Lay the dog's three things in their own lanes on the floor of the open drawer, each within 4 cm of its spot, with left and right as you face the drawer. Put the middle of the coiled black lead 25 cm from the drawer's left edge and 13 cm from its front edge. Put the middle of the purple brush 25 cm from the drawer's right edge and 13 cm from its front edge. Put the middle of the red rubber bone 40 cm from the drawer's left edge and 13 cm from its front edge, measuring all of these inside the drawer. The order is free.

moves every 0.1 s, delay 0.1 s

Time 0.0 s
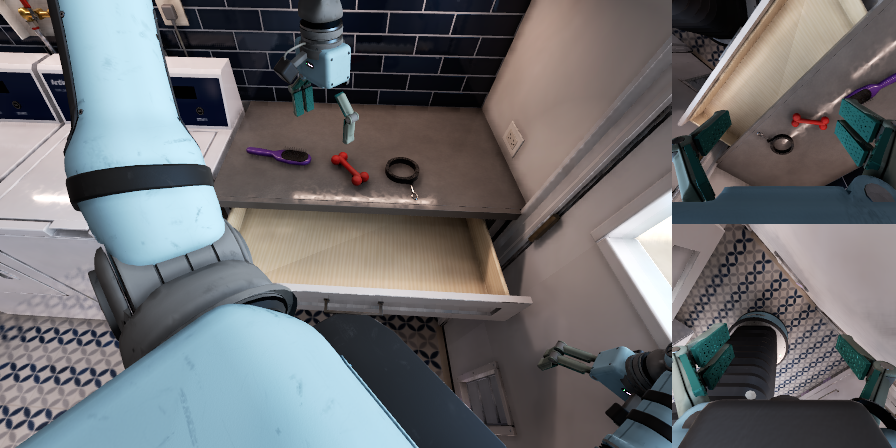C554 R617650264500600500566500425120e574608226 L496578368500600500434500575120e454502329

hold
L499499501
L496498505502503499500
L490495512504507498500
L482492520506510497500
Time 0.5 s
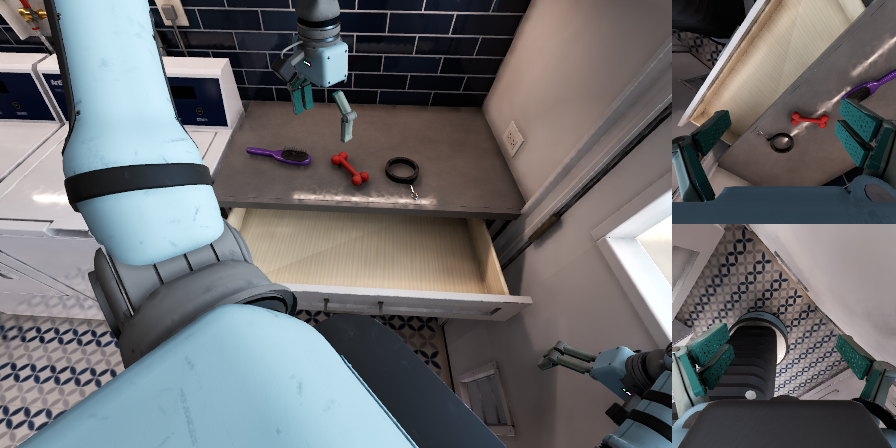C554 R617650264500600500566500425120e573608226 L494577371502600503438499578120e451503329

L474491527509513497500
L467491534512517498500
L463494538514519499500
L459499540516520500500
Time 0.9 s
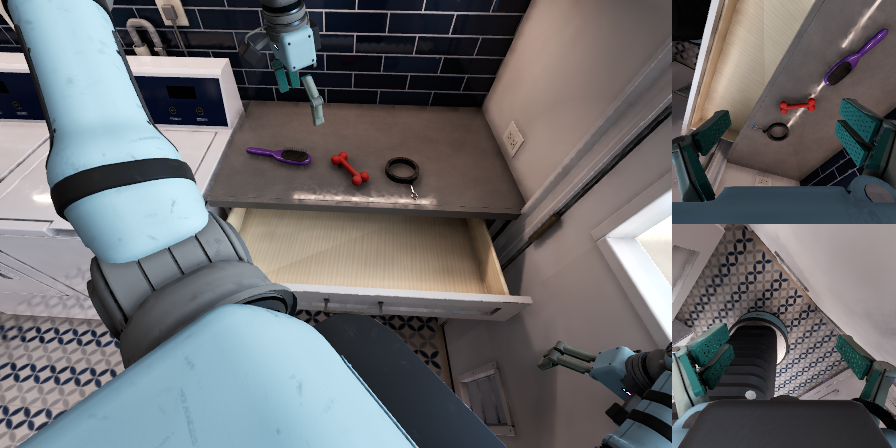C554 R617650264500600500566500425120e574608226 L481573385510598517458489590120e436514330

L459507541517520503500
L462515540516521505500
L469524538515521508500
L480532536514521510500e502567512
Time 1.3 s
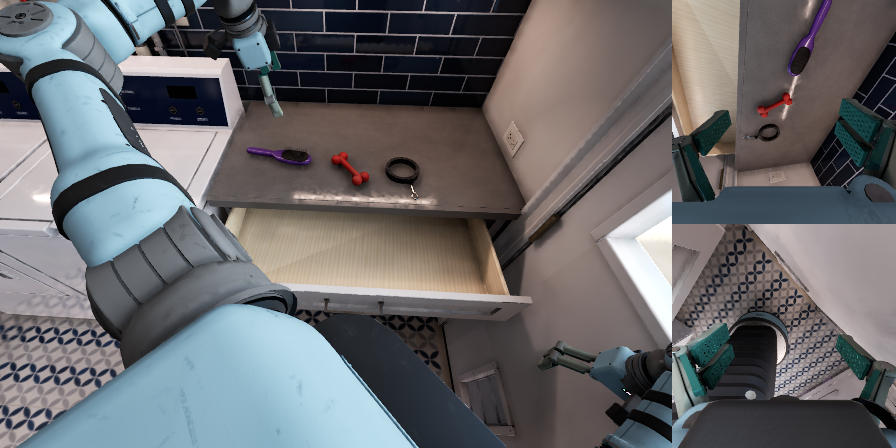C554 R617650264500600500566500425120e574608226 L465579402516593534489468594120e425540333

L495537531511520511500e517566514
L512538525509520513500
L528536521507522514500
L542530516505523514500
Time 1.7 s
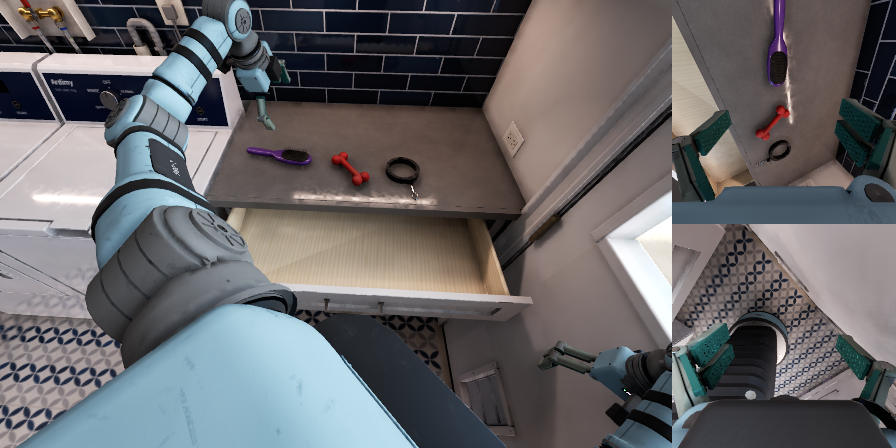C554 R617650264500600500566500425120e574608225 L468595413514591540525458587120e438565339

L553521510504524514500
L559511504504523514500
L559502499504522513500
L555494496503520511500
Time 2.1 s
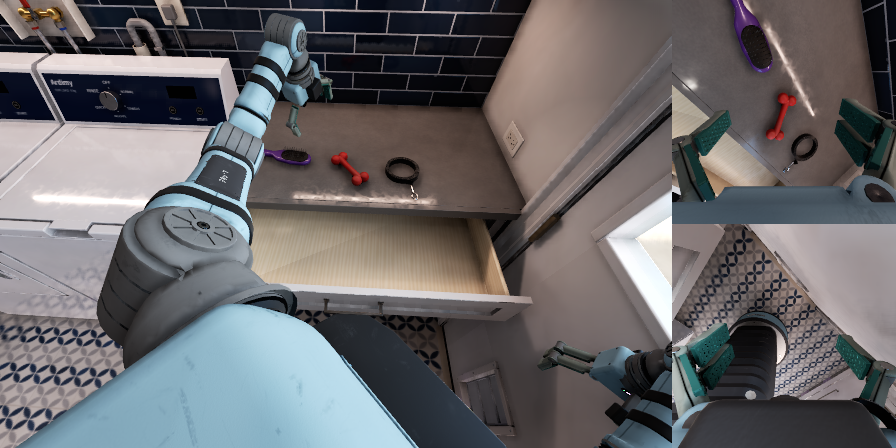C554 R617650264500600500566500425120e573608225 L491601415511592539562463570120e464575344

L548490494502518510500
L539489493502515508500
L528490494502511506500
L516493497502506503500
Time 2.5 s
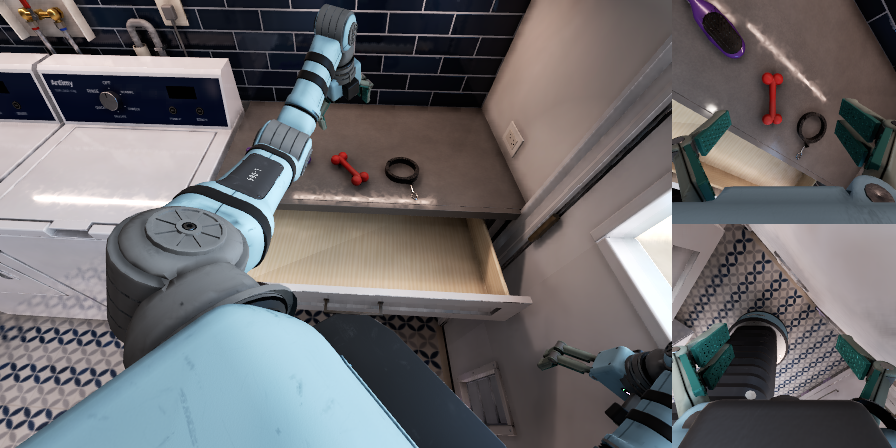C554 R617650264500600500566500425120e573608226 L508596413508592539580471553120e481573344

L506497499
hold
L500500500
L500500500500500500500
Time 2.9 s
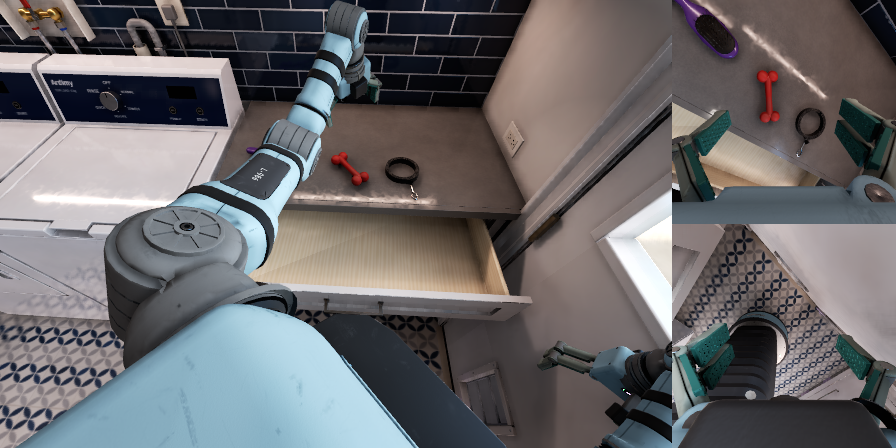C554 R617650264500600500566500425120e574608226 L510596413508592539581471551120e483573343

hold
R500503499e500503500 L500502499e500503500
R500509499e500509500 L500508499e500509500
R500516500e500517500 L499516500e500516500
R500522500e500522500 L500523500e499522500
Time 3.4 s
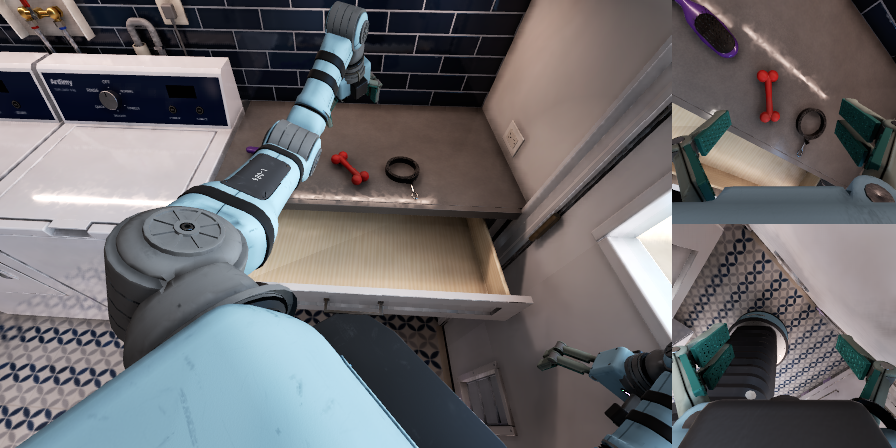C553 R617651264500600500566500425120e573609226 L510596413508592539581471551120e482574344

R500527501e499523499 L500528500e499525499
R500525500e499522500 L500525500e499523500
R500520500e500521500 L500520500e500520500
R500519499e500521500 L500518500e500519501
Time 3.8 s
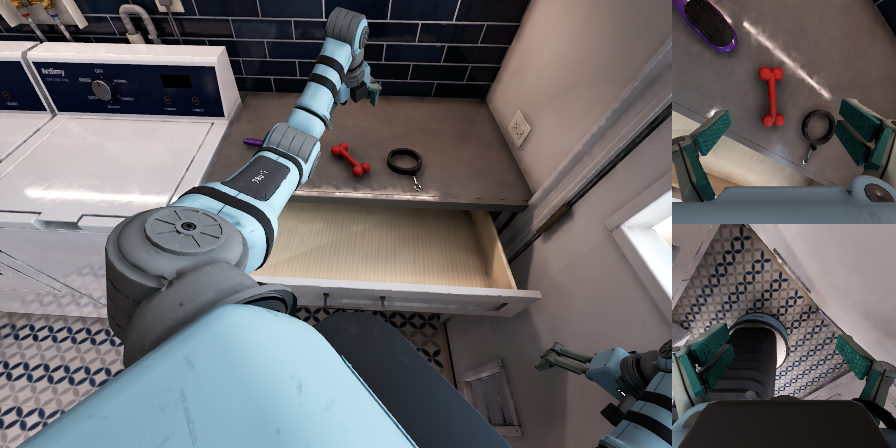C554 R617652264500600500566500425120e573609225 L510598413508592539581471551120e482575343

R500518500e500520500 L500518500e500519500
R500518500e500520500 L500518500e500519500
R500518500e500520500 L500518500e500519500
R500519500e500520500 L500519499e500520500
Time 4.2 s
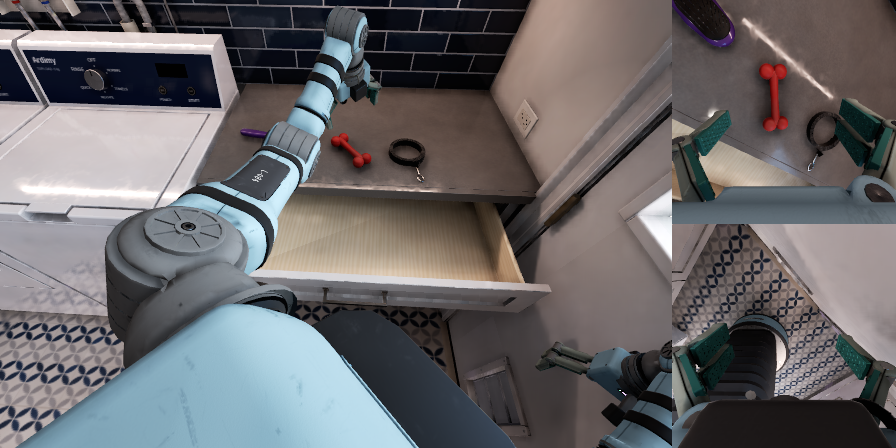C554 R617652264500600500566500425120e573609225 L510597413508592539581471551120e482575343

R500520500e500520500 L500519499e500520500
R500517500e501520501 L500516500e501518501
R500510500e501516501 L500510500e502513501
R500503500
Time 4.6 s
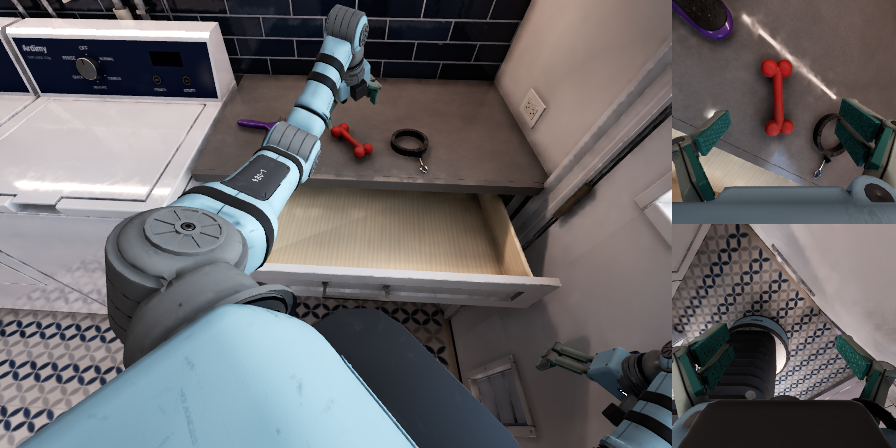C554 R617651264500600500566500425120e573608226 L510596413508592539581471551120e483574343

hold
hold
hold
L500501500
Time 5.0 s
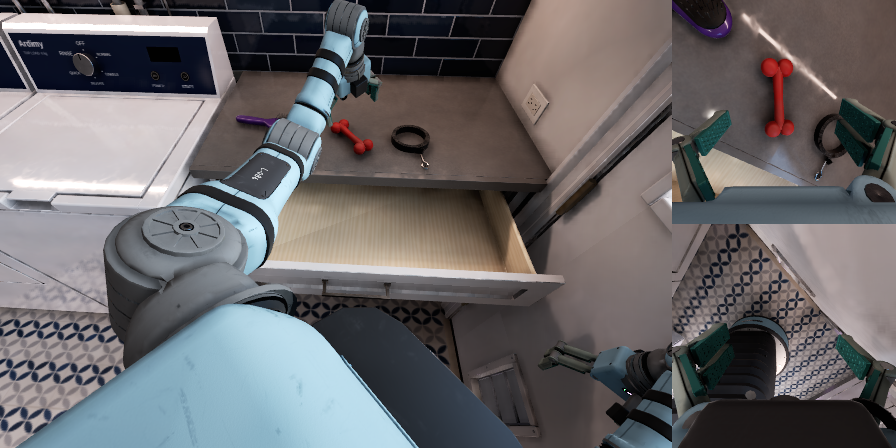C554 R617650264500600500566500425120e574608226 L510595413508592539581471551120e483573344

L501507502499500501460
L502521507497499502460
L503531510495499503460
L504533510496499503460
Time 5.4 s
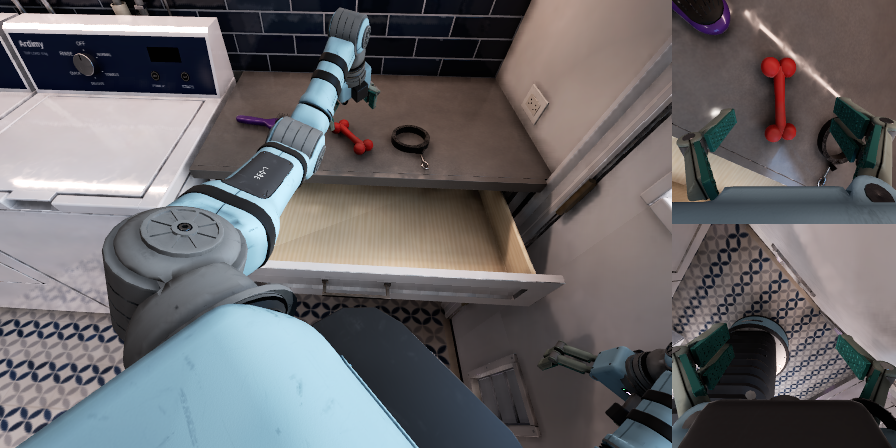C554 R617650264500600500566500425120e574608226 L511603415505594535581476553093e486570344

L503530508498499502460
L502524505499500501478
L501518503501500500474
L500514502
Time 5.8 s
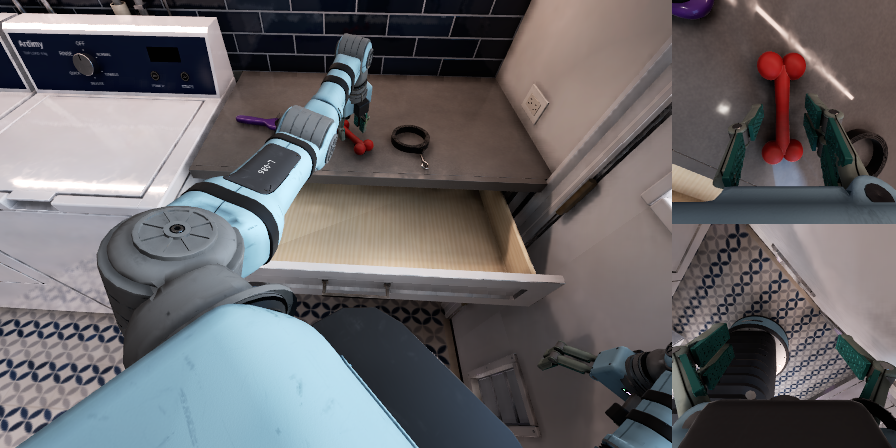C554 R617650264500600500566500425120e573608226 L512614418503595532582480554043e489567343

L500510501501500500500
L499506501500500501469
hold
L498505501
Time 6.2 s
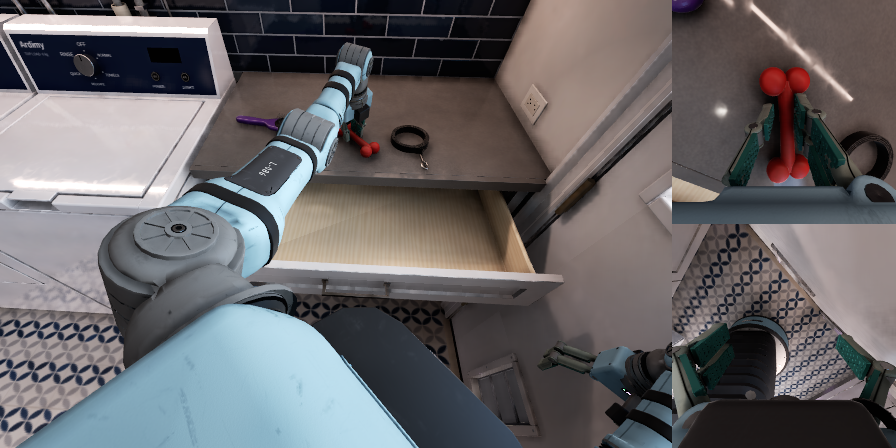C553 R617650265500600500566500425120e573608226 L512616418503594533582479554019e489568344

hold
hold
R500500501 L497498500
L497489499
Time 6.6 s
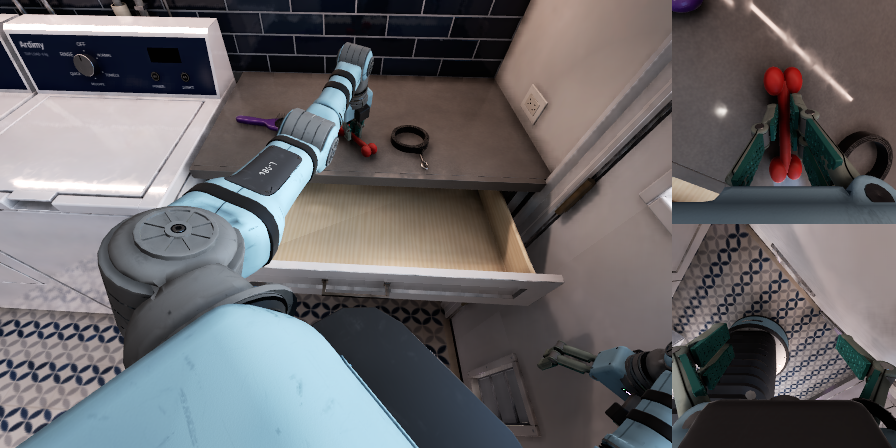C553 R617650264500600500566500425120e573608226 L512615418502594533582479554014e489568344

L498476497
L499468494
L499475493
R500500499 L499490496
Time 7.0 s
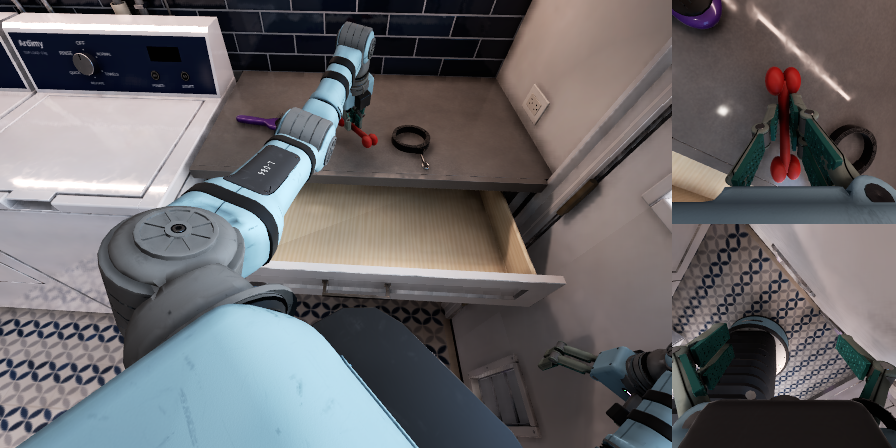C554 R617650264500600500566500425120e574608226 L512605416502594533582479554013e489568344

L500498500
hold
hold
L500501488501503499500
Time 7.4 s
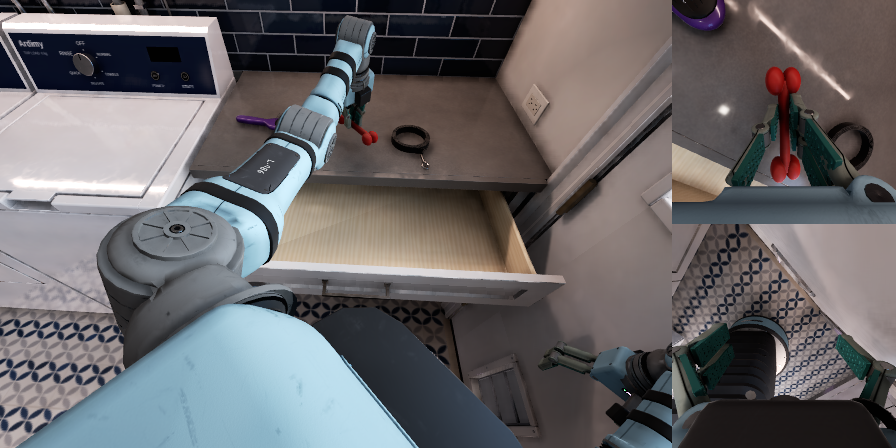C554 R617650264500600500566500425120e574608225 L512605416502595532582480554013e489567343

L500502475501506498500
L499504467501509498500
L498506463499510498500
L499507457499511497500
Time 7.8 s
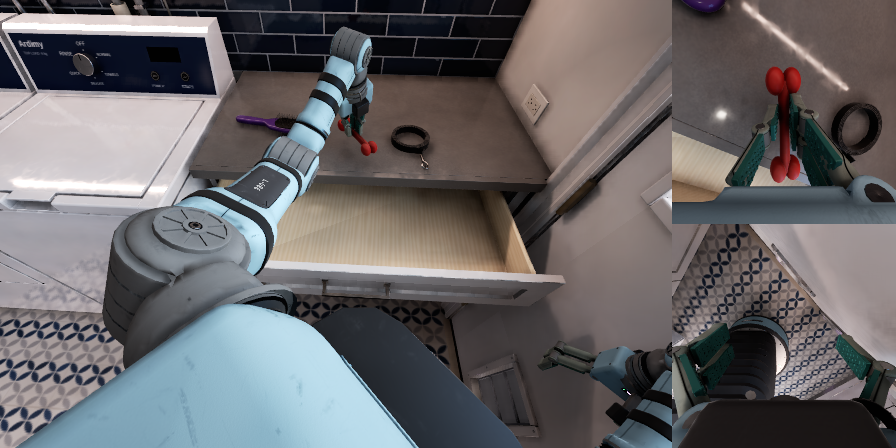C554 R617650264500600500566500425120e574607226 L512606403509593536587475543013e478583340

L499507453500512497500
L499507449500513498500
L499507446499513498500
L499507444498513499500
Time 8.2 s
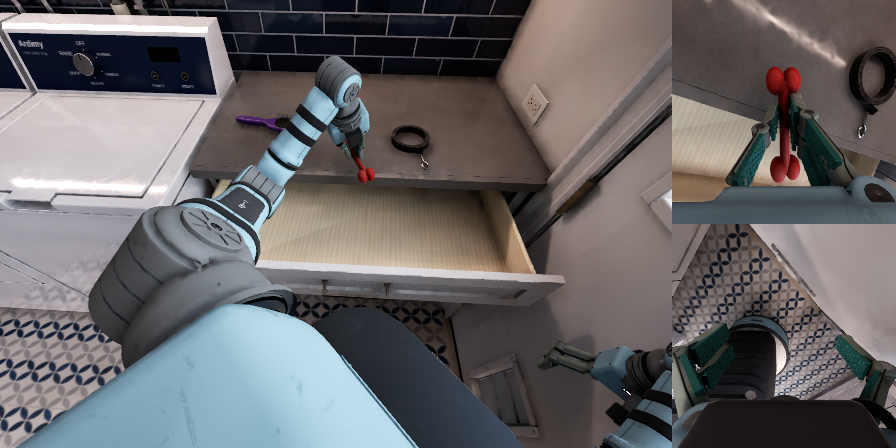C554 R617650264500600500566500425120e574607226 L511608381519591538592470526013e460592334

L500510446498513500500
L502517451497513501500
L504525456497512502500
L505535470496511503500
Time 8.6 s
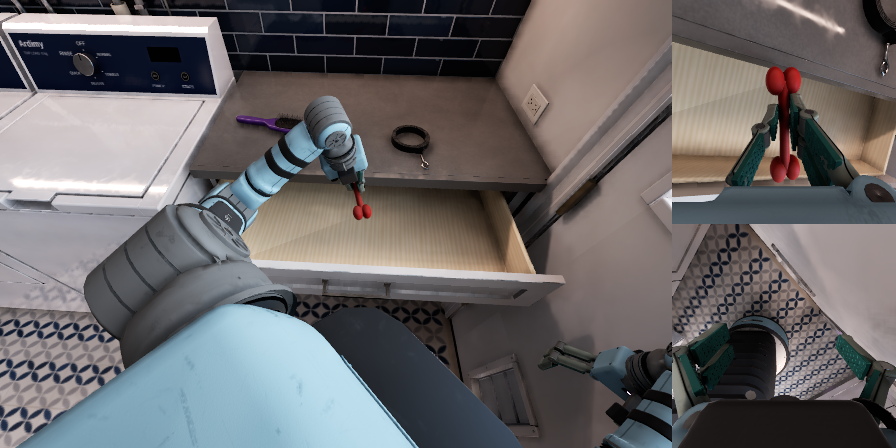C554 R617650264500600500566500425120e574607226 L512615360524591534595471509013e451598327

L506542482496510503500
L506543494497508503500
L506541501499506503500
L505540504499505502500
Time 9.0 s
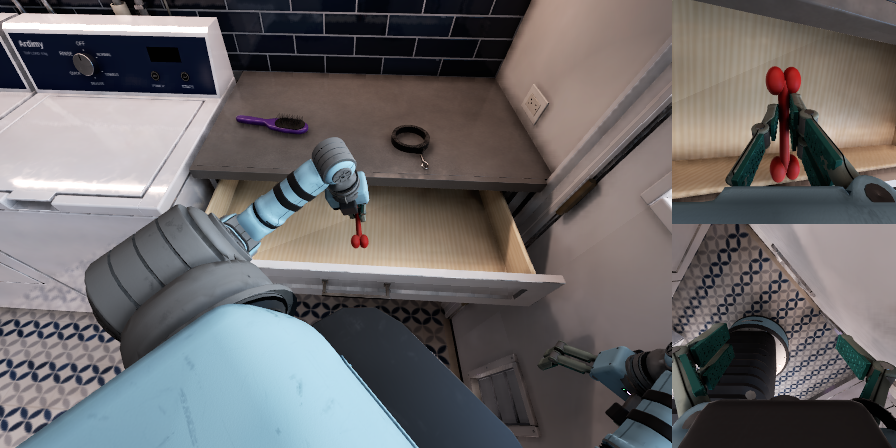C554 R617650264500600500566500425120e574608226 L515634357523594526597477499012e454608317

L504539506500504502500
L503535506500503501500
L502530504500502501500
L501525502
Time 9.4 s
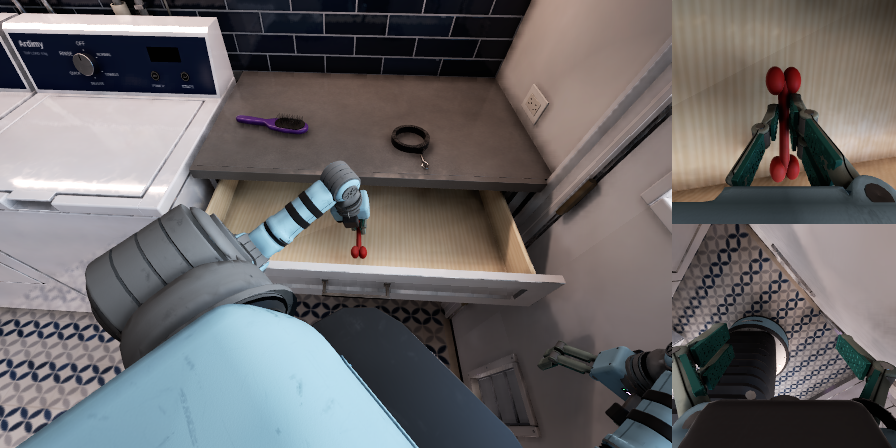C554 R617650264500600500566500425120e574608226 L516650359522595524598479494012e457612311

L500520500501501500500
L500513500
L500509500501500500528
L499505499
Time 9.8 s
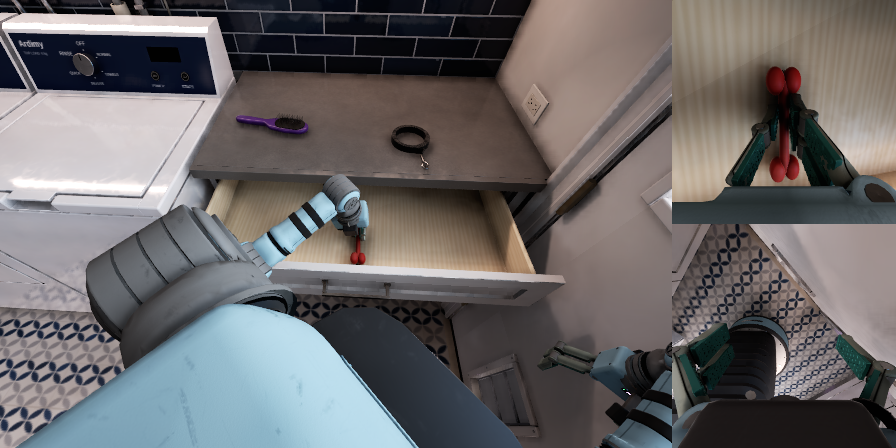C553 R617650264500600500566500425120e574608226 L516656360522594525598479493012e458614309

hold
hold
hold
hold
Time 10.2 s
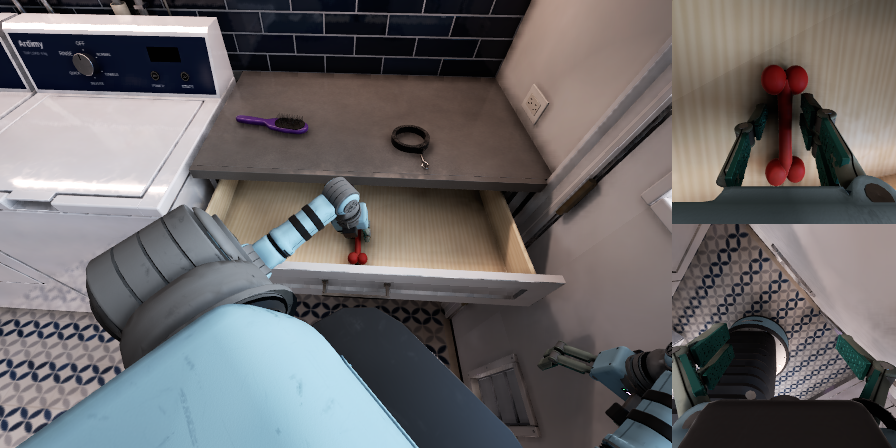C554 R617650264500600500566500425120e574608225 L516657359522595524598479493041e457614308

hold
hold
hold
L499488499
L499474499
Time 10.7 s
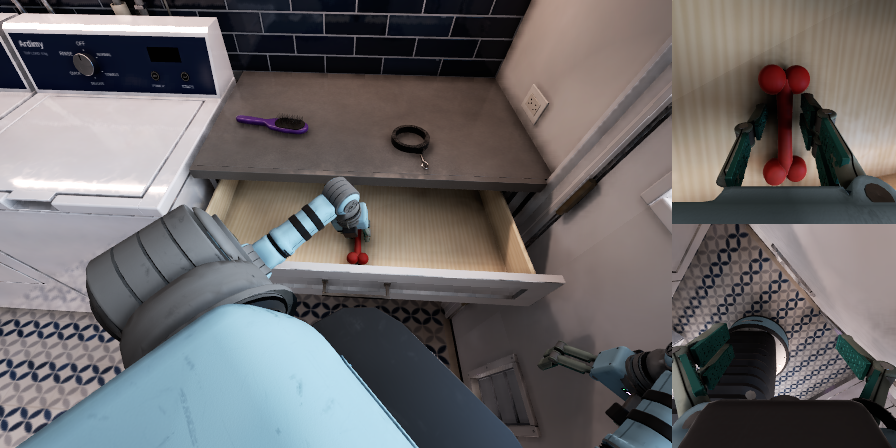C554 R617650264500600500566500425120e574608226 L516657359522595525598479493041e457614309

L500463501501500500500
L503455505503499499500
L508452510504499499500
L512451515505498498500
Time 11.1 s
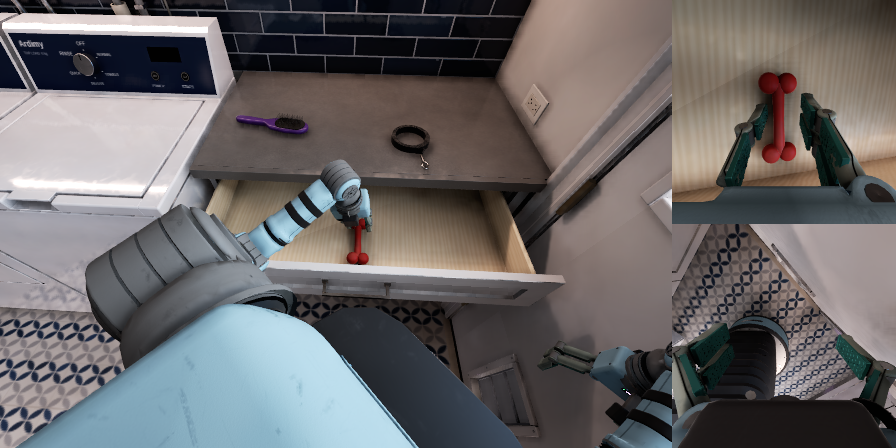C554 R617650264500600500566500425120e574608226 L517639360523593528597478493041e458609316

L515453519507497498500
L516455523508497498500
L517457528508497498500
L518463532508496499500
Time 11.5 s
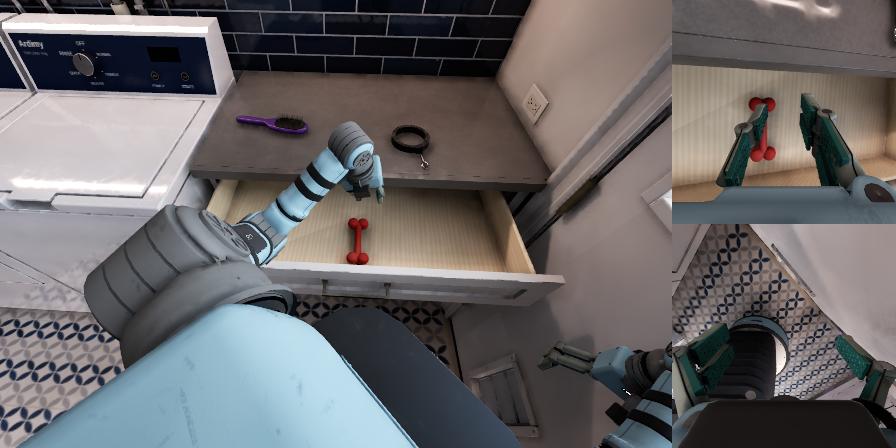C554 R617650264500600500566500425120e574608226 L523619369524589538597476495041e470604324

L519470537508495502500
L521475542507495504500
L521478544507494505500
L520480543507494505500
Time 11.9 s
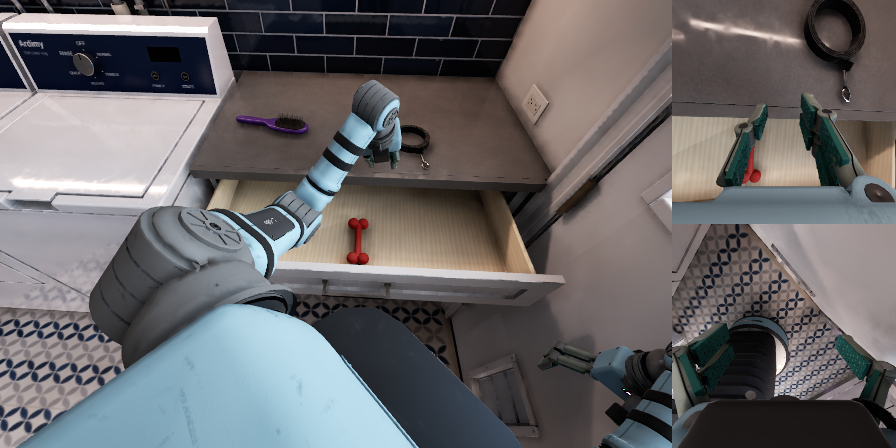C554 R617650264500600500566500425120e573608226 L531608386518587547598480499041e489595329

L520481542507494506500
L519481540507494506500
L517483536507495505500
L514485530507496504500
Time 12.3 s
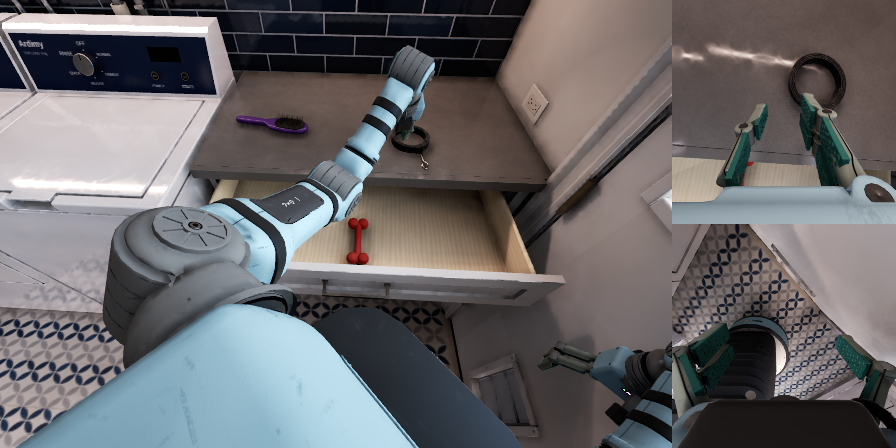C554 R617650264500600500566500425120e573608226 L540600404506585553599489507041e504578333

L509490516505498502500
L503495505
L501498501
hold
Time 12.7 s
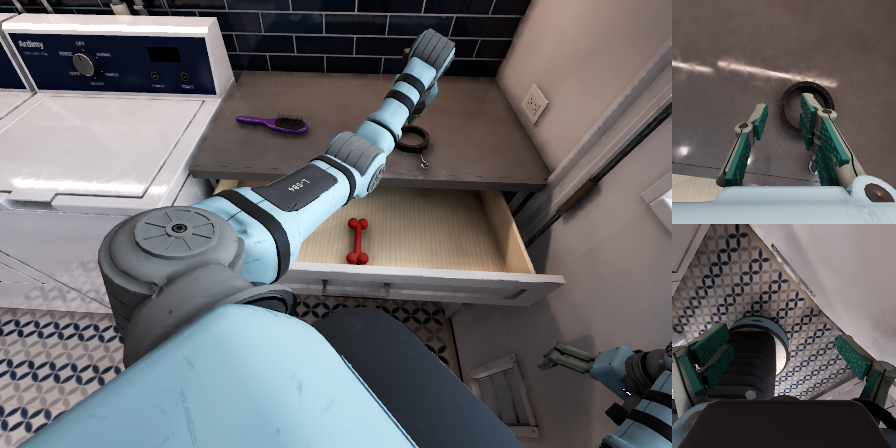C554 R617650264500600500566500425120e573608226 L543597410501582557599492510041e508572333

L500500500501500500500
hold
hold
L500515506
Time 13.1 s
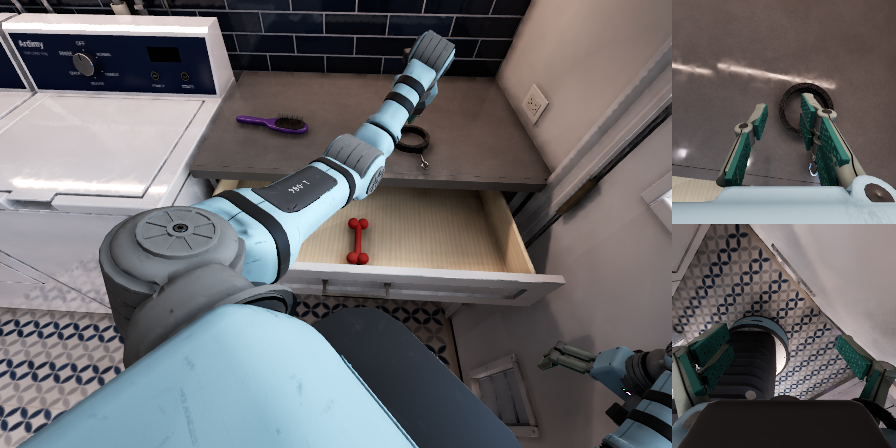C554 R617650264500600500566500425120e574608226 L543597410502582558599491509041e508573333

L500529512
L500532513
L500528509
L500523506
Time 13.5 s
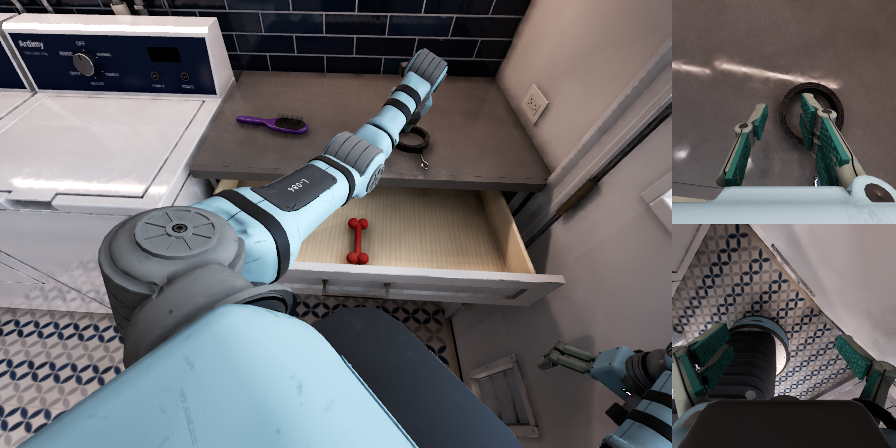C554 R617650264500600500566500425120e574608225 L543609415501582557599492510041e507572334

L500518504501500499485
L500514503
L500510502
L500505501
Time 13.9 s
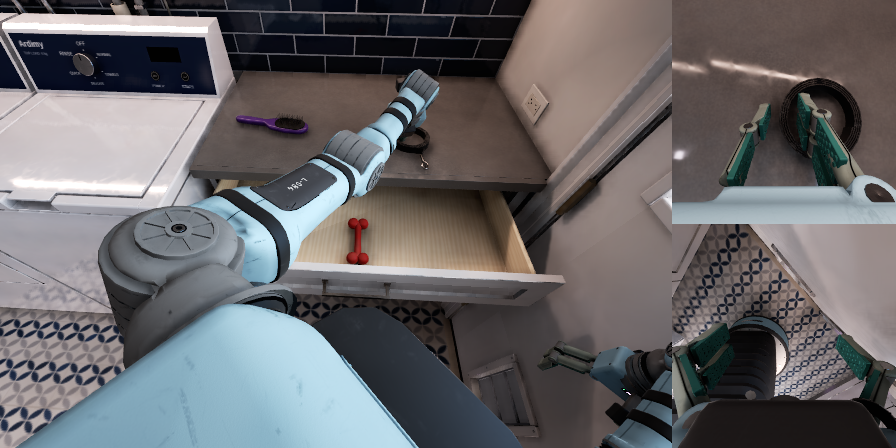C554 R617650264500600500566500425120e574608226 L543616417501582558599491510026e508571334

hold
hold
L500501500499500500474
hold
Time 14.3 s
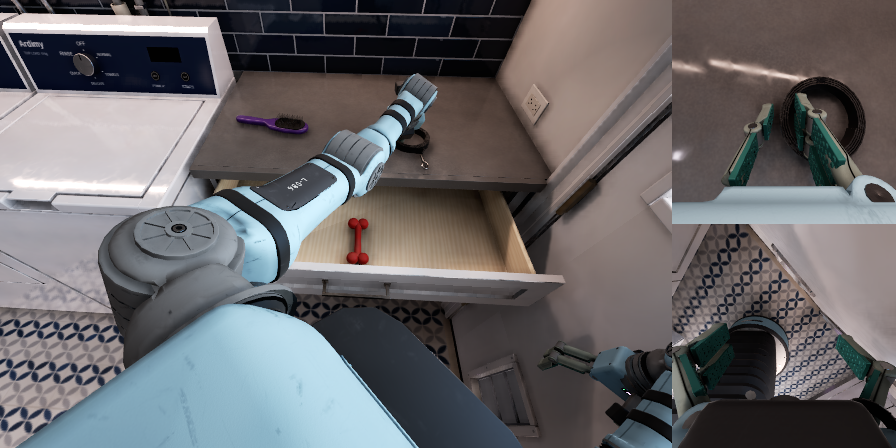C554 R617650264500600500566500425120e574608226 L543617417502582558599491510026e508571334

hold
hold
L500499500
L500492499
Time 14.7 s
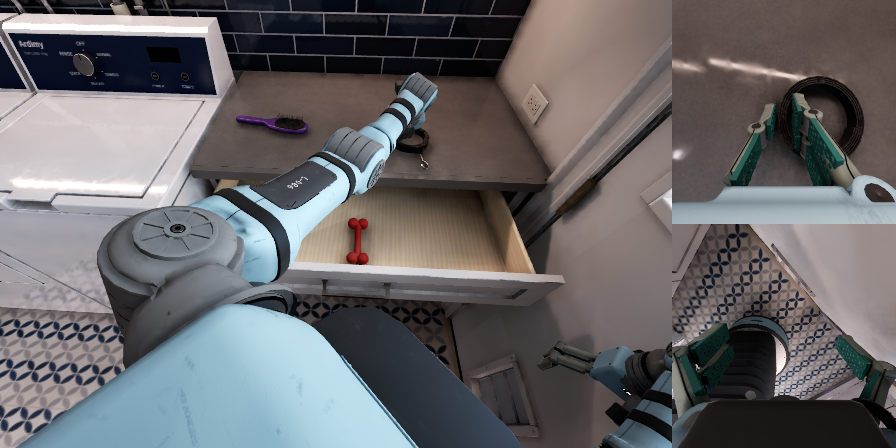C554 R617650264500600500566500425120e574608226 L543617417502582557599491510019e508571334

L500482498
L499473492
L499469488
L499481491
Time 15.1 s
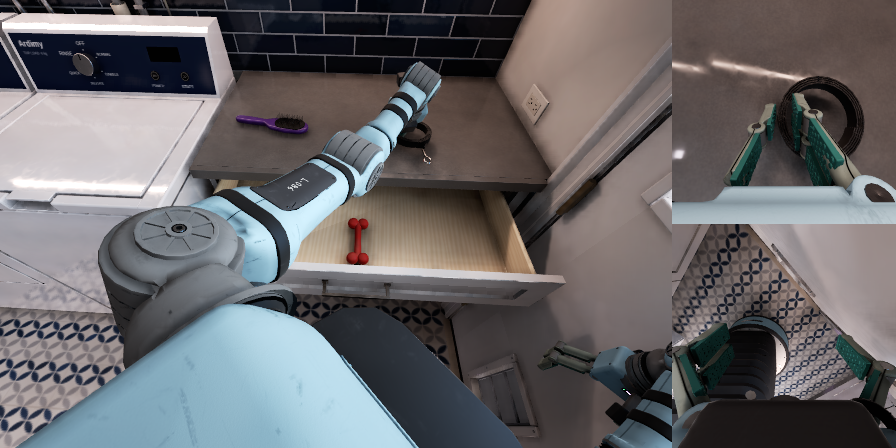C554 R617650264500600500566500425120e574607225 L543608414502582558599491509019e507574333

hold
L500499500
hold
L499499499
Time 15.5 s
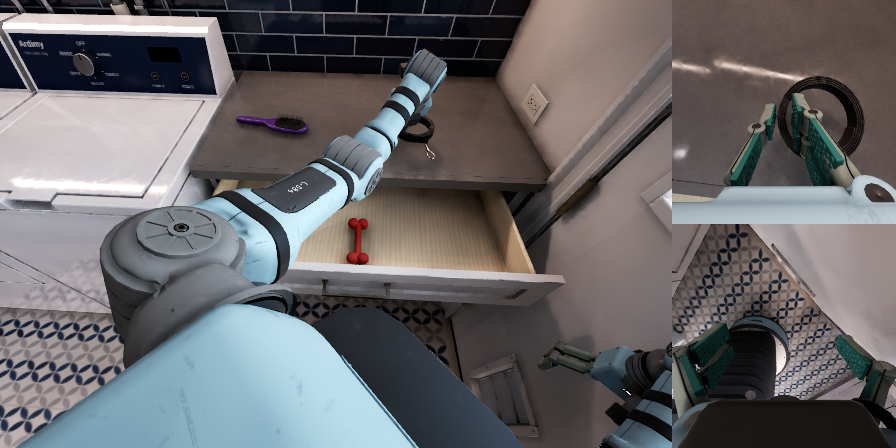C554 R617650264500600500566500425120e574608226 L543605413502582557599491510019e507574333

L490500491500500499500
L480502482500499498500
L472504476500499497500
L468506473499498497500
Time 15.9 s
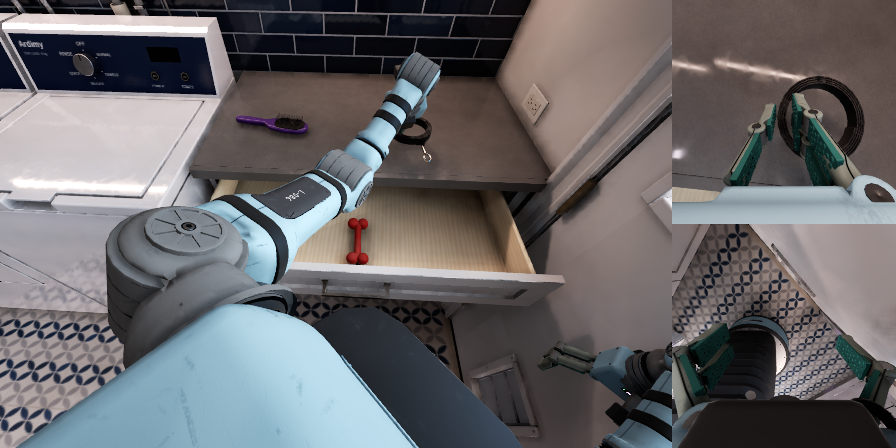C554 R617650264500600500566500425120e573607226 L537606408504581558599488510019e498587331

L464507469498498497500
L463507466498498497500
L462506465498498497500
L461506465497498498500
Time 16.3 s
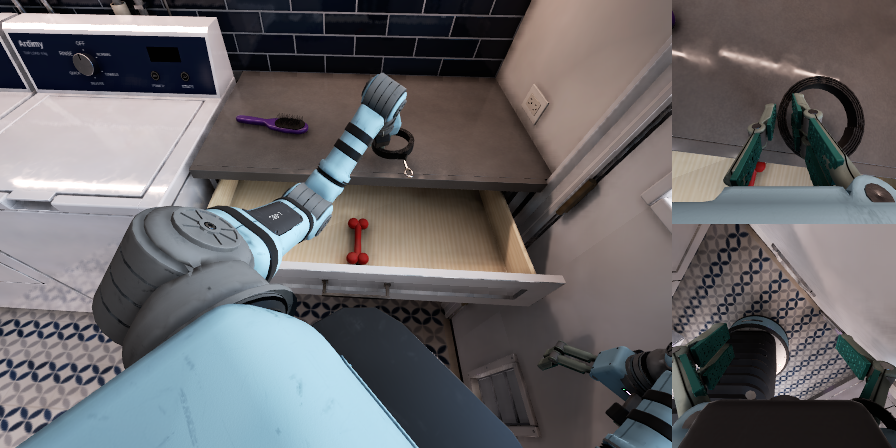C554 R617650264500600500566500425120e574607226 L522608393508580559598482511019e478599328

L461506464497498498500
L463506463497497498500
L464506461497497500500
L464507460497496501500
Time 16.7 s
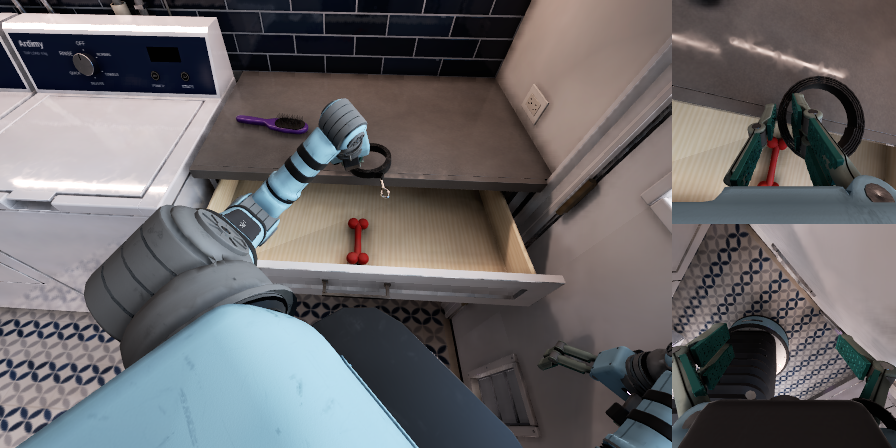C554 R617650264500600500566500425120e574607226 L506610377510580559596478514019e451599327

L465512462496495502500
L465518465495493504500
L466526474495492505500
L467532483496491505500
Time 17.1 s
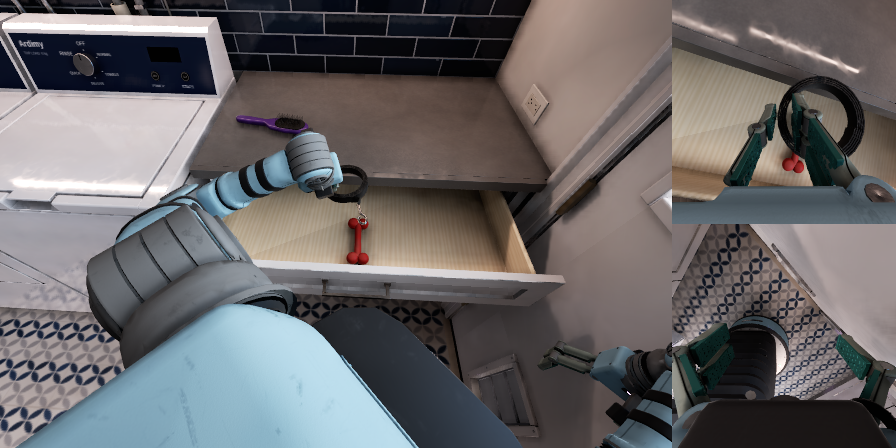C554 R617650264500600500566500425120e574607226 L491616362503582557596481522019e432590324

L470534491498492505500
L472533496499492504500
L474531500499492503500
L475531502500493503500
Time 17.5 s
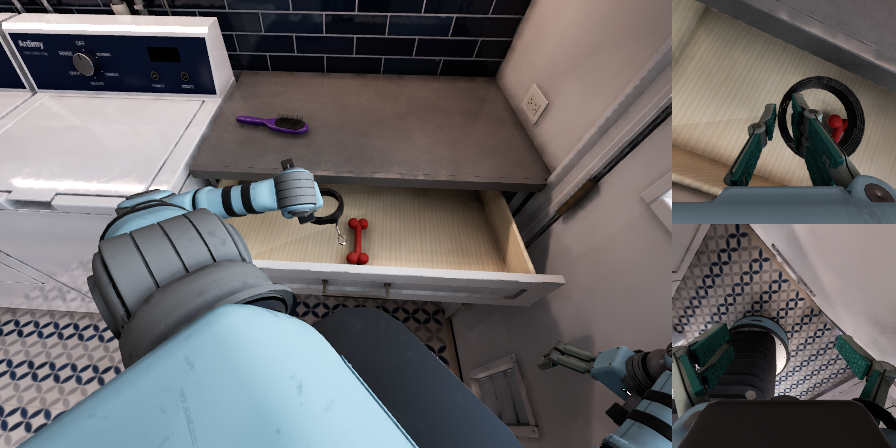C554 R617650264500600500566500425120e574607226 L478631359491583555593488534019e424588318

L477533503501494503500
L480533502501495502500
L485530502501496501500
L490528501501497501500
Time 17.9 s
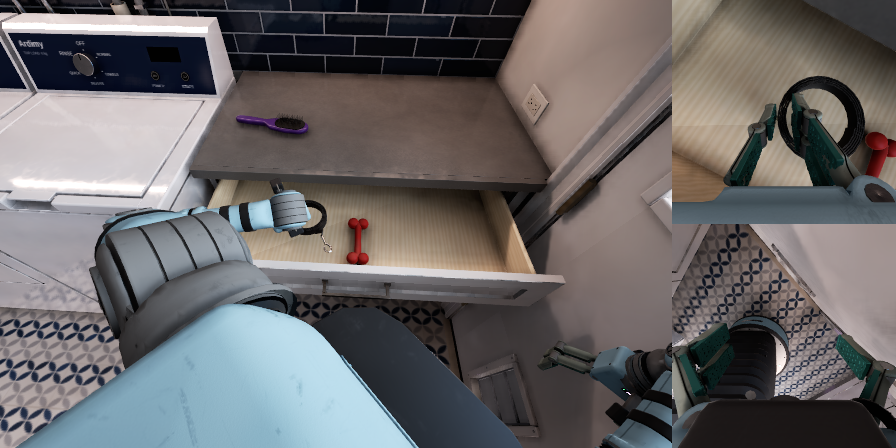C554 R617650264500600500566500425120e574608226 L469646360483582554590491542019e422594309

L495522500
L499518500
L500513500500500499500
L501509499500500499515
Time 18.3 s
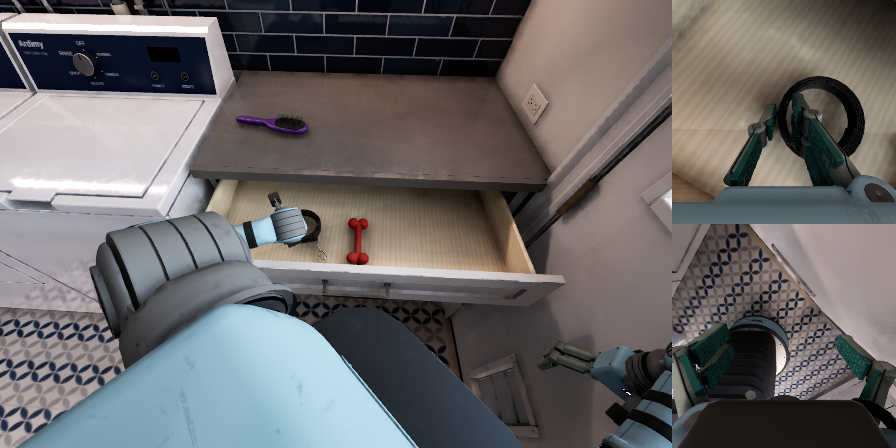C554 R617650264500600500566500425120e574608226 L466655361480582554589492544019e424600303

L501505499
hold
hold
hold
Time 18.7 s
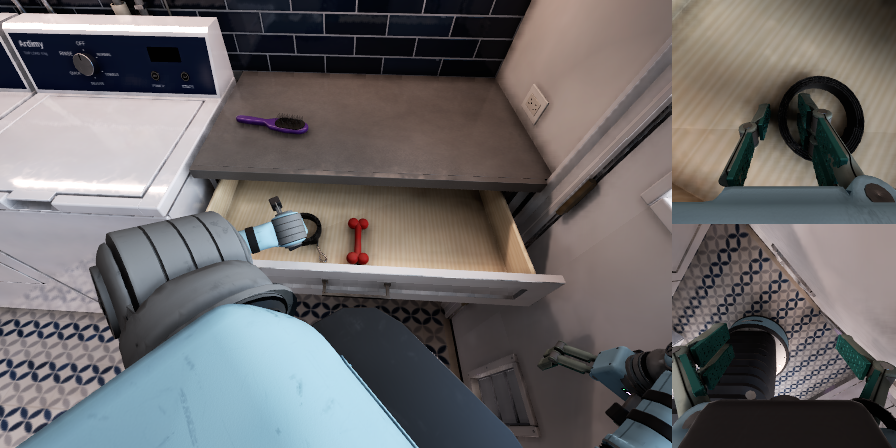C554 R617650264500600500566500425120e574608226 L466657361481582554589491544034e425601302

hold
L501487497
L502473495
L502462498500499501500
L502453504501497502518
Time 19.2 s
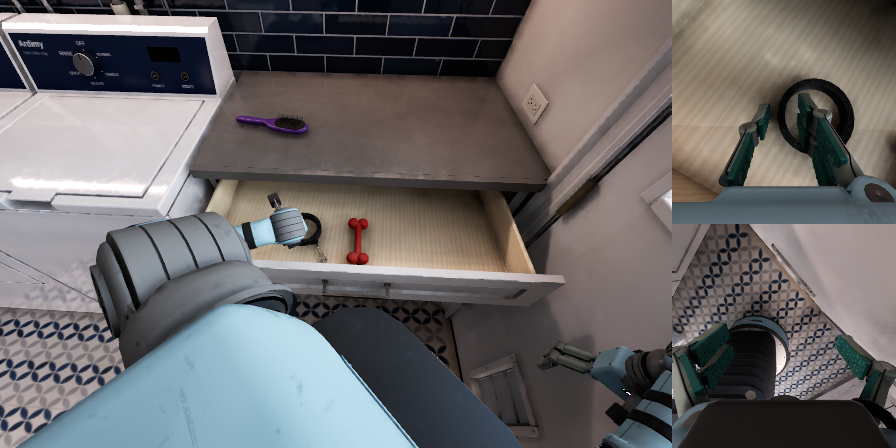C554 R617650264500600500566500425120e574607226 L467649359481582555589491544034e422594308

L502448511501495502500
L500448518502494502500
L498450523503493503500
L497451528503492503500
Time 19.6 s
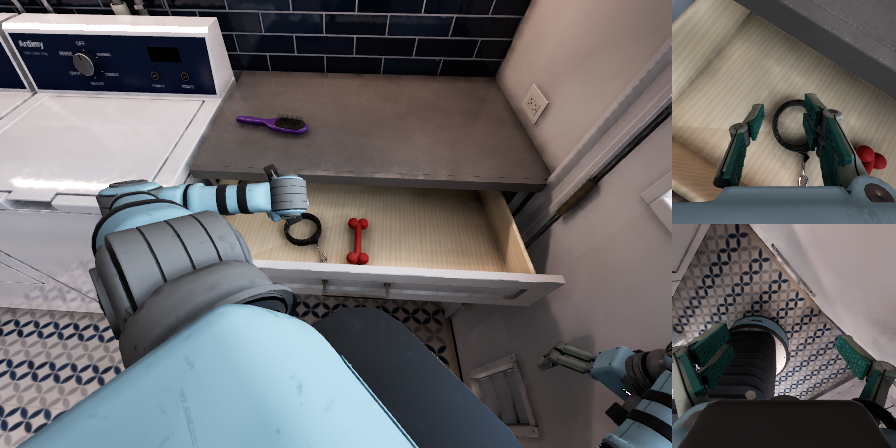C554 R617650264500600500566500425120e574608226 L468627365476580556586491549052e423575326

L494459535503492502500
L491466542503493501500
L488474547503493500500
L486480550503494499500
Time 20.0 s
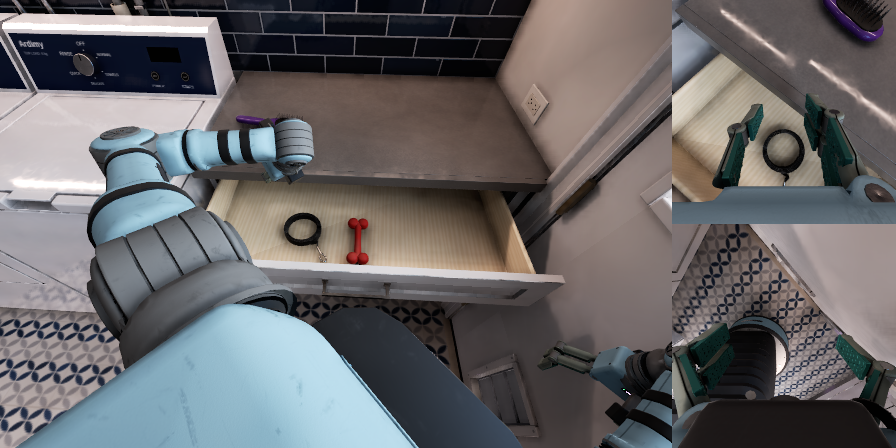C554 R617650264500600500566500425120e574608226 L465611381468578555581492559052e426566332

L485484552504495499500
L484486552505495499500
L483487552505495498500
L483488550505496498500
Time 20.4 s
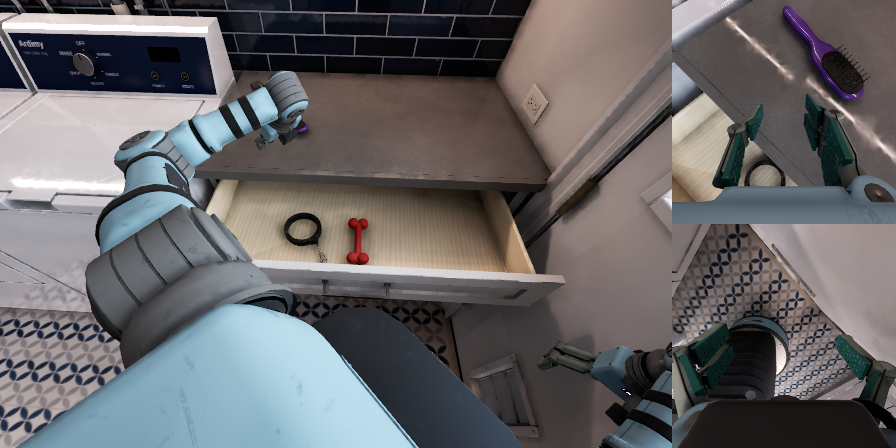C554 R617650264500600500566500425120e574608226 L458605403466578553575489565052e435574335

L482488551506496498500
L482488549506496499500
L482488546506496499500
L485489539506497499500
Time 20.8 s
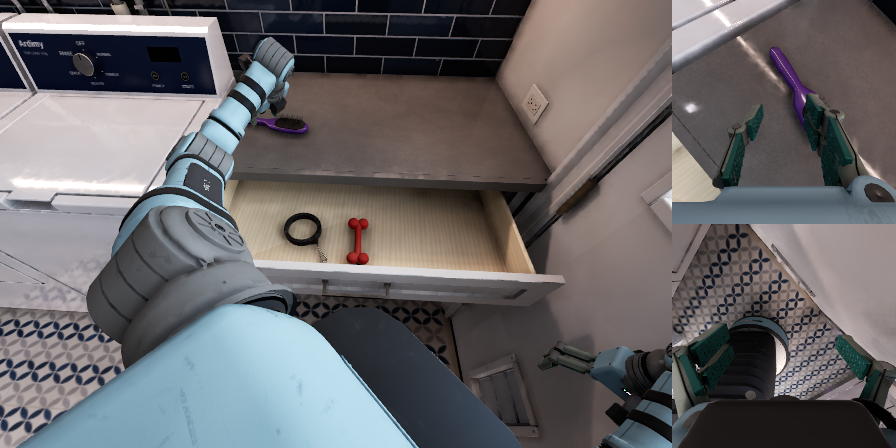C554 R617650264500600500566500425120e574608226 L450600424466578553569483570052e451574342

L492492523
hold
L500498501
hold
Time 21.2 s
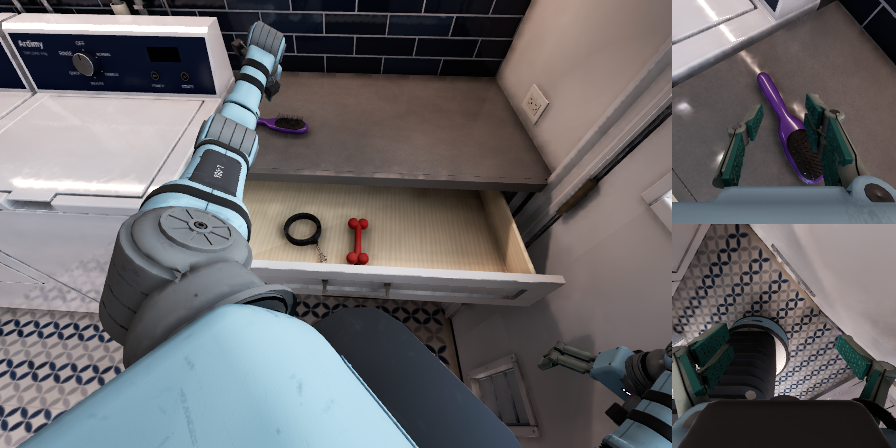C554 R617650264500600500566500425120e574608226 L447598432465576555568480571052e455572344

L499502502
L495514507503498500500
L492526511504496500500
L491529511503497500500
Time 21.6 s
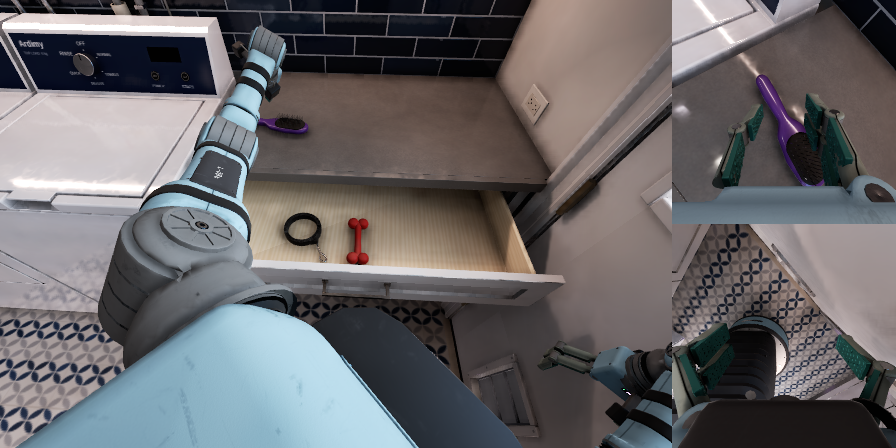C554 R617650264500600500566500425120e574608226 L446602434464574556566478571052e457572344

L493527509503498500500
L495523507
L497518505501499501486
L499514503
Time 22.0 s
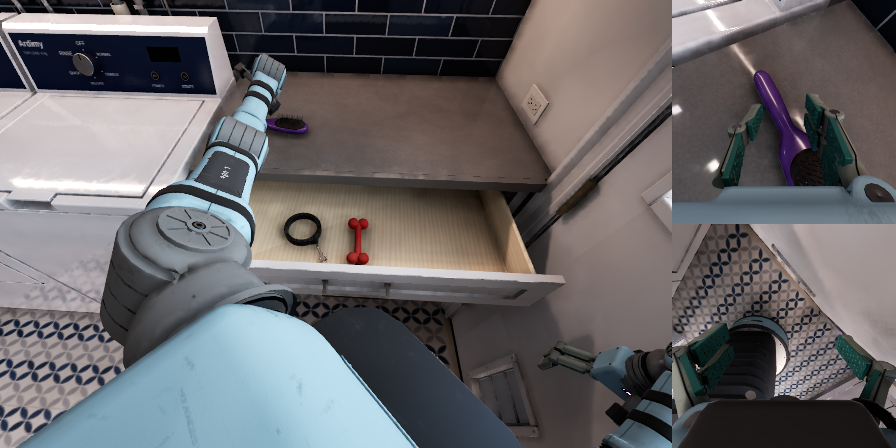C554 R617650264500600500566500425120e574608226 L443614438462573557564476573052e462571345

L500510502501500500500
L500505501
hold
hold
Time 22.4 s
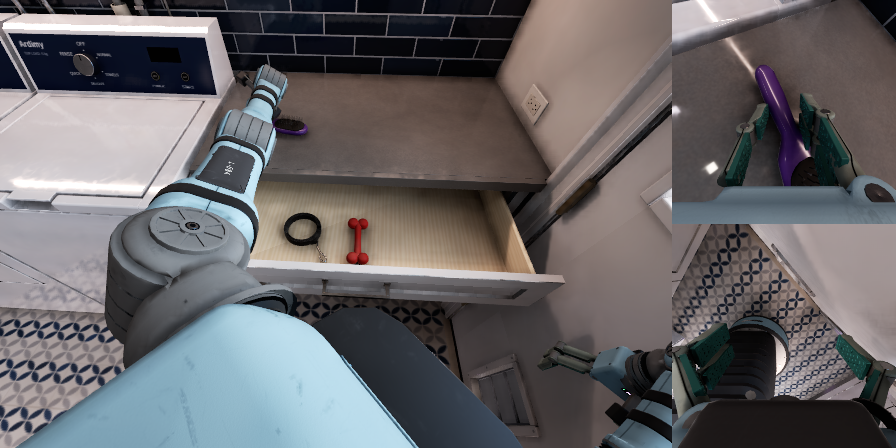C553 R617650264500600500566500425120e573608226 L442617439462572558564476573038e464570346

L500502500499500500490
L500501500499500500462
hold
hold
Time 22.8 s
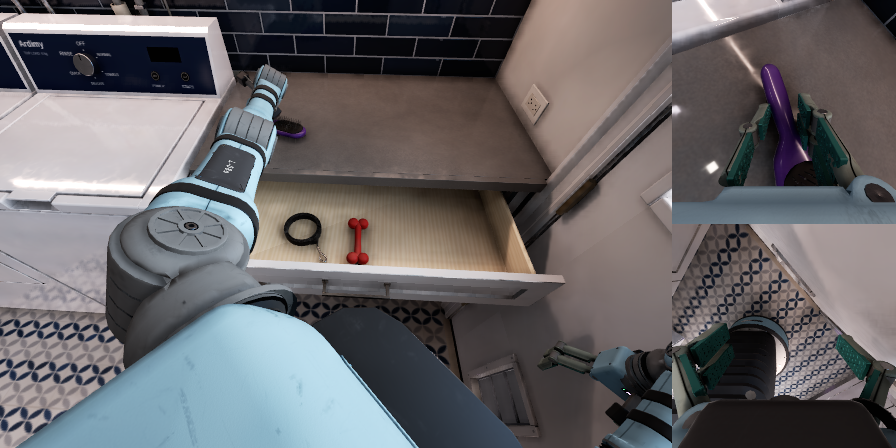C554 R617650264500600500566500425120e574608226 L442617439462572557564476573026e464569346

L500499500
L500492499
L501482497
L505474491
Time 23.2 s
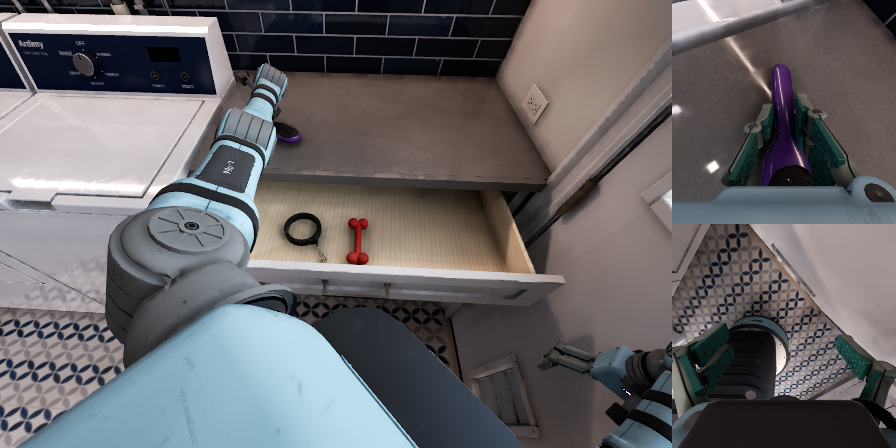C554 R617650264500600500566500425120e574607225 L443615438462572557564476573025e462571345

L507471487
L505481490
hold
hold
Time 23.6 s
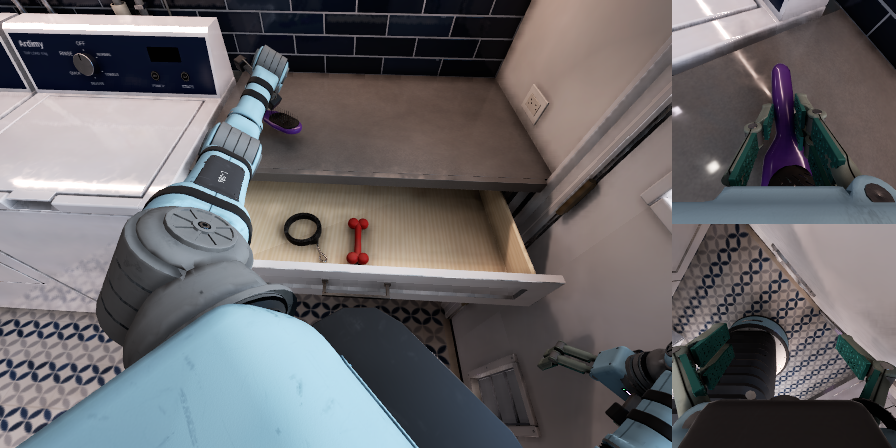C553 R617650264500600500566500425120e574608226 L445605435462572558564476573025e457574343

R500500500 L501500501
L501499500
hold
hold
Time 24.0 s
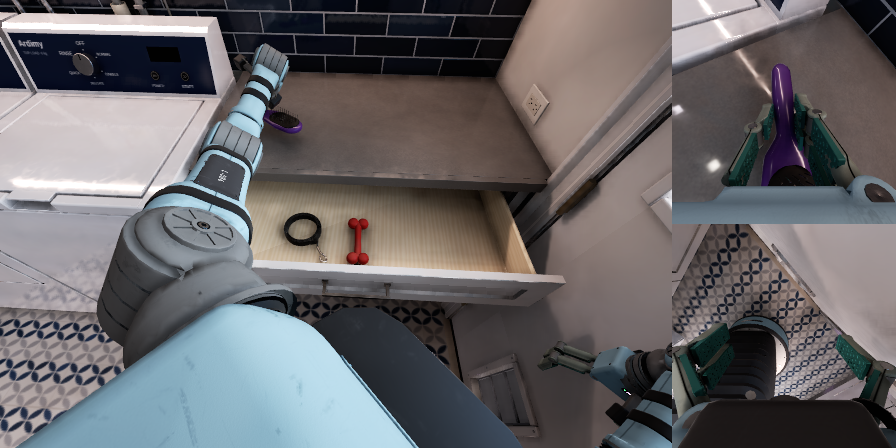C554 R617650264500600500566500425120e574608225 L445606435462572557564476573025e457574343

L500499499
L500499499
hold
hold
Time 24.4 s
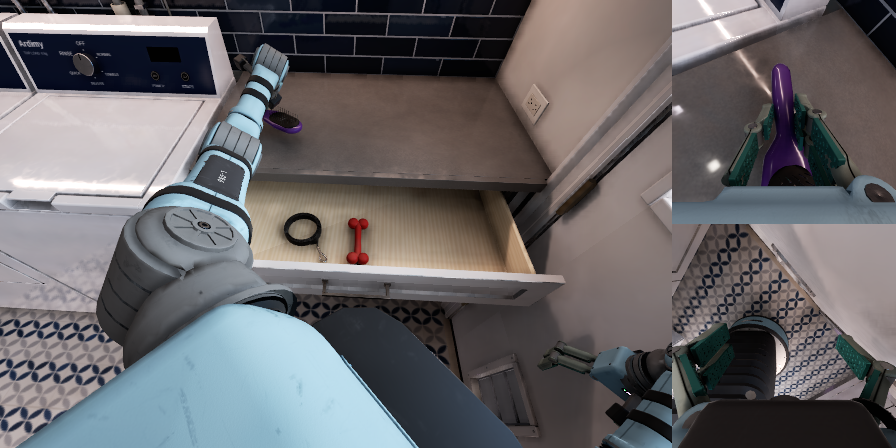C554 R617650264500600500566500425120e574608225 L445606434462572557564476573025e457574343

L514499489501501500500
L529500478502501501500
L537502470502502502500
L539503466501502501500
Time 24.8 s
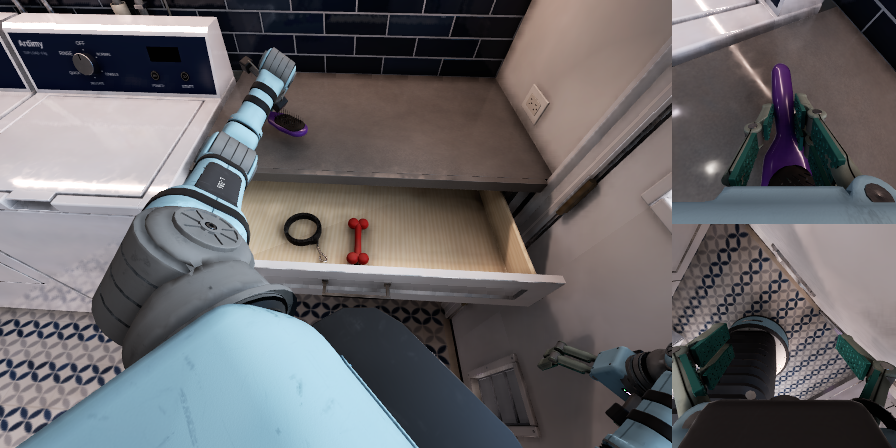C554 R617650264500600500566500425120e574608225 L453605428461570560566475571025e453582339

L539503465501501500500
L540503464501501500500
L539504465501502501500
L539504463501502501500
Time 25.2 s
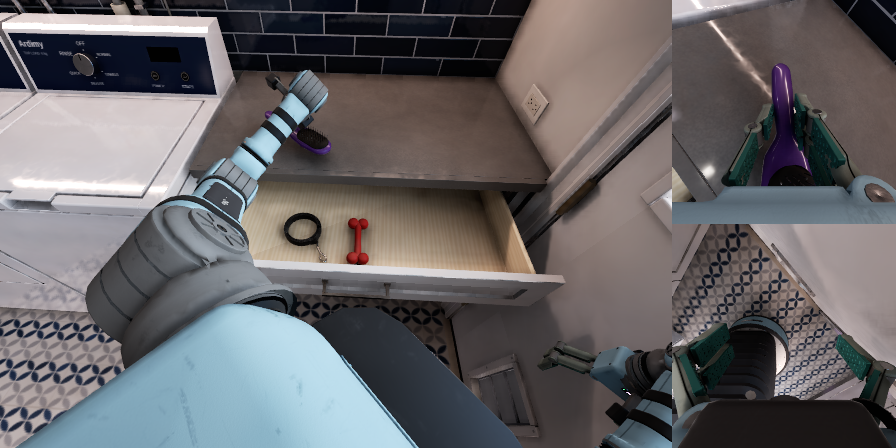C554 R617650264500600500566500425120e574607226 L471606413463567565568473568025e455591334

L538503463502502500500
L538504461502502500500
L537505461502502500500
L536505461502502500500
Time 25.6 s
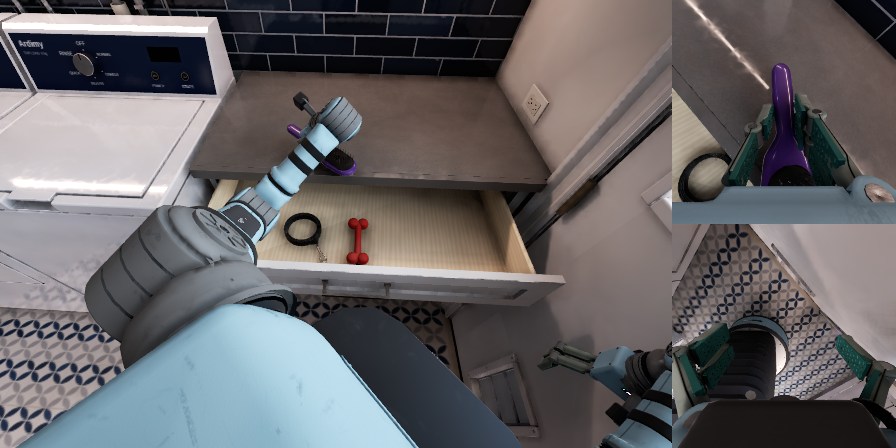C554 R617650264500600500566500425120e574608226 L487608396466564569571470563025e467603325

L535506460501502501500
L534507458500502500500
L532507457498502499500
L531508457496501499500
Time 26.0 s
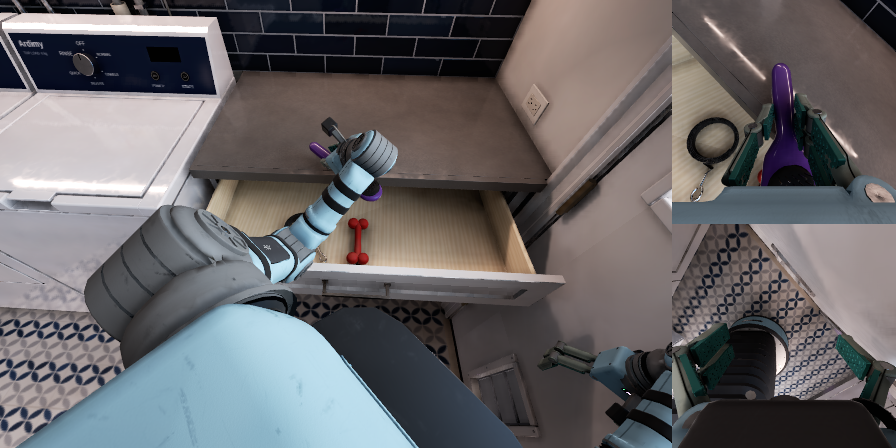C554 R617650264500600500566500425120e574608226 L502610379469563571574469560025e485613308

L531512458495501499500
L531518460493502498500
L530525470492503498500
L529531481492504497500
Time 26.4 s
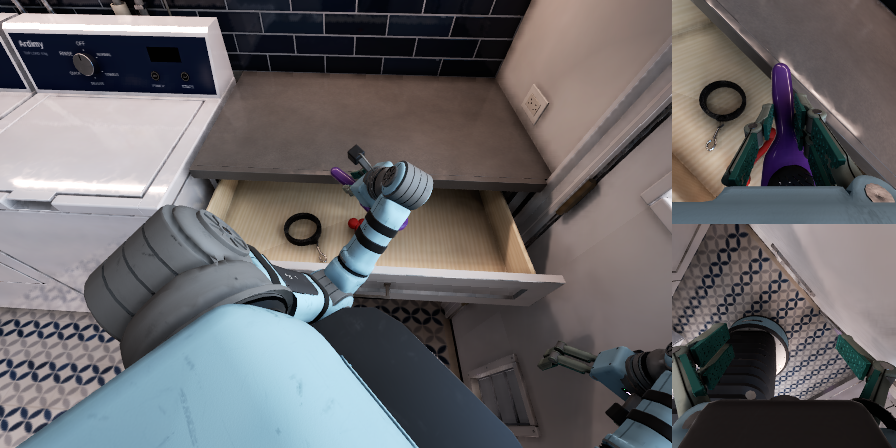C554 R617650264500600500566500425120e573608226 L515616361472569567575472560025e499615290

L528534491493506496500
L527533498494507496500
L527532504495508497500
L528529509497511498500
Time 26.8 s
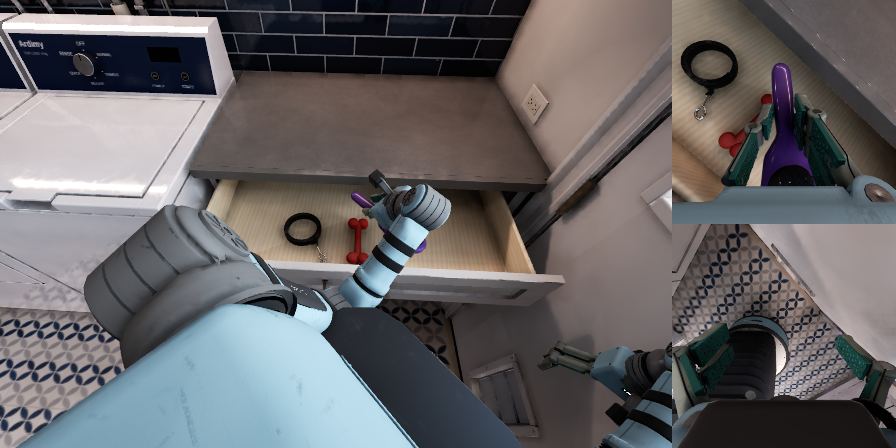C554 R617650264500600500566500425120e574608226 L527631358478576562578475557025e501615287

L530525513499514498500
L531521514501516499500
L531519513503518500500
L529519510504519500500
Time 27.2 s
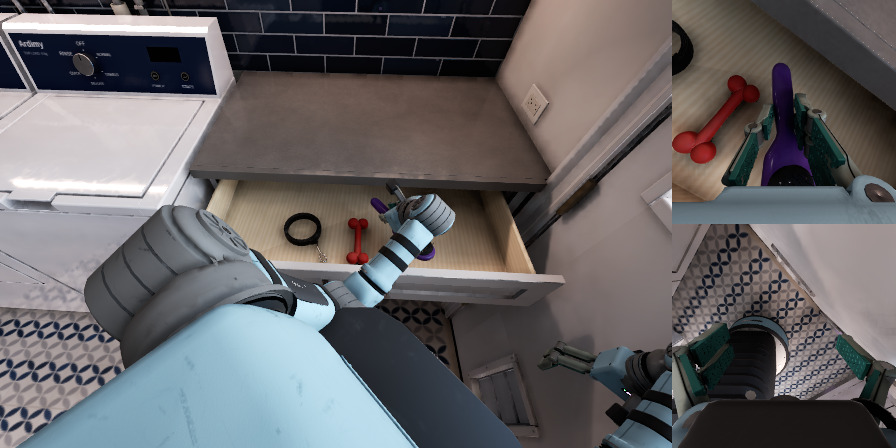C554 R617650264500600500566500425120e574608226 L540641364490576564588477542025e502614290

L523522506504516500500
L516524503503511500500
L509522501502507500500
L503518500
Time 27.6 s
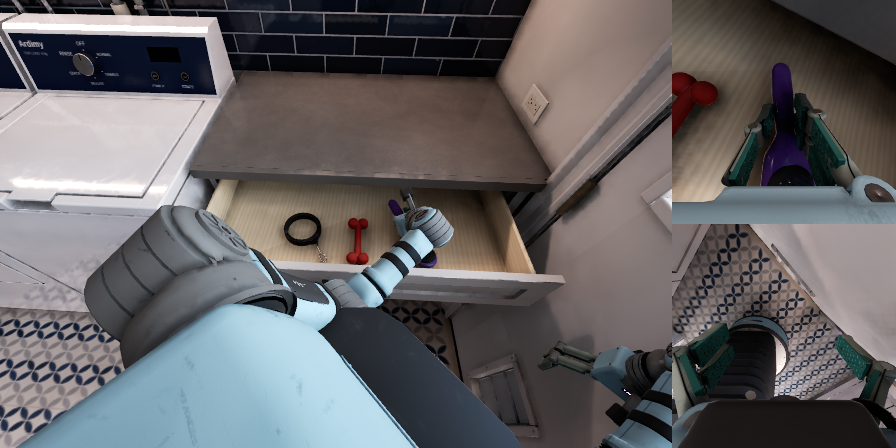C554 R617650264500600500566500425120e574608226 L549651367501572569594477523025e501614290

L501515499500502499500
L500510499500501499515
L499505500
hold
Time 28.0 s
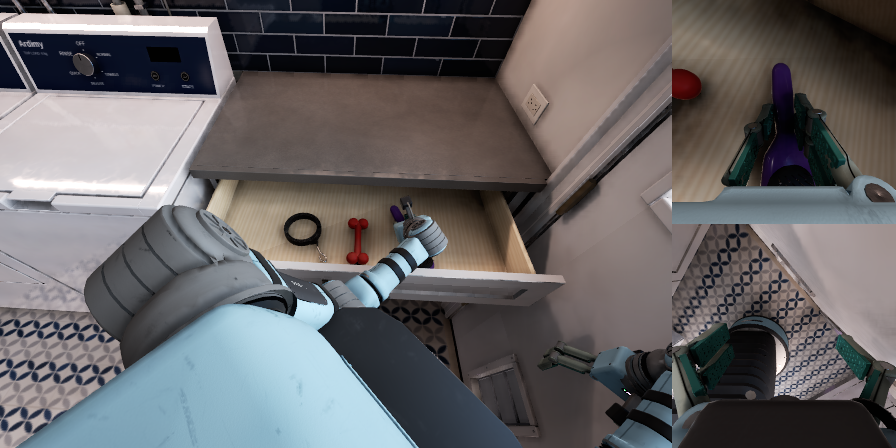C554 R617650264500600500566500425120e574608226 L549657367503572569595476521033e500615289

L500500500
hold
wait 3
L500500501
hold
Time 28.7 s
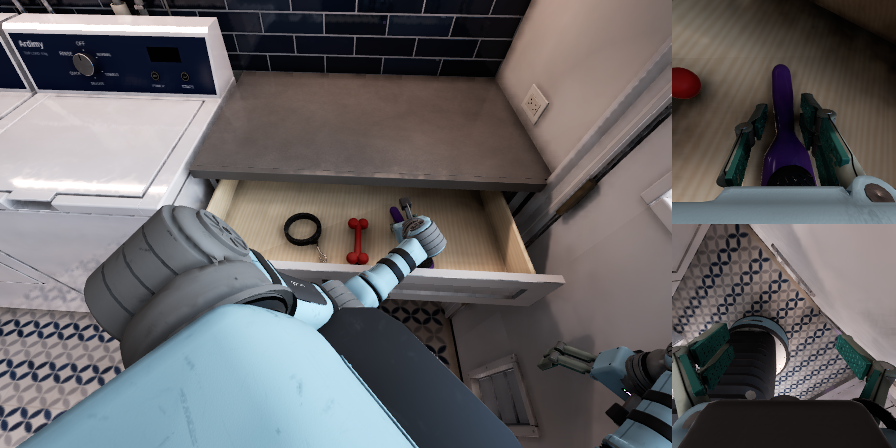C554 R617650264500600500566500425120e574608226 L549657367503572569595476521040e500615290

hold
hold
L500488497
L499474494
L496463491
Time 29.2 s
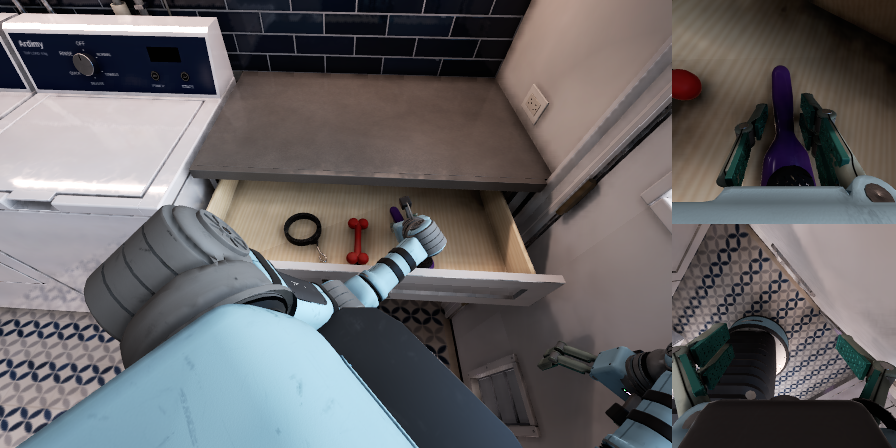C554 R617650264500600500566500425120e574608225 L549653366504572569595476520040e500615288

L493456491499500500520
L489451493
L487451498500500501540
L487452503500499501539
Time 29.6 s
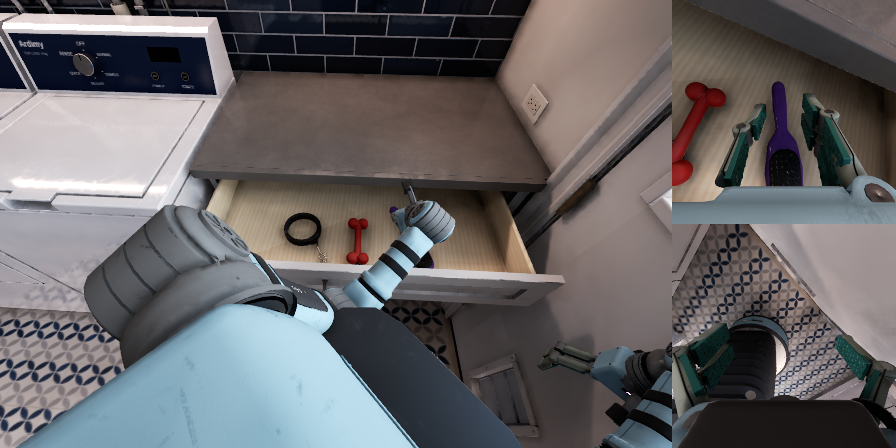C554 R617650264500600500566500425120e574608226 L546634363505573568595475519059e502615287

L487454506
L488457507
L489461507501499502500
L493477505
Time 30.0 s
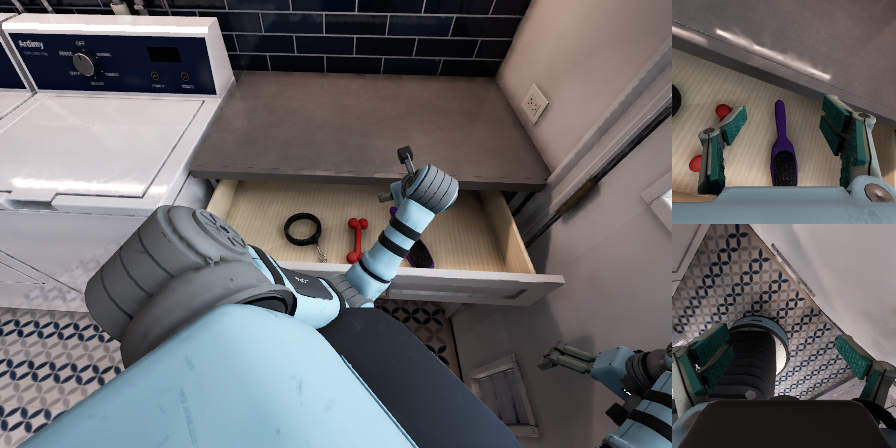C554 R617650264500600500566500425120e574608226 L540614365505573569595475520090e505611295

L498492502
hold
L500500500500499500500
hold
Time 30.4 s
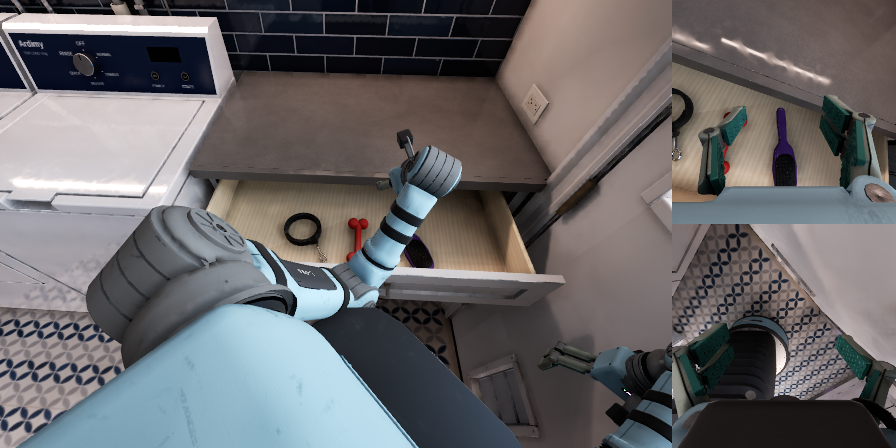C554 R617650264500600500566500425120e574608226 L539610366503572569595476520090e506610296

hold
hold
hold
hold
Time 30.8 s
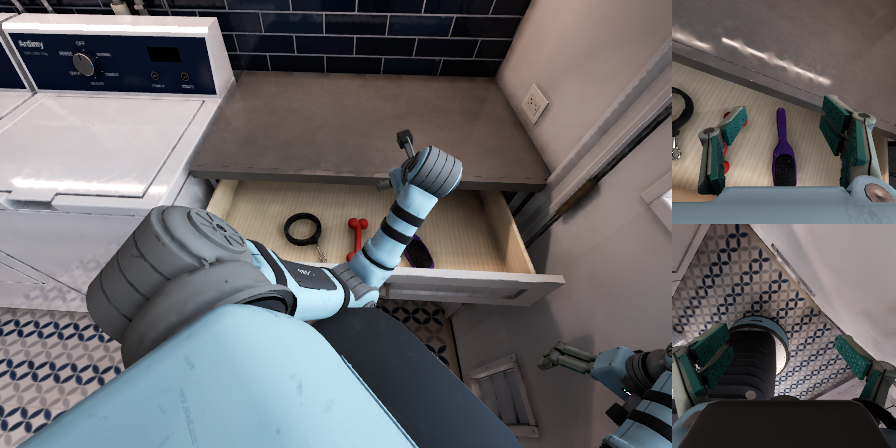C554 R617650264500600500566500425120e574608226 L539610366503572569595476521090e506610296

hold
hold
hold
hold
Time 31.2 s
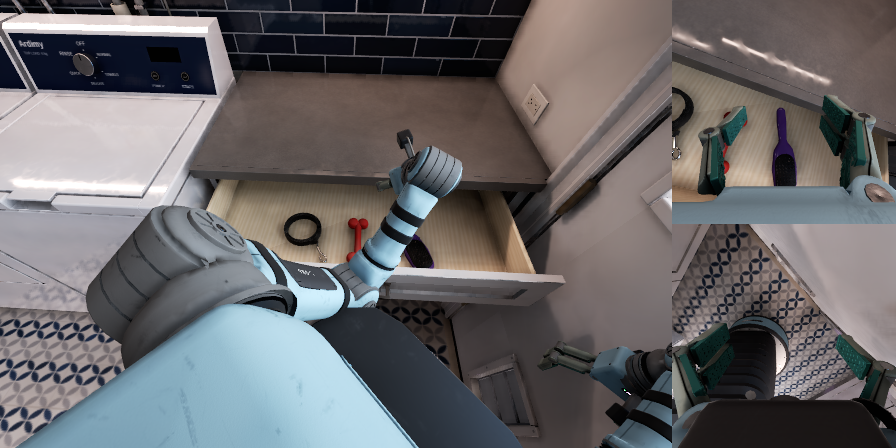C554 R617650264500600500566500425120e574608226 L539610366503572569595476521090e506610296

done
